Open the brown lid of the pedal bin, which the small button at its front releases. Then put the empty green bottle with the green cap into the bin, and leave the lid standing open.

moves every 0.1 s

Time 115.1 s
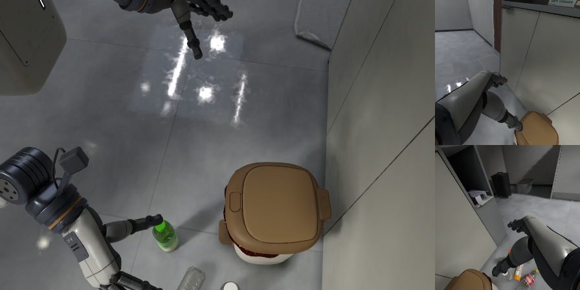C561 R477639279573567511514500401096t515488623i521606624m504606625r487607622l472604602e381644302 L498622381560574471455501411096t515512623i521394624m504394625r487393622l472396602e473550422

hold
Lt507496501i500497499m500499500
Lt537474501i501491496m500491499r500496499
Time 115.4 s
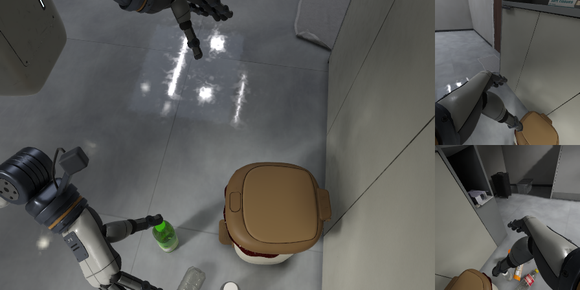C561 R477639279573567511514500401096t515488623i521606624m504606625r487607622l472604602e381644302 L498622381560574471455501411096t516511623i521394624m504394625r487393622l472396602e473550422

Lt558443487i503475486m500478495r498487495l497496497
Lt550418467i505470479m500461483r496472485l494491493
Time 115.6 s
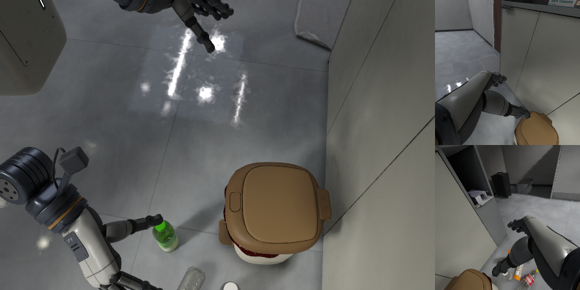C561 R477639279573567511514500401096t515488623i521606624m504606625r487607622l472604602e381644302 L498622381560574471455501411089t552489624i522385620m504384624r487388620l471395602e473550422

Lt510412453i505470475m500465479r496469480l490484486
Lt485438464i503484485r497479484l491484485
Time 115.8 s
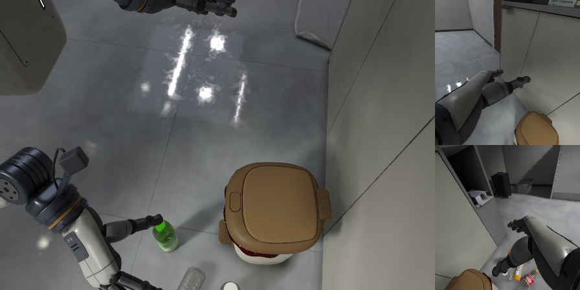C561 R477639279573567511514500401096t515488623i521606624m504606625r487607622l472604602e381644302 L498622381560574471455501411055t579430595i525365606m504356611r484366608l467389598e473550422

Li501495495m501491491l494492492
Lt489490495i499502502m500498499
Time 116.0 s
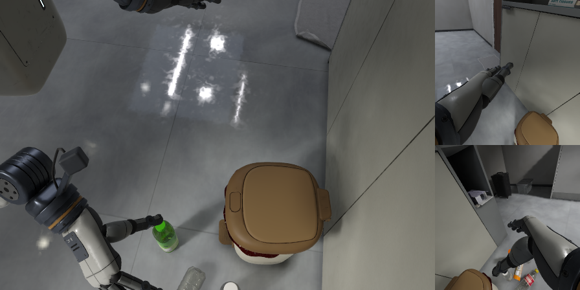C561 R477639279573567511514500401096t515488623i521606624m504606625r487607622l472604602e381644302 L498622381560574471455501411033t563401577i527358599m504349604r483358601l462381590e473550422

Lt495506506i493527521m499519514r500511509l499501500
Lt492521512i490559528m499574520r502553521l502523512
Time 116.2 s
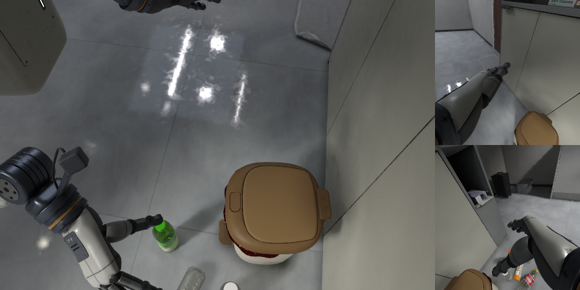C561 R477639279573567511514500401096t515488623i521606624m504606625r487607622l472604602e381644302 L498622381560574471455501411027t560400578i524365607m504352607r483360602l461383592e473550422

Lt482535511i492580520m501602486r506591498l510562506
Lt468542500i497562506m503581456r507585458l515575476
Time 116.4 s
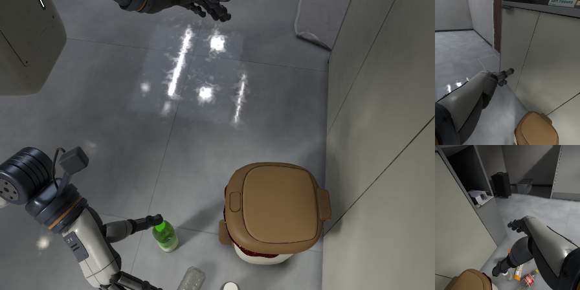C561 R477639279573567511514500401096t515488623i521606624m504606625r487607622l472604602e381644302 L498622381560574471455501411000t558412586i516413628m504421621r486413620l466410605e473550422

Lt464543495i501534498m502536456r504547450l512551456
Lt467544494i500512498m501507480r502512469
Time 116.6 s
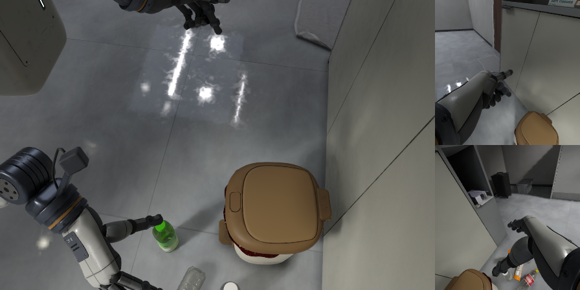C561 R477639279573567511514500401096t515488623i521606624m504606625r487607622l472604602e381644302 L498622381560574471455501411000t553413590i516440627m506455582r490459578l475461576e473550422

Lt472541492i500507498l503501485
Lt473542490i499507498m500501498r500500495l501500495
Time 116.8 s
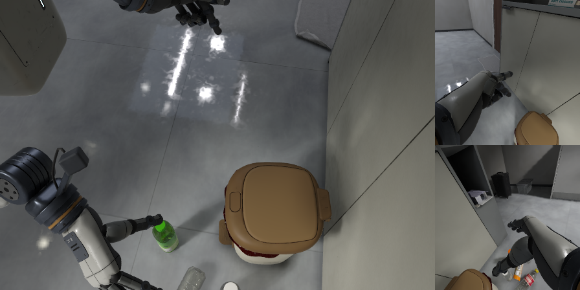C561 R477639279573567511514500401096t515488623i521606624m504606625r487607622l472604602e381644302 L498622381560574471455501411000t552413591i515440628m506456578r490461570l478461562e473550422

Lt475540491i499506498m500501498r500499496l500500498
Ri501500500r500489501l500498501 Lt484544483i498503499m500500496
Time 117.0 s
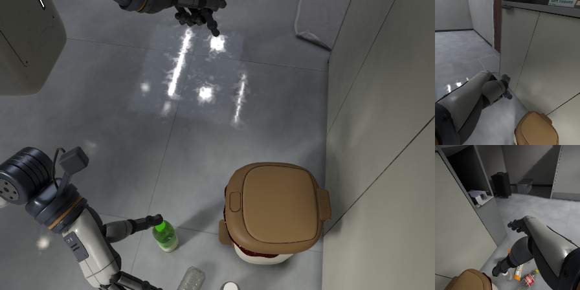C561 R477639279573567511514500401096t515488623i521606624m504606625r487607622l472604602e381644302 L498622381560574471455501411000t536421586i517449625m506457577r490460567l478461560e473550422

Ri502500500m501500500r500458494l502476507 Lt488534494i498502499
Ri502500500m502500500r502437467l506446496 Lt493514500i497497501
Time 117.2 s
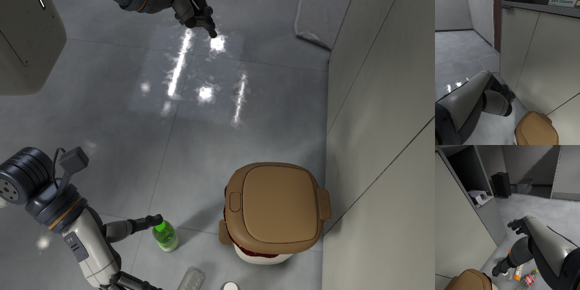C561 R477639279573567511514500401096t515488623i522605624m504606625r487600622l472602603e381644302 L498622381560574471455501411000t531444582i518457623m506457575r490460567l478461560e473550422

Rm502500500r503449447l507439468 Lt493511500i497495501
Rr502476456l505461455 Lt494511500i496493501
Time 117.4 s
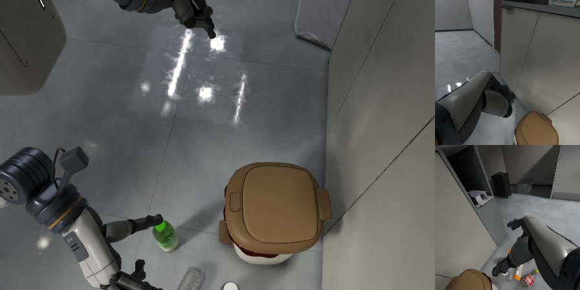C561 R477639279573567511514500401096t515488623i523605624m506606625r489543591l477550598e381644302 L498622381560574471455501411000t531447582i519461621m506457574r490460566l478461560e473550422

Rr501496479l501489465 Lt494511501i496492501
Rl500501484 Lt496509501i495490503
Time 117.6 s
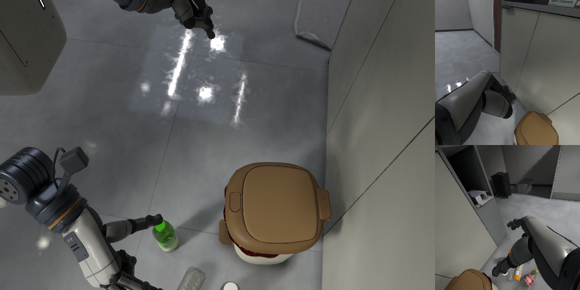C561 R477639279573567511514500401096t515488623i523606624m506606625r490539571l479538566e381644302 L498622381560574471455501411000t531448582i519463620m506457574r490460566l478461560e473550422

Rt500501500i501499500m500499500r500501495 Lt496509501i495488501
R497506504500497500500t500512501i500485501m500488500r500501496l501500497 L501504495501502499500t496509502
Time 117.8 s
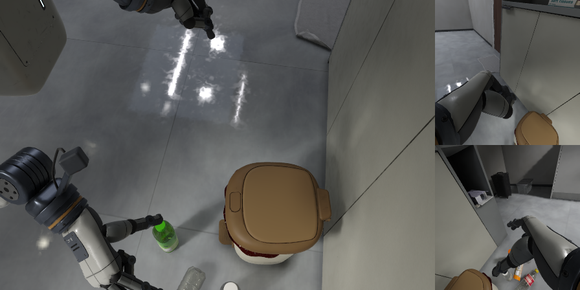C561 R477639279573567511514500401096t515488623i523605624m506606625r490539569l478539562e381644302 L498622381560574471455501411000t532449583i519464619m506457574r490460566l478461560e473550422

R493516511501493499500i500485501 L503509487503504496500i495487501
R488524519501489498500t500514501i500487500m500488500 L505515479506507494500t497505500i496491501
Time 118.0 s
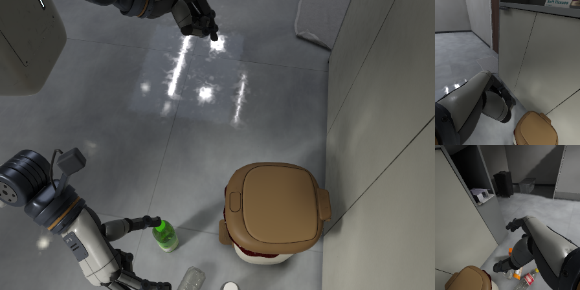C561 R476640281573567513518500402089t515495624i523596626m506600625r490540566l479539561e376644304 L498623379560574470453502411000t528456584i518454621m506457574r490460566l478461560e474552418

R483530526501486498500t500512500i500489500m500488500l500500499 L507520473508510492500t498502499i497497501
R480531530502485497500t500511500i500495500m500488500 L508521470508511491500t498501498e504524462
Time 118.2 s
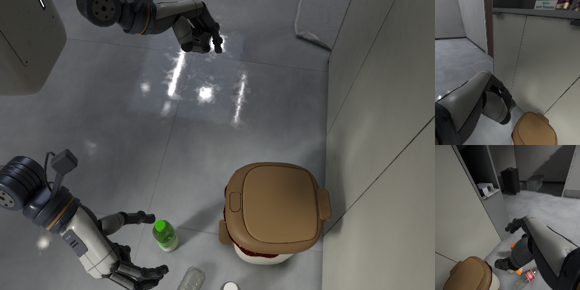C561 R473648287572566522530500404070t515504625i523587625m506591625r490540566l479539560e367641309 L500628372563572470447512416000t527458584i517449622m506457574r490460566l478461560e474555410

R478530532502484497500t500506500i500495500m500495500 L508522469509511491500t498499498i497500500e506532469
R476528533502484498500t500501500i500499500 L508522470509511491500t498499498e507539476
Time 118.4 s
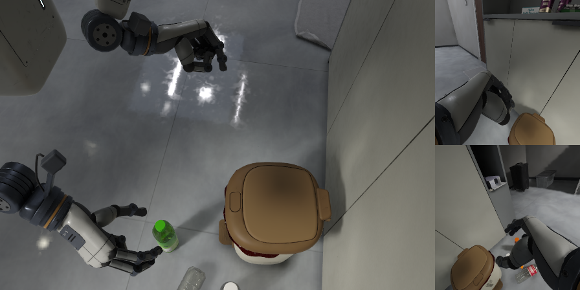C561 R468655295570564532541501409060t515510624i523584625m506584625r490540566l479539560e357635312 L502633365565569470441522422000t525458582i517449622m506457574r490460566l478461560e476562402

R476526533502485498500t500506500i500496500m500498500r500500499l500500499 L508522470508511491500t497499499i497500499e505538480
R476527533502485497500t500501500i500499500m500499500r500501500l501500500 L508522470508511491500t497499499e501537480
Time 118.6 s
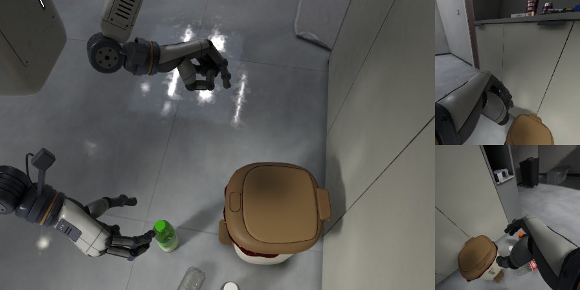C561 R462661302567563540551501414059t515510624i523583625m506585625r490540566l479539559e350628313 L504638359567567469437531429000t524458581i517449622m506457574r490460566l478461560e477570398

R476527533501485497500t500507500i500496500m500496500r500500499l500500499 L508522470509511491500e499535483
R478525530501487498500t500499500i500501500m500499500r500500501l500500501 L508522470508511491500e498536486
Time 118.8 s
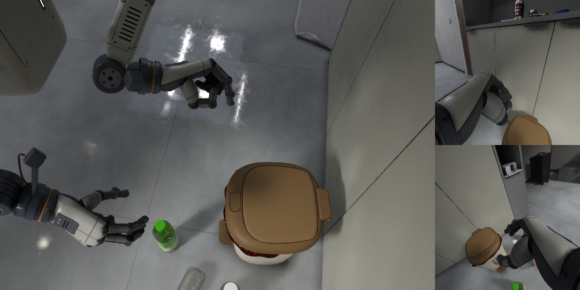C561 R457667310563561548560501420055t515513624i523581625m506583625r490540566l479539559e346623311 L506642352569564468434540437000t522457581i517449622m506457574r490460566l478461560e477578394

R481523527501488498500e497489494 L509522470508511491500i497500500e496536487
R485519521501490498500t500497500e499492487 L509520473508510491500e494533490
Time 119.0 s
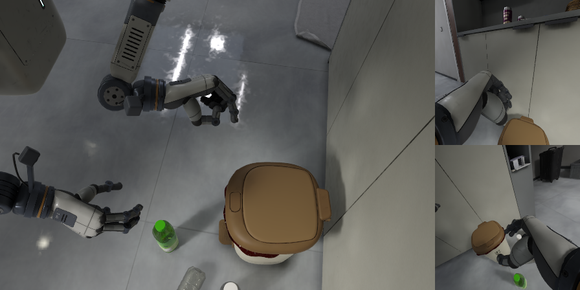C561 R453672316559560554567500426054t515513624i523582625m506582625r490540566l479539560e345620310 L508647345571561466432548445000t522457581i517449622m506457574r490460566l478461560e476586391

R488515516501493499500 L508518475507509492500e495532495
R493509511501495500500 L506515480506507494500t500499499e496525499
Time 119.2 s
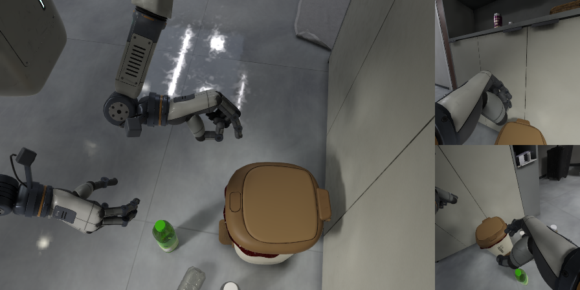C561 R451675319557559557571500429056t515512624i523582625m506582625r490540566l479539560e345618307 L509650340572559465432554451000t522457581i517448622m506457574r490460566l478461560e474593389

L505512486505506496500
L503507491503504497500
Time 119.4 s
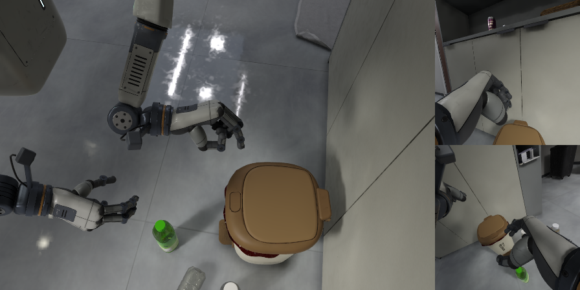C561 R449676321556559559573500431056t515512624i523582625m506583625r490540566l479539560e345618306 L511654336573558463432560459000t522456580i517448622m506457574r490460566l478461560e473597388

Lt499500500
hold
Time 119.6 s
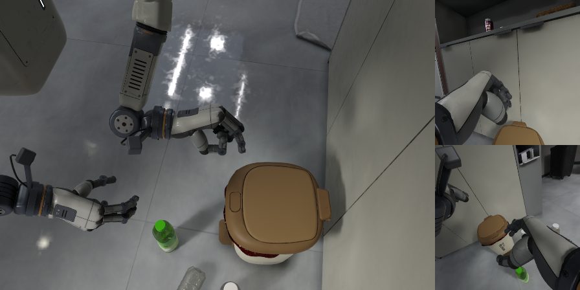C561 R450676321556559559573500431056t515512624i523582625m506583625r490540566l479539560e345618306 L511654335573557463432561460000t522456580i517448622m506457574r490460566l478461560e473598388

hold
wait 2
R500501500 L500502500
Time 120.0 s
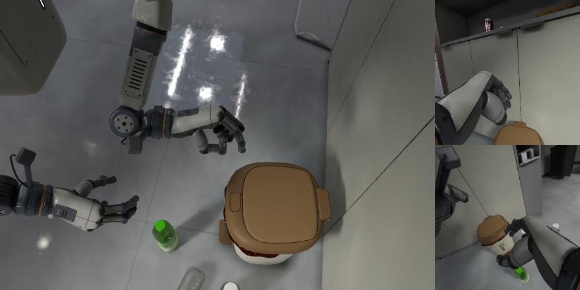C561 R450676321556559559573500431056t515512624i523582625m506583625r490540566l479539560e345618306 L511654335573557463432561460000t521456580i517448622m506457574r490460566l478461560e473598388

R500505500e500505501 L500505500e500505501
R500509500e499510501 L500509500e501509501
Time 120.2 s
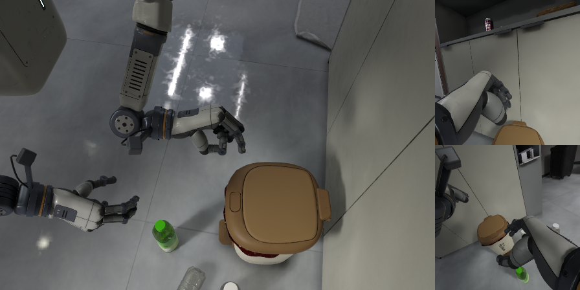C561 R450677321556559559573500431056t515512624i523582625m506583625r490540566l479539560e345619306 L511655335573557463432561460000t521456580i517448622m506457574r490460566l478461560e473599388

R500513500e499514500 L500513500e501513501
R500517500e500517500 L500517500e500517500
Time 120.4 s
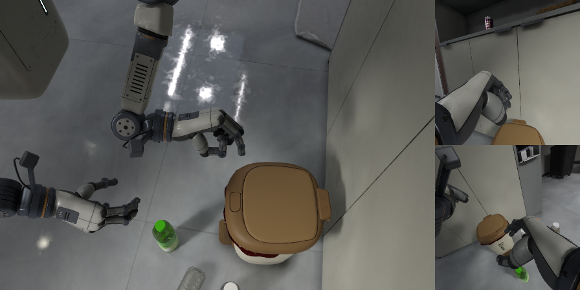C561 R450679321556559559573500431056t515512624i523582625m506583625r490540566l479539560e345622306 L511657335573557463432561460000t521456580i517448622m506457574r490460566l478461560e473602388

R500521500e501520500 L500521500e500520500
R500525500e501522500 L500525500e499524499
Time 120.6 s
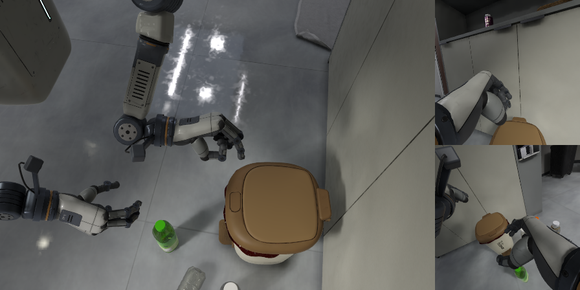C561 R450685321556559559573500431056t515512624i523582625m506583625r490540566l479539560e345626306 L511663335573557463432561460000t521456580i517448622m506457574r490460566l478461560e473606388

R499526500e501523500 L500526500e499524499
R499524500e500522500 L500523500e500523500
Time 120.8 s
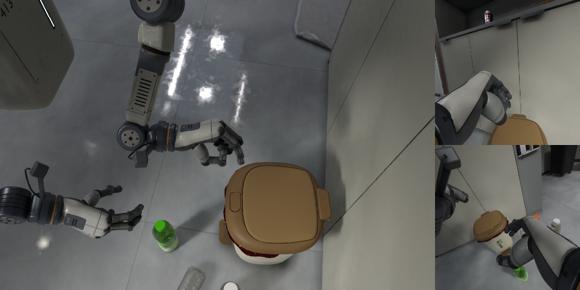C561 R450689321556559559573500431056t515512624i523582625m506583625r490540566l479539560e346632306 L511667335573557463432561460000t521456580i517448622m506457574r490460566l478461560e472612387

R500521500e500521500 L500521500e500521501
R500520500e500520500 L500520500e500520500
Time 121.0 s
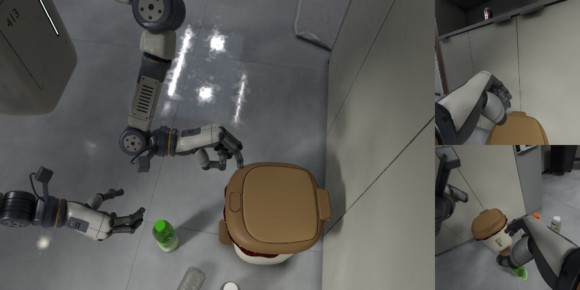C561 R449695321556559559573500431056t515512624i523582625m506583625r490540566l479539560e346636306 L511673335573557463432561460000t521456580i517448622m506457574r490460566l478461560e472616388

R500521500e500521500 L500521500e500521500
R500519500e499520500 L500520500e500520500
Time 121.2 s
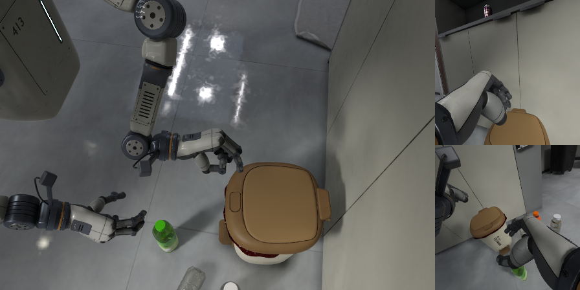C561 R449700321556559559573500431056t515512624i523582625m506583625r490540566l479539560e346641306 L511678335573557463432561460000t521456580i517448622m506457574r490460566l478461560e472621388

R500519500e500520500 L500520500e500520500
R500520500e500520500 L500519500e500519500
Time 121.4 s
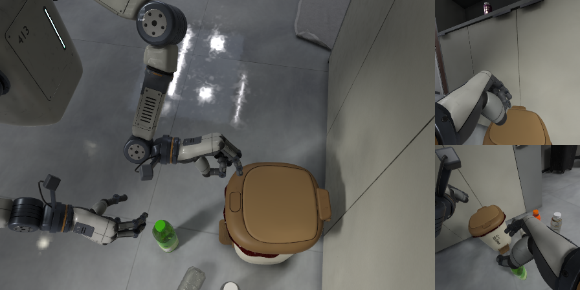C561 R450704321556559559573500431056t515512624i523582625m506583625r490540566l479539560e346645306 L511683335573557463432561460000t521456580i517448622m506457574r490460566l478461560e472626388

R500521500e500521500 L500520500e500520500
R500521500e500521500 L500522500e500521500
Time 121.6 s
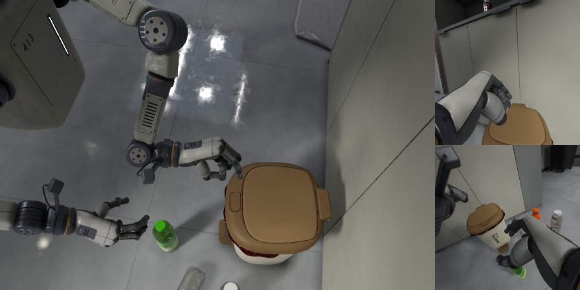C561 R450709321556559559573500431056t515512624i523582625m506583625r490540566l479539560e346650306 L511687335573557463432561460000t521456580i517448622m506457574r490460566l478461560e472630388

R500520500e500521500 L500521500e500521500
R500521500e500521500 L499521500e500521500
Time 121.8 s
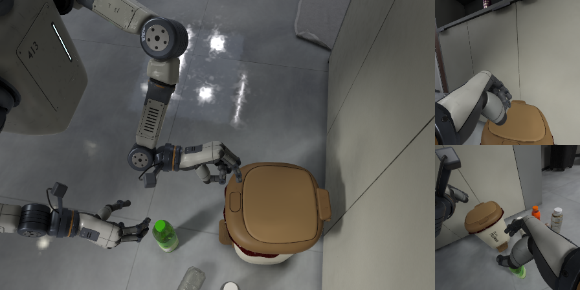C561 R450714321556559559573500431056t515512624i523582625m506583625r490540566l479539560e346655306 L511692335573557463432561460000t521456580i517448622m506457574r490460566l478461560e472635388

R500521500e500521500 L500521500e500521500
R500521500e500521500 L500521500e500521500
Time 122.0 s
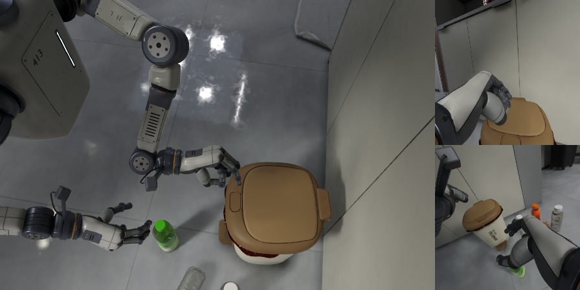C561 R450717321556559559573500431056t515512624i523582625m506583625r490540566l479539560e346659306 L511695335573557463432561460000t521456580i517448622m506457574r490460566l478461560e472639388

R500521500e500521500 L500520500e500521500
R500520500e500521500 L500520500e500520500
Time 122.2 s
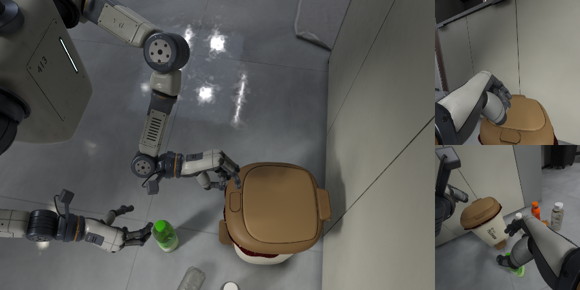C561 R450723321556559559573500431056t515512624i523582625m506583625r490540566l479539560e346664306 L511701335573557463432561460000t521456580i517448622m506457574r490460566l478461560e472644388

R500520500e500521500 L500520500e500520500
R500521500e500521500 L500521500e500521500
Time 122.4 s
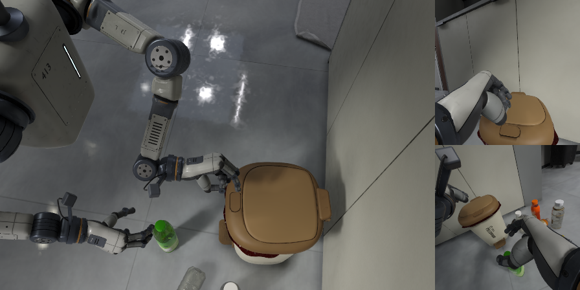C561 R450727321556559559573500431056t515512624i523582625m506583625r490540566l479539560e346669306 L511706335573557463432561460000t521456580i517448622m506457574r490460566l478461560e472649388

R500522500e500521500 L500521500e500521500
R500521500e500521500 L500521500e500521500
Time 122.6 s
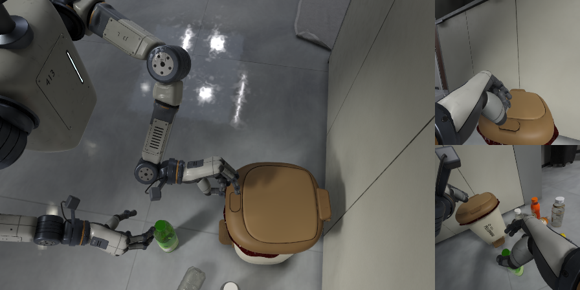C561 R450732321556559559573500431056t515512624i523582625m506583625r490540566l479539560e346673306 L511710335573557463432561460000t521456580i517448622m506457574r490460566l478461560e472653388

R500520500e500521500 L500521500e500521500
R500519500e499520500 L500519500e501520501
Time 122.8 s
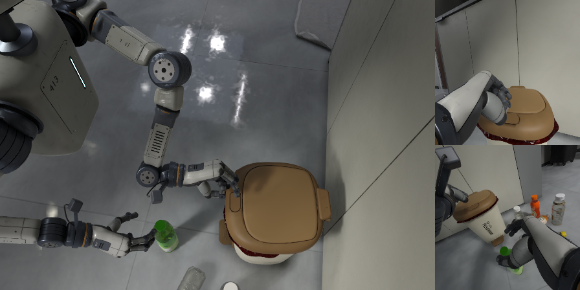C561 R450737321556559559573500431056t515512624i523582625m506583625r490540566l479539560e346678306 L511715335573557463432561460000t521456580i517448622m506457574r490460566l478461560e472658388

R500516500e498518500 L500516500e502517501
R500511500e498513500 L500511500e501512501
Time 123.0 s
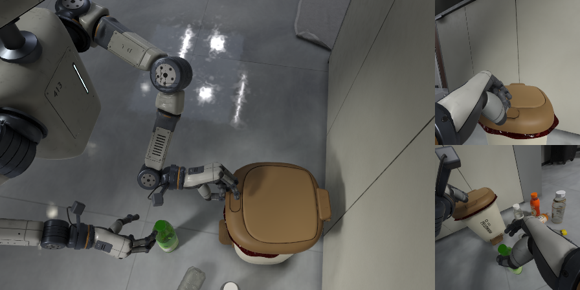C561 R450740321556559559573500431056t515512624i523582625m506583625r490540566l479539560e345682306 L511718335573557463432561460000t521456580i517448622m506457574r490460566l478461560e473662388

R500506500e499507500 L500506500
Re500502500
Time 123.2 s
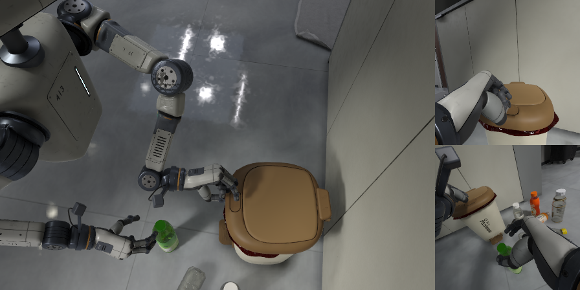C561 R449742321556559559573500431056t515512624i523582625m506583625r490540566l479539560e345684306 L511720335573557463432561460000t521456580i517448622m506457574r490460566l478461560e473663388

R500501500
hold
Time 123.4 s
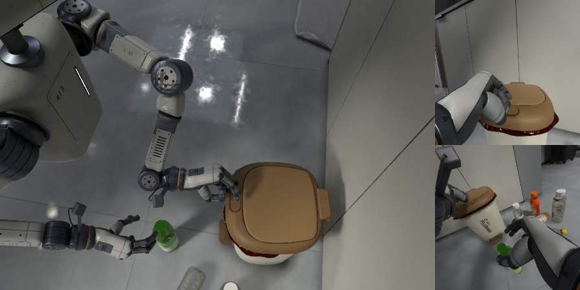C561 R449742321556559559573500431056t515512624i523582625m506583625r490540566l479539560e345684306 L511720335573557463432561460000t521456580i517448622m506457574r490460566l478461560e473663388

hold
hold
L500501500
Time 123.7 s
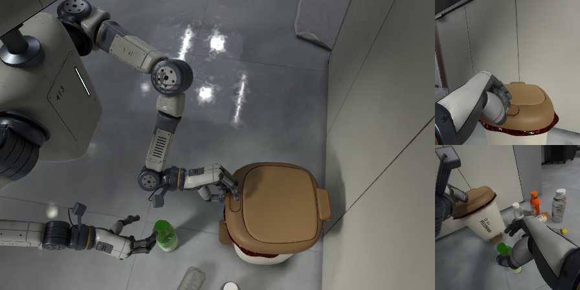C561 R449742321556559559573500431056t515512624i523582625m506583625r490540566l479539560e345684306 L511720335573557463432561460000t521456580i517448622m506457574r490460566l478461560e473663388

L500503501
L500505502
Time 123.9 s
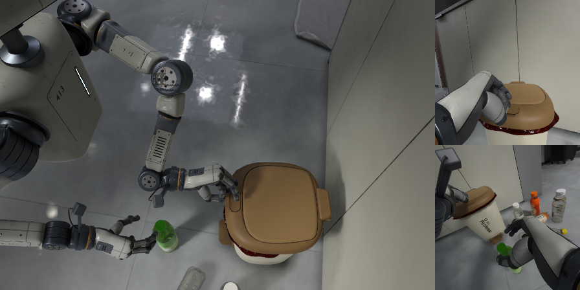C561 R449742321556559559573500431056t515512624i523582625m506583625r490540566l479539560e345684306 L511721335573557463432561460000t521456580i517448622m506457574r490460566l478461560e473664388

L500506502
L500506502
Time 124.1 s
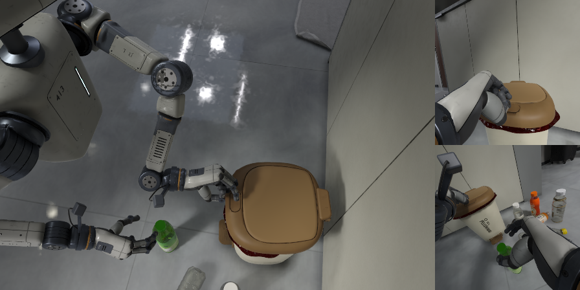C561 R449742321556559559573500431056t515512624i523582625m506583625r490540566l479539560e345684306 L511722335573557463432561460000t521456580i517448622m506457574r490460566l478461560e473665388

L499506502
L499506502
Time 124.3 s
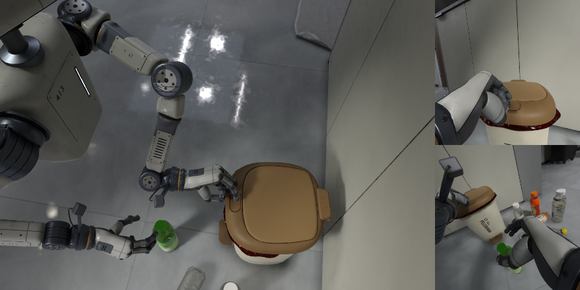C561 R449742321556559559573500431056t515512624i523582625m506583625r490540566l479539560e345684306 L511723336573557463432561460000t521456580i517448622m506457574r490460566l478461560e473666388

L500505502
L500505502e499502499
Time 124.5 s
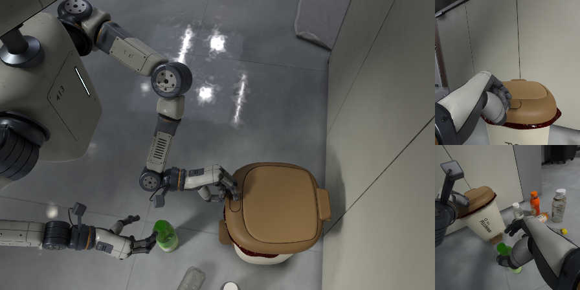C561 R449742321556559559573500431056t515512624i523582625m506583625r490540566l479539560e345684306 L511724336573557463432561460000t521456580i517448622m506457574r490460566l478461560e472666388

L500505501e498500497
L500504500
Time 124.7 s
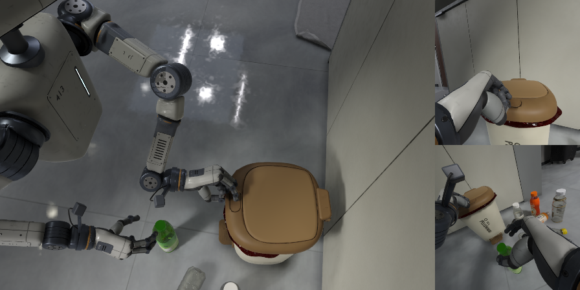C561 R449742321556559559573500431056t515512624i523582625m506583625r490540566l479539560e345684306 L511725336573557463432561460000t521456580i517448622m506457574r490460566l478461560e472666387

L500504500
L500505500
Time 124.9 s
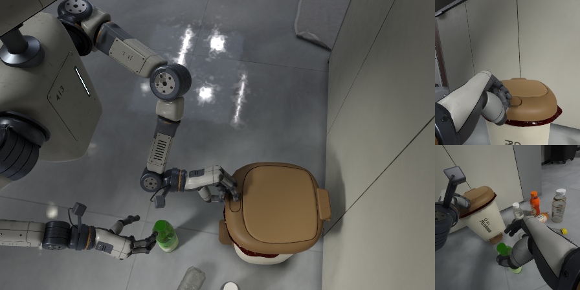C561 R449742321556559559573500431056t515512624i523582625m506583625r490540566l479539560e345684306 L511726336573557463432561460000t521456580i517448622m506457574r490460566l478461560e472667387

L500504500
L500504500
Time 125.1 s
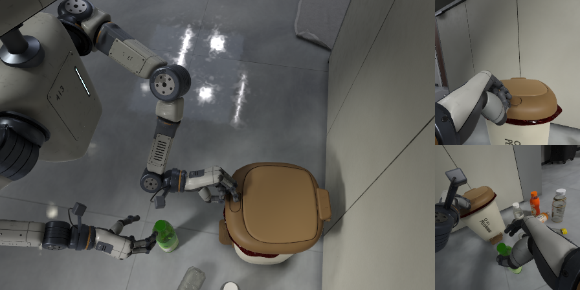C561 R449742321556559559573500431056t515512624i523582625m506583625r490540566l479539560e345684306 L511727336573557463432561460000t521456580i517448622m506457574r490460566l478461560e471668387

L500505500
L500505500i497501499
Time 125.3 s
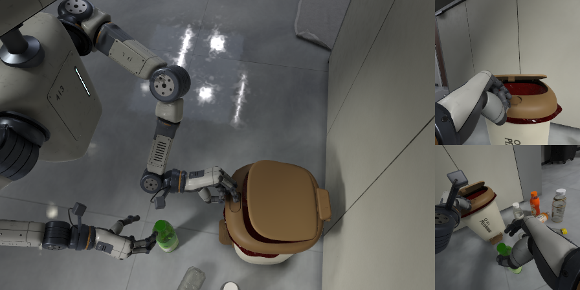C561 R449742321556559559573500431056t515512624i523582625m506583625r490540566l479539560e345684306 L511728336573557463432561460000t521456580i517448622m506457574r490460566l478461560e471668387

L500506500
L500507500i498502499
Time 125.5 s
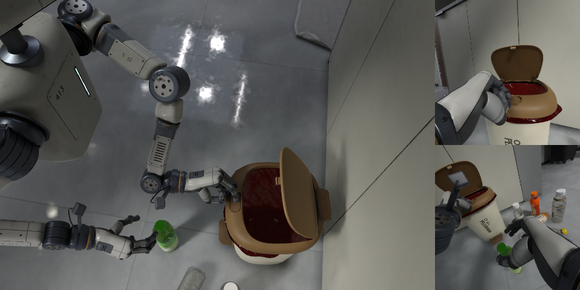C561 R449742321556559559573500431056t515512624i523582625m506583625r490540566l479539560e345684306 L511728336574556463432562460000t521456580i517448622m506456574r490460566l478461560e471669387

L500500500500500500500i498505498
L500500500500500501500i499508497
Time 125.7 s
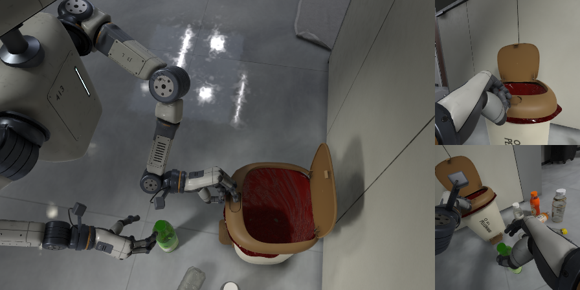C561 R450742321556559559573500431056t515512624i523582625m506583625r490540566l479539560e345684306 L511727336574556463433562460000t521456580i517449622m506457574r490460566l478461560e471669387

Li499510496
Li500510495
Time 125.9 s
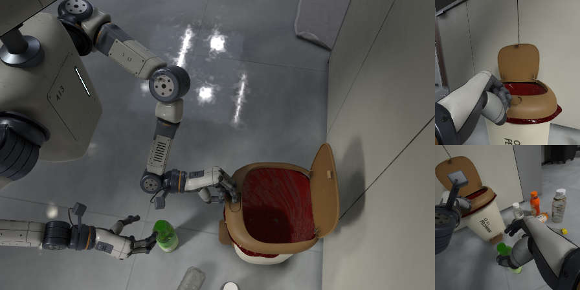C561 R450742321556559559573500431056t515512624i523582625m506583625r490540566l479539560e345684306 L511727336574556463432561460000t521456580i518452621m506457574r490460566l478461560e471668387

Li501509495
Li501508496
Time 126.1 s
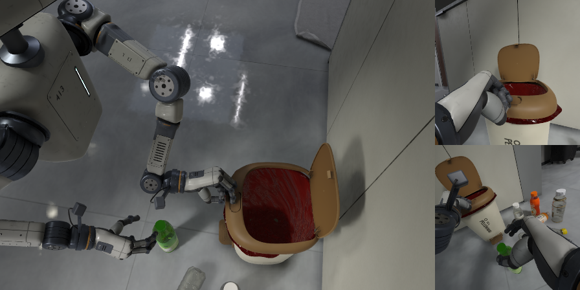C561 R450742321556559559573500431056t515512624i523582625m506583625r490540566l479539560e345684306 L511727336574556463432561459000t521456580i519457618m506457574r490460566l478461560e471668387

L500500500i500504498
L497490502500500501500i498501500
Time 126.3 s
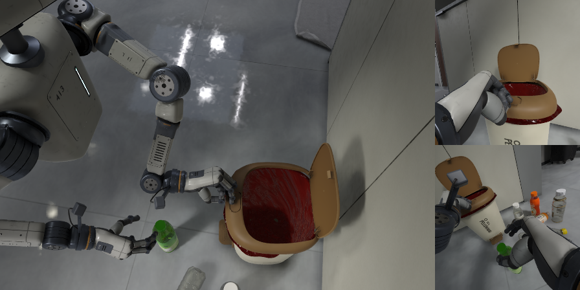C561 R449742321556559559573500431056t515512624i523582625m506583625r490540566l479539560e345684306 L510727336573557462432561460000t521456580i519459617m506457574r490460566l478461560e471668387

L494478505i498501501e509483508
L493472518497498502500i497496506e514481518
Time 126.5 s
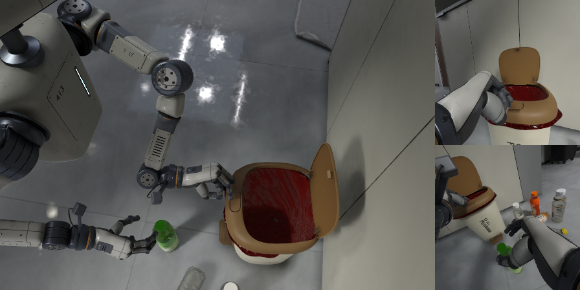C561 R449742321556559559573500431056t515512624i523582625m506583625r490540566l479539560e345684306 L509723337573557463432561459000t521456580i519459618m506457574r490460566l478461560e473665388

L492475533494495504500i497491506e517483528
L492483544493493505500i498494503e516488533
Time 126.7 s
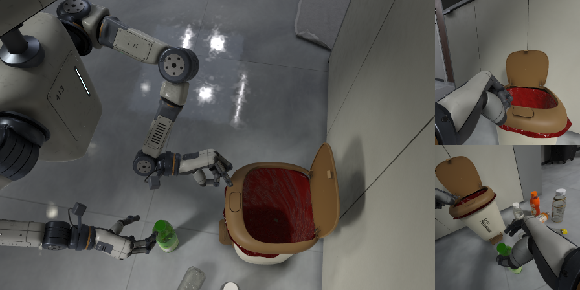C561 R449742321556559559573500431056t515512624i523582625m506583625r490540566l479539560e345684306 L507716347572558463431555453000t521456580i517453624m506457574r490460566l478461560e477661394

L493491549492492505500i499498500
L494496551491492505500
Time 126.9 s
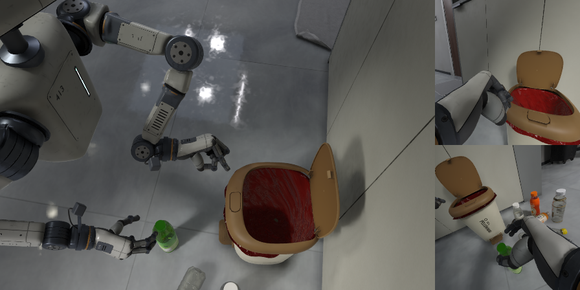C561 R449742321556559559573500431056t515512624i523582625m506583625r490540566l479539560e345684306 L505715358572559463432549446000t521456580i518454624m506457574r490460566l478461560e480659402

L494497553491492505500t500499500i499498500e508484527
L493497552492492506500e505479521
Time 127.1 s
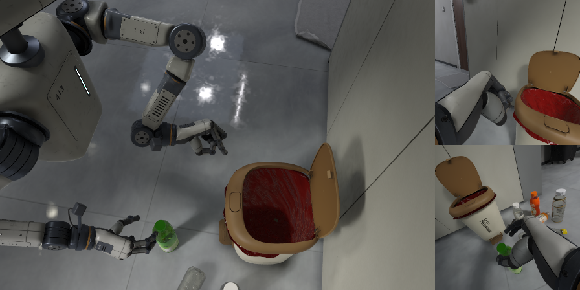C561 R449742321556559559573500431056t515512624i523582625m506583625r490540566l479539560e345684306 L503714369571560463433542439000t521456580i518455624m506457574r490460566l478461560e482656408

L494497551492492506500e505482527
L495498548492492505500e503488532
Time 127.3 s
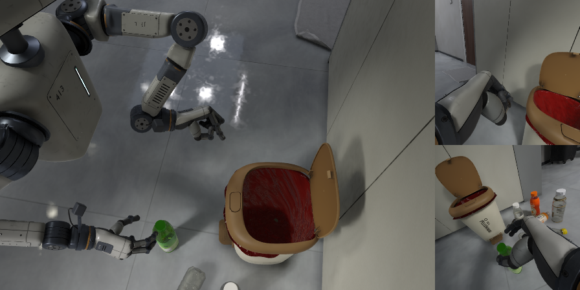C561 R450742321556559559573500431056t515512624i523582625m506583625r490540566l479539560e345684306 L502713381571561464435535432000t521456580i518455624m506457574r490460566l478461560e483652414

L495498542493493504500i499498501e502490531
L496499532495495504500e500491524
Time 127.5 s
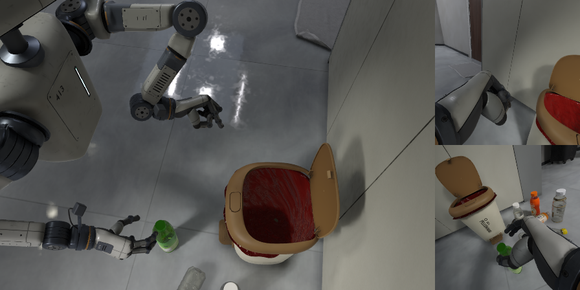C561 R450742321556559559573500431056t515512624i523582625m506583625r490540566l479539560e345684306 L501713389570561464437529428000t521456580i517454624m506457574r490460566l478461560e483649421

L497499524497496503500e499495520
L499499514
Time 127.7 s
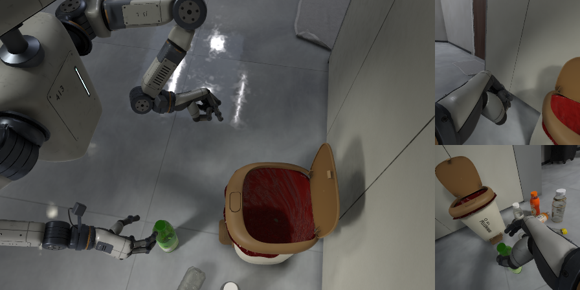C561 R449742321556559559573500431056t515512624i523582625m506583625r490540566l479539560e345684306 L500713393570562464438527426000t521456580i517453624m506457574r490460566l478461560e483648426

L500500505499499500500
L500500500
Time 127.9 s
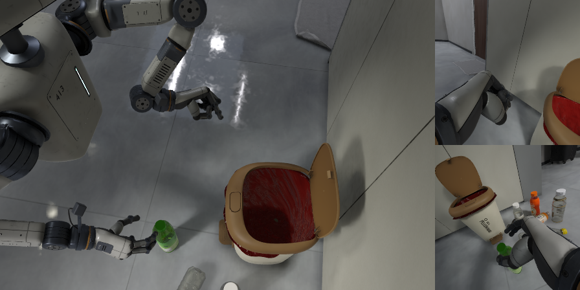C561 R449742321556559559573500431056t515512624i523582625m506583625r490540566l479539560e345684306 L500713394570561464439526425000t521455580i517453624m506457574r490460566l478461560e483648427

hold
R501501500
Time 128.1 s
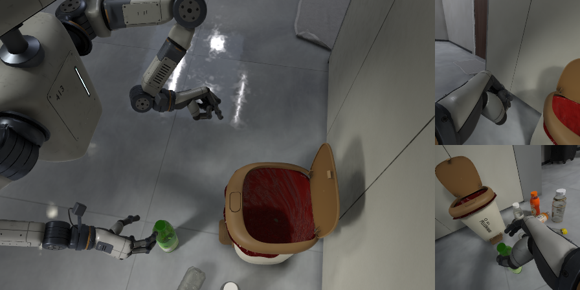C561 R450742321556559559573500431056t515512624i523582625m506583625r490540566l479539560e345684306 L500713394570561464439526425000t521455580i517453624m506457574r490460566l478461560e483648427

R505506502
R510514504
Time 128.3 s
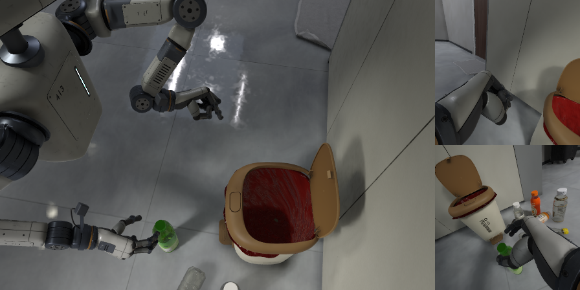C561 R451744322556559559573500431056t515512624i523582625m506583625r490540566l479539560e346685307 L500713394570561464439526425000t521455580i517453624m506457574r490460566l478461560e483648427

R512519506
R512521507
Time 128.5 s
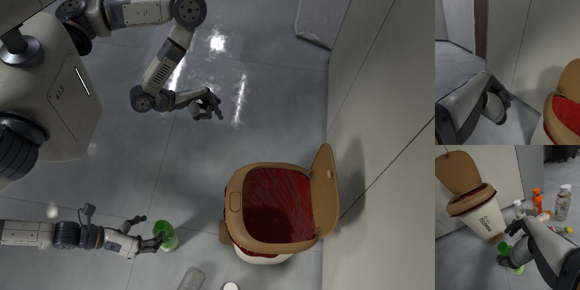C561 R454748323556558559573500431056t515512624i523582625m506583625r490540566l479539560e349690308 L500713394570561464439526425000t521455580i517453624m506457574r490460566l478461560e483648427

R511521507
R509519507t500505500i500495500m500495500
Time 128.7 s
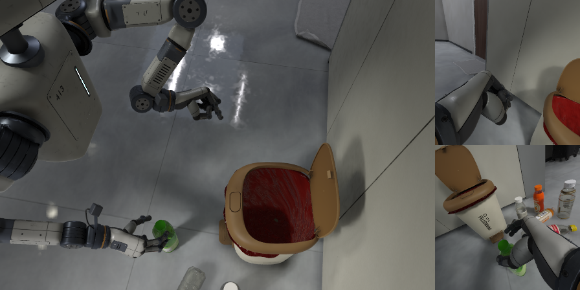C561 R456753325556558559573500431056t515512624i523582625m506582625r490540566l479539560e351694309 L500713394570561464439526425000t521455580i517453624m506457574r490460566l478461560e483648427

R506515505
R504511504499500500500t500505500i500495500m500495500
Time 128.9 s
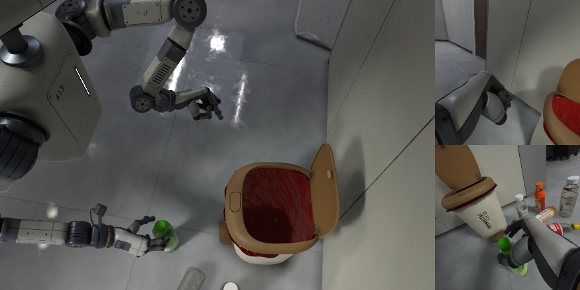C561 R458756326556558559573500431048t515516625i523578625m506578625r490540566l479539560e353697310 L500713394570561464439526425000t521455580i517453624m506457574r490460566l478461560e483648427

R502506502t500503500i500499500m500498500r500500499l500500499
Rt500501500i500499500m500499500
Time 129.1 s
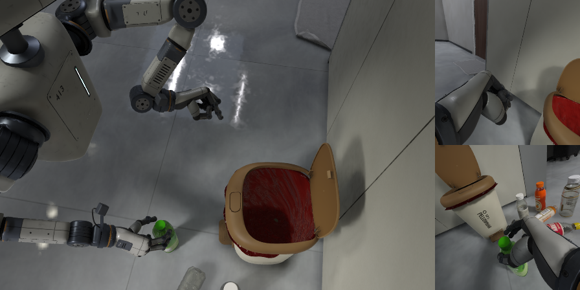C561 R458757326556559559573500431045t515517625i523577625m506577625r490540566l478539559e354698311 L500713394570561464439527425000t521455580i517453624m506457574r490460566l478461560e483648427

Rt500504499i500497499m500497499
Rt500504500i500495500m500495500
Rt500504500m500495500
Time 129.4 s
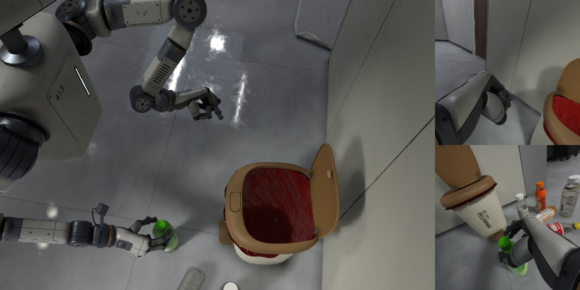C561 R458757326556559559573500431042t515519624i523575625m506575625r490540566l478539559e354698311 L500713394570561464439527425000t521455580i517453624m506457574r490460566l478461560e483648427

Rt500503500i500496500m500496500r500500501
Rt500504500i500495500m500495500
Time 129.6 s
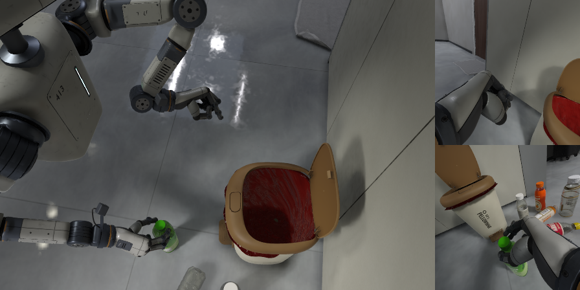C561 R458757326556559559573500431036t515522624i523572625m506572625r490540566l478539559e354698311 L500713394570561464439527425000t521455580i517453624m506457574r490460566l478461560e483648427

Rm500495500
Rt500504500i500496500m500495500
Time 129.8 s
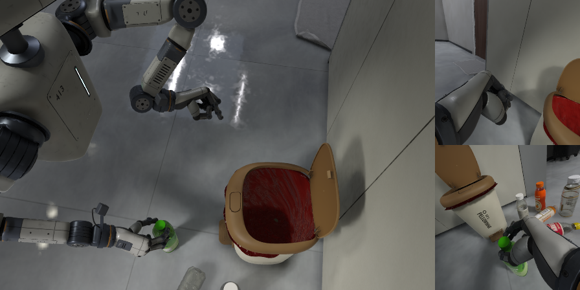C561 R458757326556559559573500431030t515524624i523569625m506568625r490540566l478539559e354698311 L500713394570561464439527425000t521455580i517453624m506457574r490460566l478461560e483648427

Rt500504500i500496500m500495500
Rt500501500i500496500m500495500
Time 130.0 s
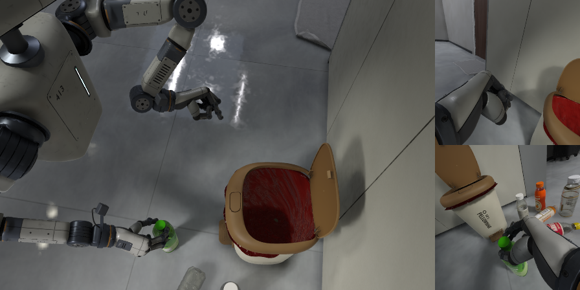C561 R458757326556559559573500431027t515525625i523567625m506566626r490540566l478539559e354698311 L500713394570561464439527425000t521455580i517453624m506457574r490460566l478461560e483648427

Ri501500500m500499500
Rt500507498i500499499m500498498r500500499
Rt501513497i499497499m500496498r500500497l501500498
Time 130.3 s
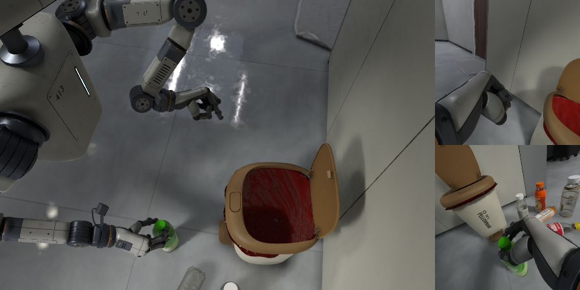C561 R458757326556559559573500431027t515525624i524567625m506566626r490540566l478539559e354698311 L500713394570561464439527425000t521455580i517453624m506457574r490460566l478461560e483648427

Rt501516496i499494498m500493497
Rt501514497r500500497l501501497
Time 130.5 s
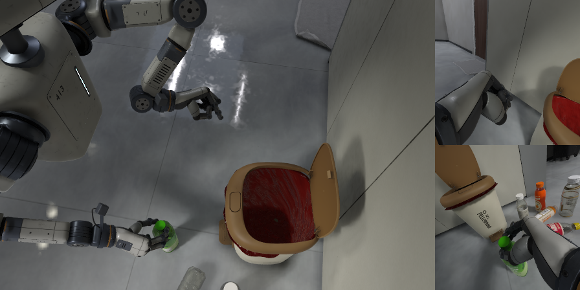C561 R458757326556559559573500431025t515527624i524567625m506566625r490540564l479539557e354698311 L500713394570561464439527425000t521455580i517453624m506457574r490460566l478461560e483648427

Ri499493498m500492497r500500497
Rr500500497l501500498
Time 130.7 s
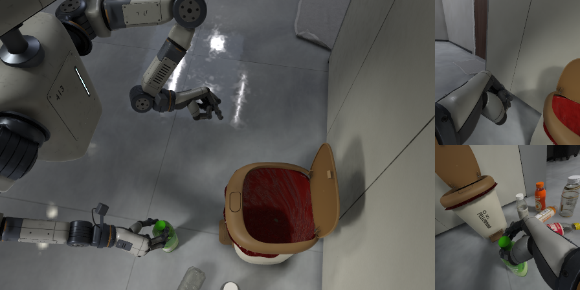C561 R458757326556559558573500431025t515527624i524567625m507566625r490540562l479540556e354698311 L500713394570561464439527425000t521455580i517453624m506457574r490460566l478461560e483648427

Rr500500497l500500498
Rr500500497l500500498
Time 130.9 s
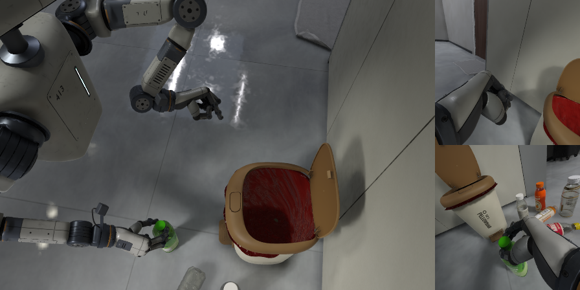C561 R458757326556559558573500431025t515527624i523567625m507566625r490540560l479540555e354698311 L500713394570561464439527425000t521455580i517453624m506457574r490460566l478461560e483648427

R500499500
R502492497500501501500t502513497r500501497l500501498
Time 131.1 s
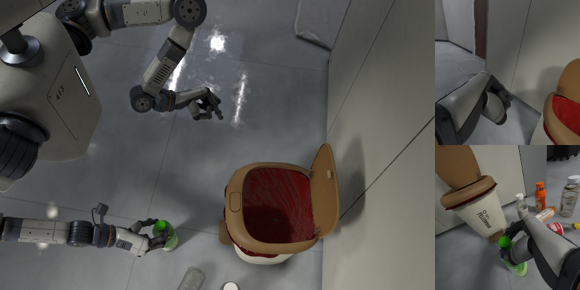C561 R458756326556559558572500431025t515527624i523567625m507566625r490540559l479540554e354698311 L500713394570561464439527425000t521455580i517453624m506457574r490460566l478461560e483648427

R505483494501502502500t502511497i500495499m499494498l500501498
R511471488501503504500t501509498i500496499m499495498
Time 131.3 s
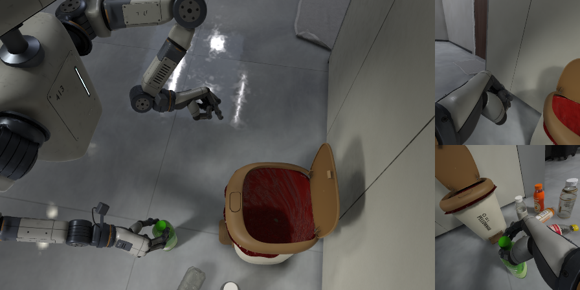C561 R459752324555560558571502430025t516527624i524567625m506565625r490541557l479541552e353697312 L500713394570561464439527425000t521455580i517453624m506457574r490460566l478461560e483648427

R517460482500504505500r499501499l500501499
R519456479499504505500t500510498i499495499l500501499
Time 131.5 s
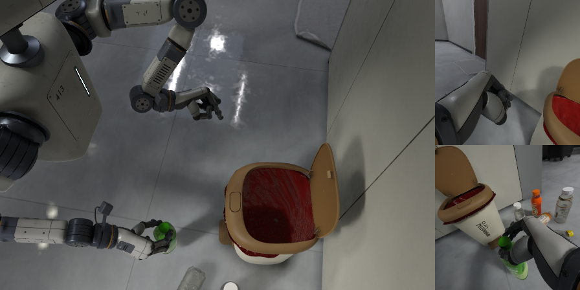C561 R463742320555562556569505427025t516527624i524567625m506565625r490541557l478541552e353697311 L500713394570561464439527425000t521455580i517453624m506457574r490460566l478461560e483648427

R520455479499503505500t500512497i499494499m500494498r499501499
R522456479500503505500t500513497i499493499r500502499e520507476
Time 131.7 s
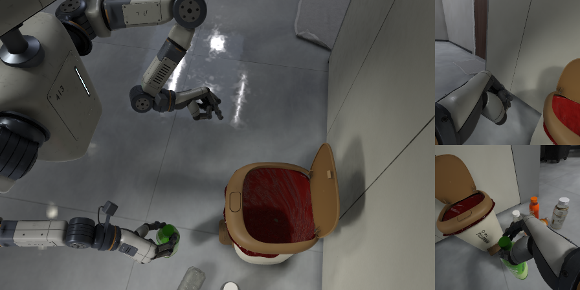C561 R467732315554565554567507426025t516527624i523567625m506565625r490542556l478542551e356697307 L500713394570561464439527425000t521455580i517453624m506457574r490460566l478461560e483648427

R523457479500504505500e527508472
R524457480499504505500e534507469
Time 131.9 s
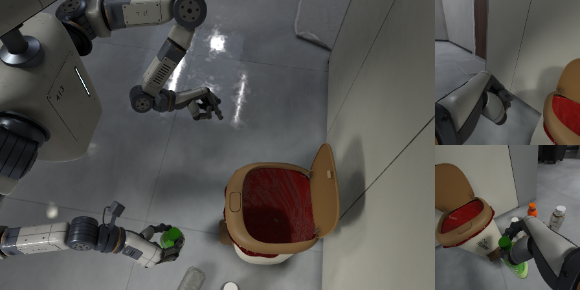C561 R472723310553567553564509424025t516527624i523567625m506565625r490543556l478542551e361699301 L500713394570561464439527425000t521455580i517453624m506457574r490460566l478461560e483648427

R525458481499503504500t501512497i500494498
R526459482500503504500t501513497
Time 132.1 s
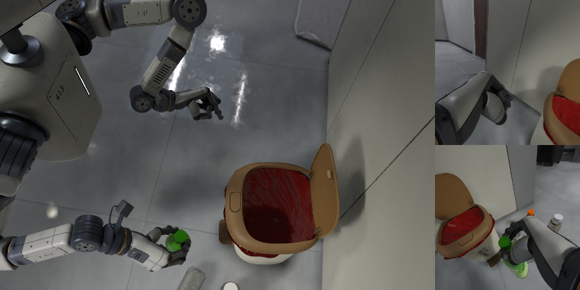C561 R478714307552568552562511423025t516527624i524566625m507565625r490543556l478542551e370700294 L500713394570561464439527425000t521455580i517453624m506457574r490460566l478461560e483648427

R527458483500504504500
R529458484499504504500t501512497
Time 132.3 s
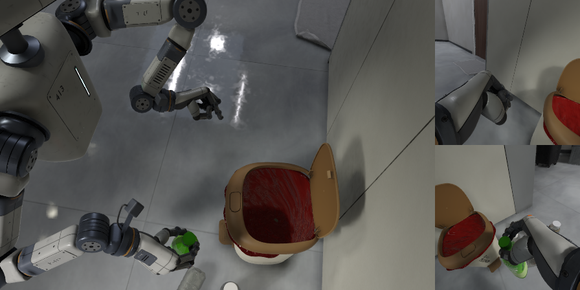C561 R484704303551570550560513421025t516527624i524566625m507565625r490543556l478542551e381700286 L500713394570561464439527425000t521455580i517453624m506457574r490460566l478461560e483648427

R531459486499503504500t501513497e556479466
R531462489500503504500e552471469
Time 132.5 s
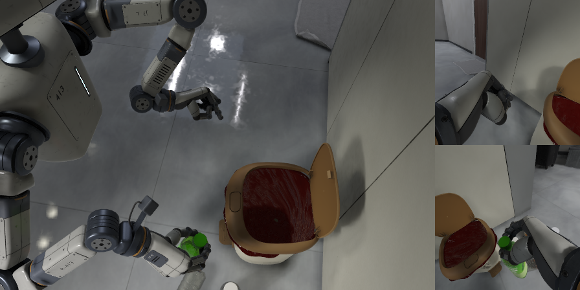C561 R490696300550572549558514420025t516527624i524566625m507565625r490543556l478542551e394695279 L500713394570561464439527425000t521455580i517453624m506457574r490460566l478461560e483648427

R530464492500503503500e548470478
R531466495500503502500e547475488
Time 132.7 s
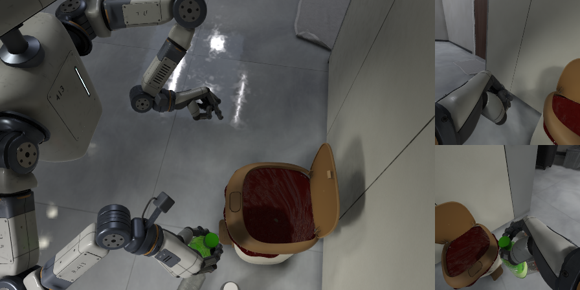C561 R497688299549573548556516419025t516527624i524566625m507565625r490543556l478542551e404689274 L500713394570561464439527425000t521455580i517453624m506457574r490460566l478461560e483648427

R532469499500502502500t501511497e549482498
R535471503500502502500t501509498i499496499m499495499
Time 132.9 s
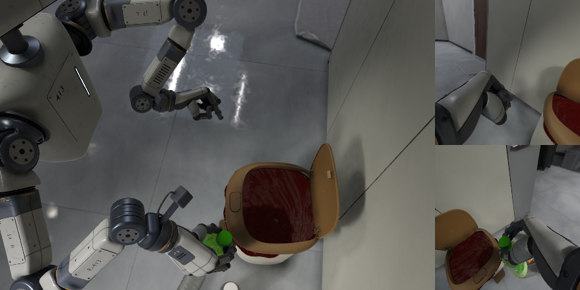C561 R504682299547574547554518418025t516527624i524566625m507565625r490543556l478542551e415685273 L500713394570561464439527425000t521455580i517453624m506457574r490460566l478461560e483648427

R539472509499502502500
R542475516499502502500
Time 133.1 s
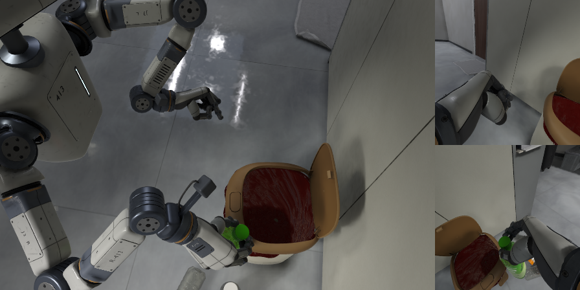C561 R513677302546576546553518417025t516527624i523567625m506565625r490543556l478542551e427682276 L500713394570561464439527425000t521455580i517453624m506457574r490460566l478461560e483648427

R543480523500502502500
R542486528500502501500t500511497i500494499m500495498
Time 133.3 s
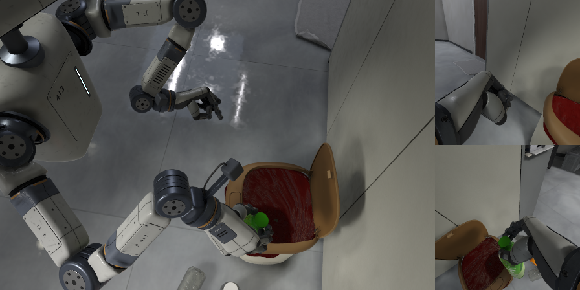C561 R522673307545577546551520416025t516527624i523567625m506565626r490543556l478542551e439678281 L500713394570561464439527425000t521455580i517453624m506457574r490460566l478461560e483648427

R540493533499502501500t500512497m500494498
R538499536499502501500t500513496i499493498m500493497
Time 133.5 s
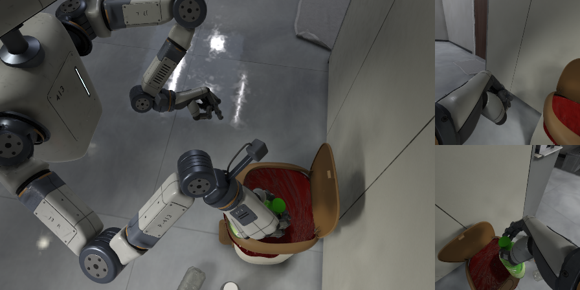C561 R531672315545578545550520416025t516527624i524567625m506565626r490543556l478542551e448675288 L500713394570561464439527425000t521455580i517453624m506457574r490460566l478461560e483648427

R535504539500502501500
R532508539
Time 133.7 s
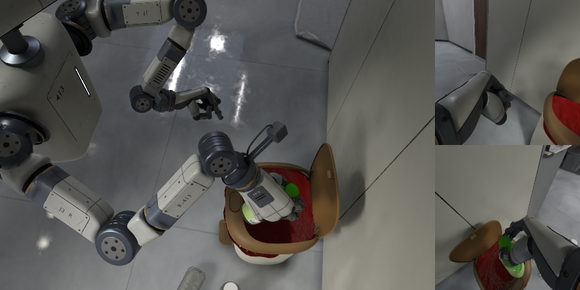C561 R538673324544578544549521415024t516527624i523566625m506565625r490543556l478542551e454673296 L500713394570561464439527425000t521455580i517453624m506457574r490460566l478461560e483648427

R528510537500502500500t501513497
R523510533e515492527
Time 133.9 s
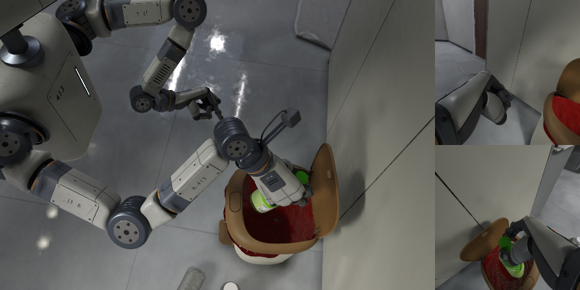C561 R544675331544579543547521414024t516526624i523566625m506565625r490543556l478542551e459671303 L500713394570561464439527425000t521455580i517453624m506457574r490460566l478461560e483648427

R517510528500501500500
R512508520
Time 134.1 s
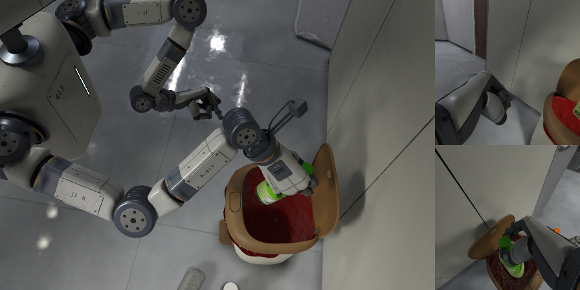C561 R547677337544579543547521414024t516526624i523566625m506565625r490543556l478542551e461670308 L500713394570561464439527425000t521455580i517453624m506457574r490460566l478461560e483648427

R506505511t500510498i500496499m500495498
R502500503501500500500t500509498m500496498
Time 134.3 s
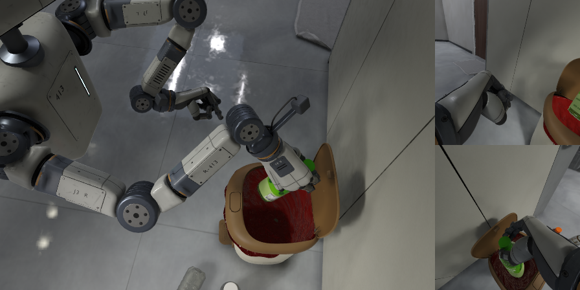C561 R548678339544579543547521414025t516526624i524566625m506565625r490543556l478542551e462669311 L500713394570561464439527425000t521455580i517453624m506457574r490460566l478461560e483648427

hold
hold
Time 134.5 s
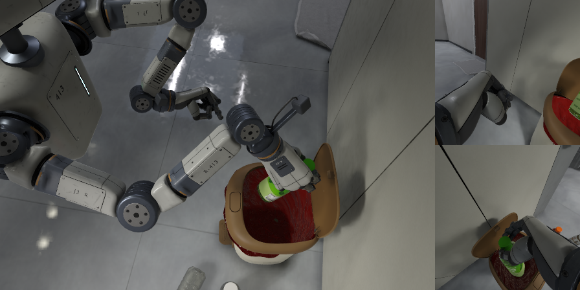C561 R548678339544579543547521414025t516526624i524566625m506565625r490543556l478542551e462669311 L500713394570561464439527425000t521455580i517453624m506457574r490460566l478461560e483648427

hold
R500513500500500501500
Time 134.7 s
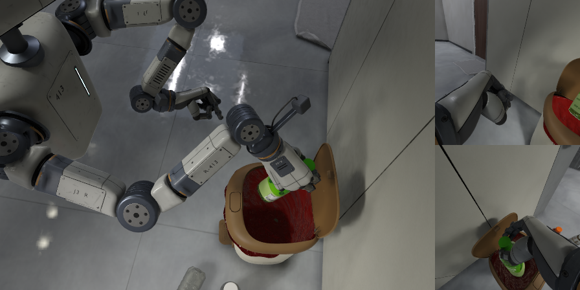C561 R548678339544579544547521414025t516526624i524566625m506565625r490543556l478542551e462669311 L500713394570561464439527425000t521455580i517453624m506457574r490460566l478461560e483648427

R500527500500501501500
R500539500500502502500
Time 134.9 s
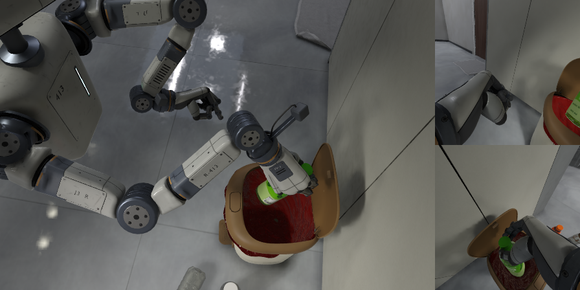C561 R548686339543579543546522414025t516526624i524566625m506565625r490543556l478542551e461672311 L500713394570561464439527425000t521455580i517453624m506457574r490460566l478461560e483648427

R499545501500501502500
R499549502499501502500
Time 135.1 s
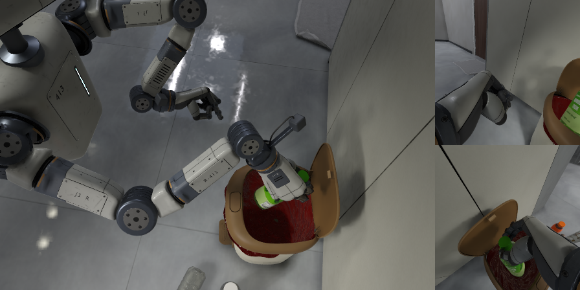C561 R548696339542580543545523413025t516526624i524566625m506565625r490543556l478542551e459677311 L500713394570561464439526425000t521455580i517453624m506457574r490460566l478461560e483648427

R499549501499502502500e492518502
R499548502500501502500e494515502
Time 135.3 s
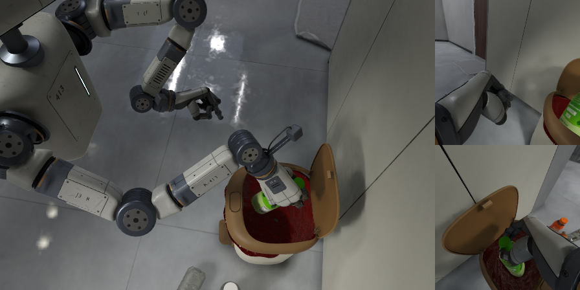C561 R548707340542581542543523413025t516526624i524566625m506565625r490543556l478542551e458681312 L500713394570561464439526425000t521455580i517453624m506457574r490460566l478461560e483648427

R499549500500501502500
R499548501500502502500
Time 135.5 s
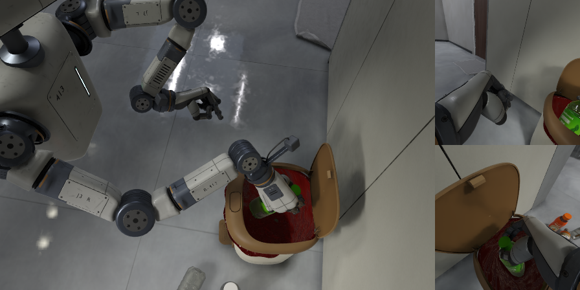C561 R548718340541581541542524412025t516526624i524566625m506565625r490543556l478542551e456685313 L500713394570561464439526425000t521455580i517453624m506457574r490460566l478461560e483648427

R500548502500502502500
R500548502500501502500
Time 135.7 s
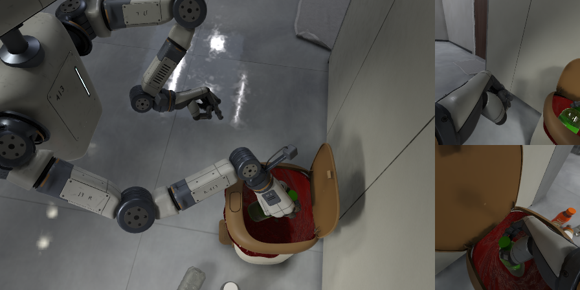C561 R548729340540582541540524412025t516526624i524566625m506565625r490543556l478542551e455688315 L500713394570561464439526425000t521455580i517453624m506457574r490460566l478461560e483648427

R499547500499501502500t501512497i499495499m499494498
R499541500t501513497
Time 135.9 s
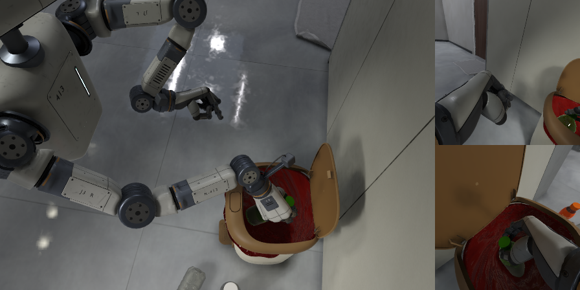C561 R548739340539583540540524411025t516526624i524566625m506565625r490543556l478542551e454690319 L500713394570561464439526425000t521455580i517453624m506457574r490460566l478461560e483648427

R499535500500501501500t501514497i499494499
R499524500
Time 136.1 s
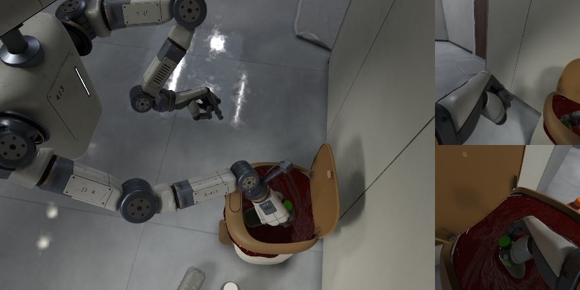C561 R548746340538583540539525411024t516527624i523567625m506566625r490543556l478542551e454691322 L500713394570561464439526425000t521455580i517453624m506457574r490460566l478461560e483648427

R500514500t501513497m500493498
R500506500t501510497m500494498
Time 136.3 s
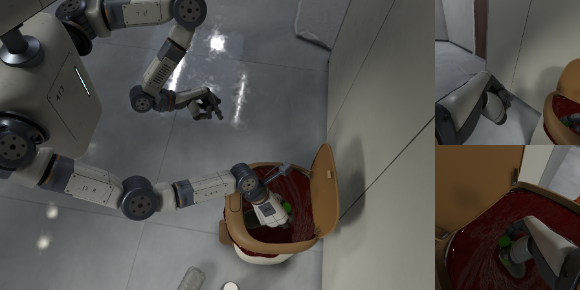C561 R548748340539583540539525411024t516527624i523567625m506566625r490543556l478542551e454691323 L500713394570561464439526425000t521455580i517453624m506457574r490460566l478461560e483648427

Rt501508498i500495499m500495498
hold
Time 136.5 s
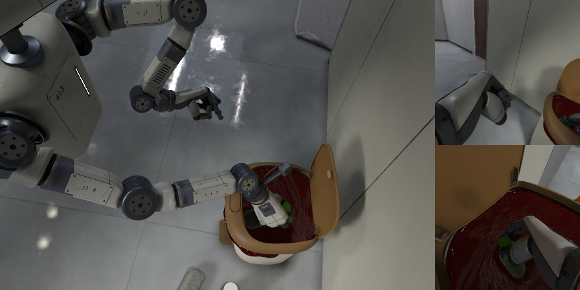C561 R548748340539583540539525411025t516527624i524567625m506565625r490543556l478542551e454691324 L500713394570561464439527425000t521455580i517453624m506457574r490460566l478461560e483648427

hold
R500500500t500509498
Rt500508499i499496499m500496499
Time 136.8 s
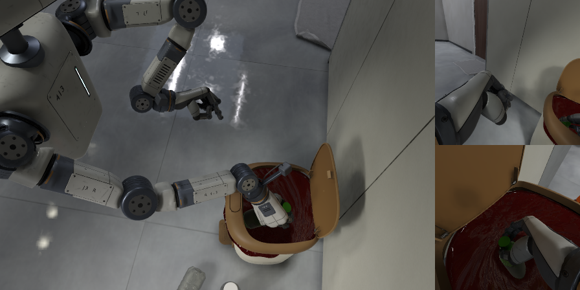C561 R548748340539583540539525411025t516526624i524567625m506565625r490543556l478542551e454691323 L500713394570561464439527425000t521455580i517453624m506457574r490460566l478461560e483648427

Rt500503500i500498500m500498500
Rt500499500i500501500m500501500
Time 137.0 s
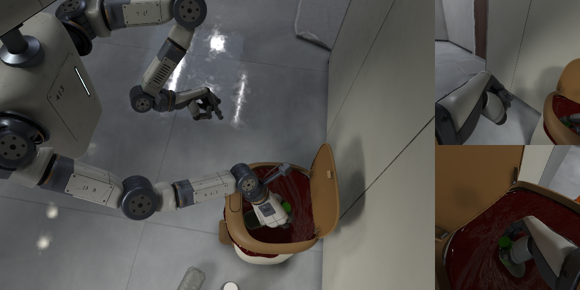C561 R548748340539583540539525411026t516526625i524567625m506565625r490543556l478542551e454691324 L500713394570561464439527425000t521455580i517453624m506457574r490460566l478461560e483648427

Rt500497500i500503500m500503500
Rt500496500i500505500m500505500
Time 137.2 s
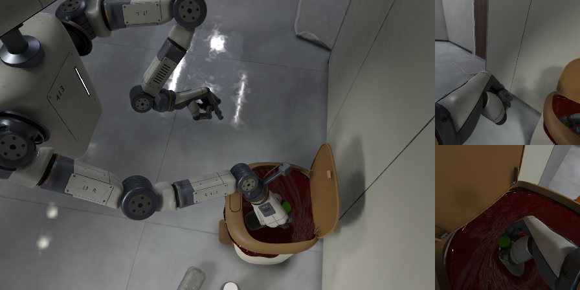C561 R548748340539583540539525411027t516525625i524567626m506566626r490543556l478542551e454691324 L500713394570561464439527425000t521455580i517453624m506457574r490460566l478461560e483648427

Rt500491500i500510500m500511500r500499504l501498502
Rt500493500i500508500l501497503
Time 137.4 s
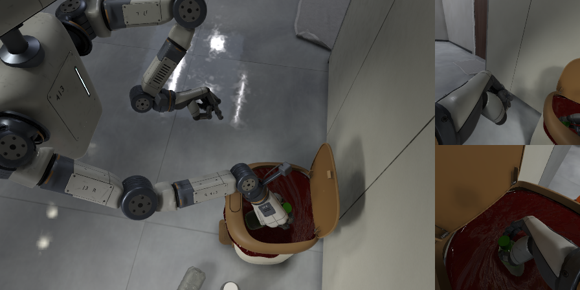C561 R548748340539583540539525411036t516521625i524572626m506571626r490543557l478541551e454691324 L500713394570561464439527425000t521455580i517453624m506457574r490460566l478461560e483648427

Rr500498507l500498505
hold
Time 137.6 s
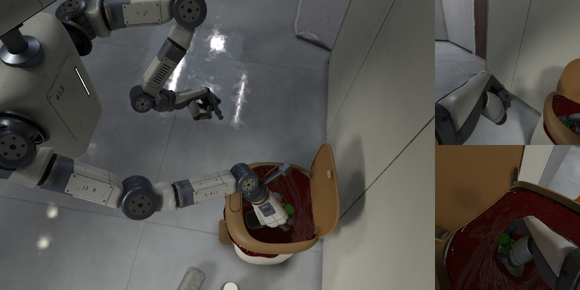C561 R548748340539583540539525411046t516517625i524577626m506577625r490541560l479539554e454691324 L500713394570561464439527425000t521455580i517453624m506457574r490460566l478461560e483648427

Rr500501503l500500503
R500499500t499500500r500500502
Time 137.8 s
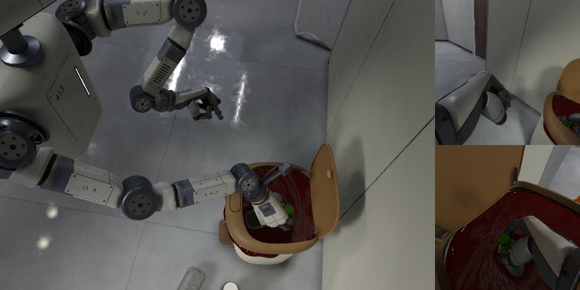C561 R548748340539583540539525411046t516517625i524578626m506578625r490541563l478539556e454691324 L500713394570561464439527425000t521455580i517453624m506457574r490460566l478461560e483648427

R496490499r500500502l501500502
R491478498r500499502e493505479
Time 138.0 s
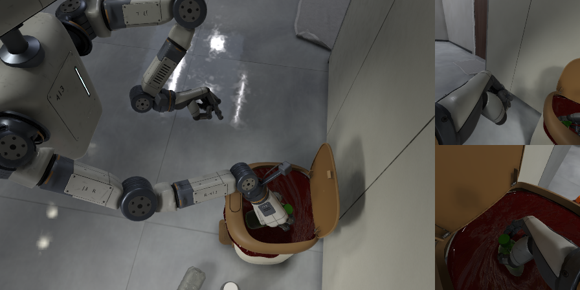C561 R547747340539583540539525411046t515517625i524578626m506578625r490541564l478539557e454691322 L500713394570561464439526425000t521455580i517453624m506457574r490460566l478461560e483648427

R486466498l500500502e491504473
R482458499t500497500i500503500m500503500e490502473
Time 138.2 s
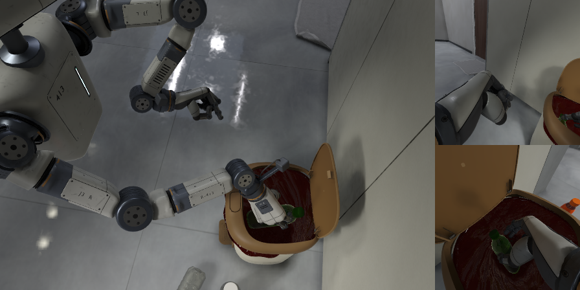C561 R544739340539583540539524411046t515517625i524578626m506578625r490541565l479539558e452692316 L500713394570561464439526425000t521455580i517453624m506457574r490460566l478461560e483648427

R478454498500500497500t500485500i500515500m500515500l500500501e488503473
R474454497499500495500t501476500i500526500m500526500
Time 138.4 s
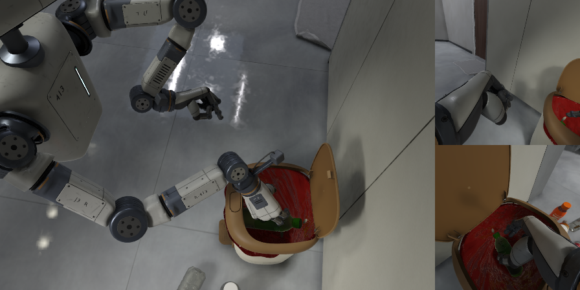C561 R539729339541582540539524411055t515512625i524582626m506582626r490541566l478539559e449693310 L500713394570561464439527425000t521455580i517453624m506457574r490460566l478461560e483648427

R470457496498500492500t501478499i500523499m500524500
R467459496497500489500t500485498
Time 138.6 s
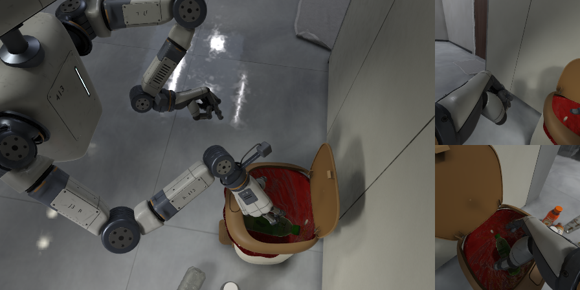C561 R533719338546580538540520411092t515495625i524602625m506601626r490541566l478539559e446694305 L500713394570561464439527425000t521455580i517453624m506457574r490460566l478461560e483648427

R464463496497500486500t500493498i500504499
R463466496496500484500e476505476
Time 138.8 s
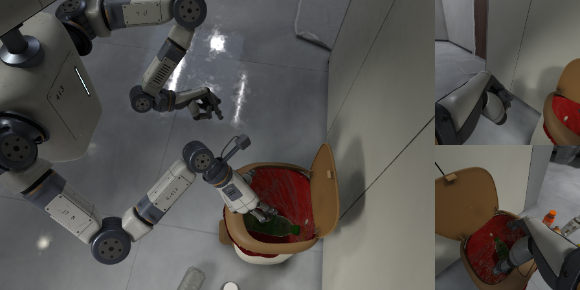C561 R525711337554576536542513410096t515489623i524605624m506606626r490541566l478539559e441696299 L500713394570561464439527425000t521455580i517453624m506457574r490460566l478461560e483648427

R465470496496501484500e477503478
R469475496497501486500
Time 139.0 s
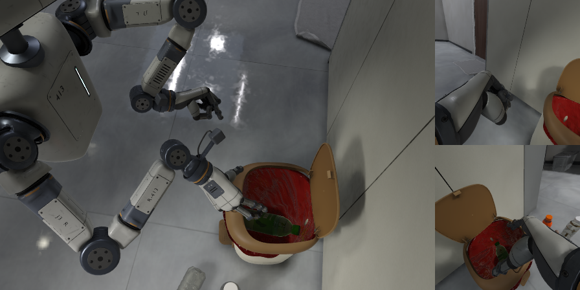C561 R518704335563570533542505409096t515488623i524605625m506606626r490541566l478539559e436696295 L500713394570561464439527425000t521455580i517453624m506457574r490460566l478461560e483648427

R476480497498500489500
R483485498498500492500
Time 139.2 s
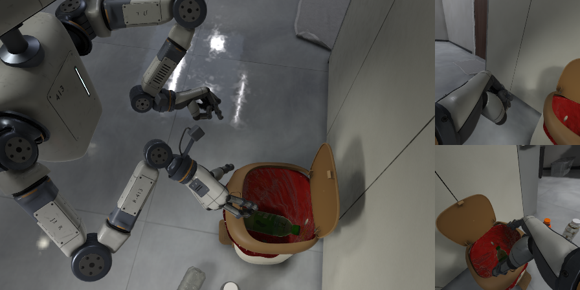C561 R512699335569564532542500409096t515488623i524605625m506606626r490541566l478539559e432697292 L500713394570561464439527425000t521455580i517453624m506457574r490460566l478461560e483648427

R490492498499500495500
hold
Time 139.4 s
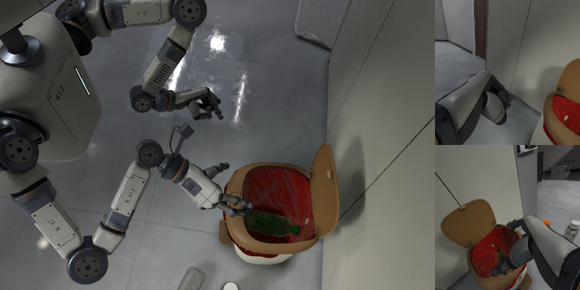C561 R510697334572562531542497409096t515488623i524605625m506606626r490541566l478539559e430697291 L500713394570561464439527425000t521455580i517453624m506457574r490460566l478461560e483648427

R500499500
hold
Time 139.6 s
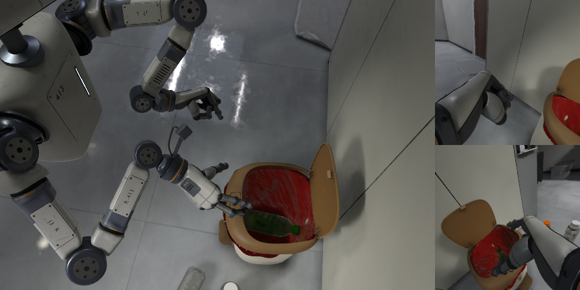C561 R510697334572562531542497409096t515488623i524605625m506606626r490541566l478539559e430697290 L500713394570561464439527425000t521455580i517453624m506457574r490460566l478461560e483648427

hold
hold
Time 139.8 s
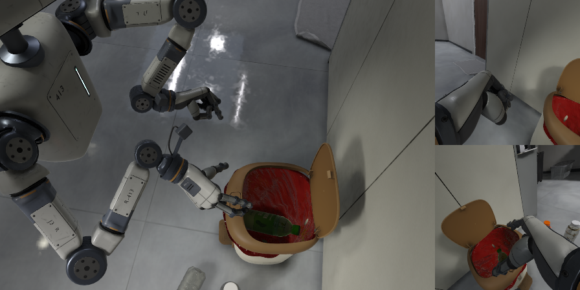C561 R510697334572562531542497409096t515488623i524605625m506606626r490541566l478539559e430697290 L500713394570561464439527425000t521455580i517453624m506457574r490460566l478461560e483648427

hold
hold
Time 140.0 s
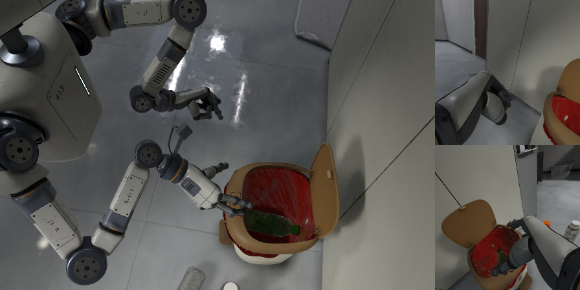C561 R510697334572562531542497409096t515488623i524605625m506606626r490541566l478539559e430697291 L500713394570561464439527425000t521455580i517453624m506457574r490460566l478461560e483648427

hold
hold
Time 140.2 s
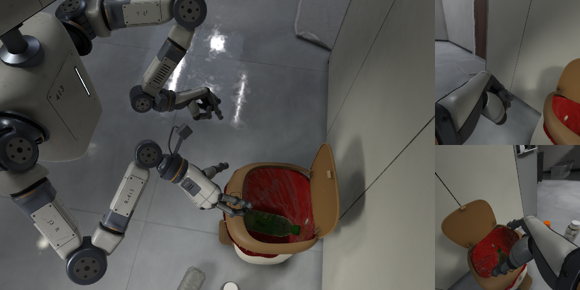C561 R510697334572562531542497409096t515488623i524605625m506606626r490541566l478539559e430697291 L500713394570561464439527425000t521455580i517453624m506457574r490460566l478461560e483648427

hold
hold
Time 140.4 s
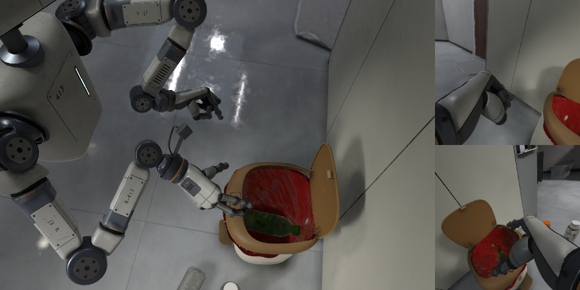C561 R510697334572562531542497409096t515488623i524605625m506606626r490541566l478539559e430697291 L500713394570561464439527425000t521455580i517453624m506457574r490460566l478461560e483648427

done
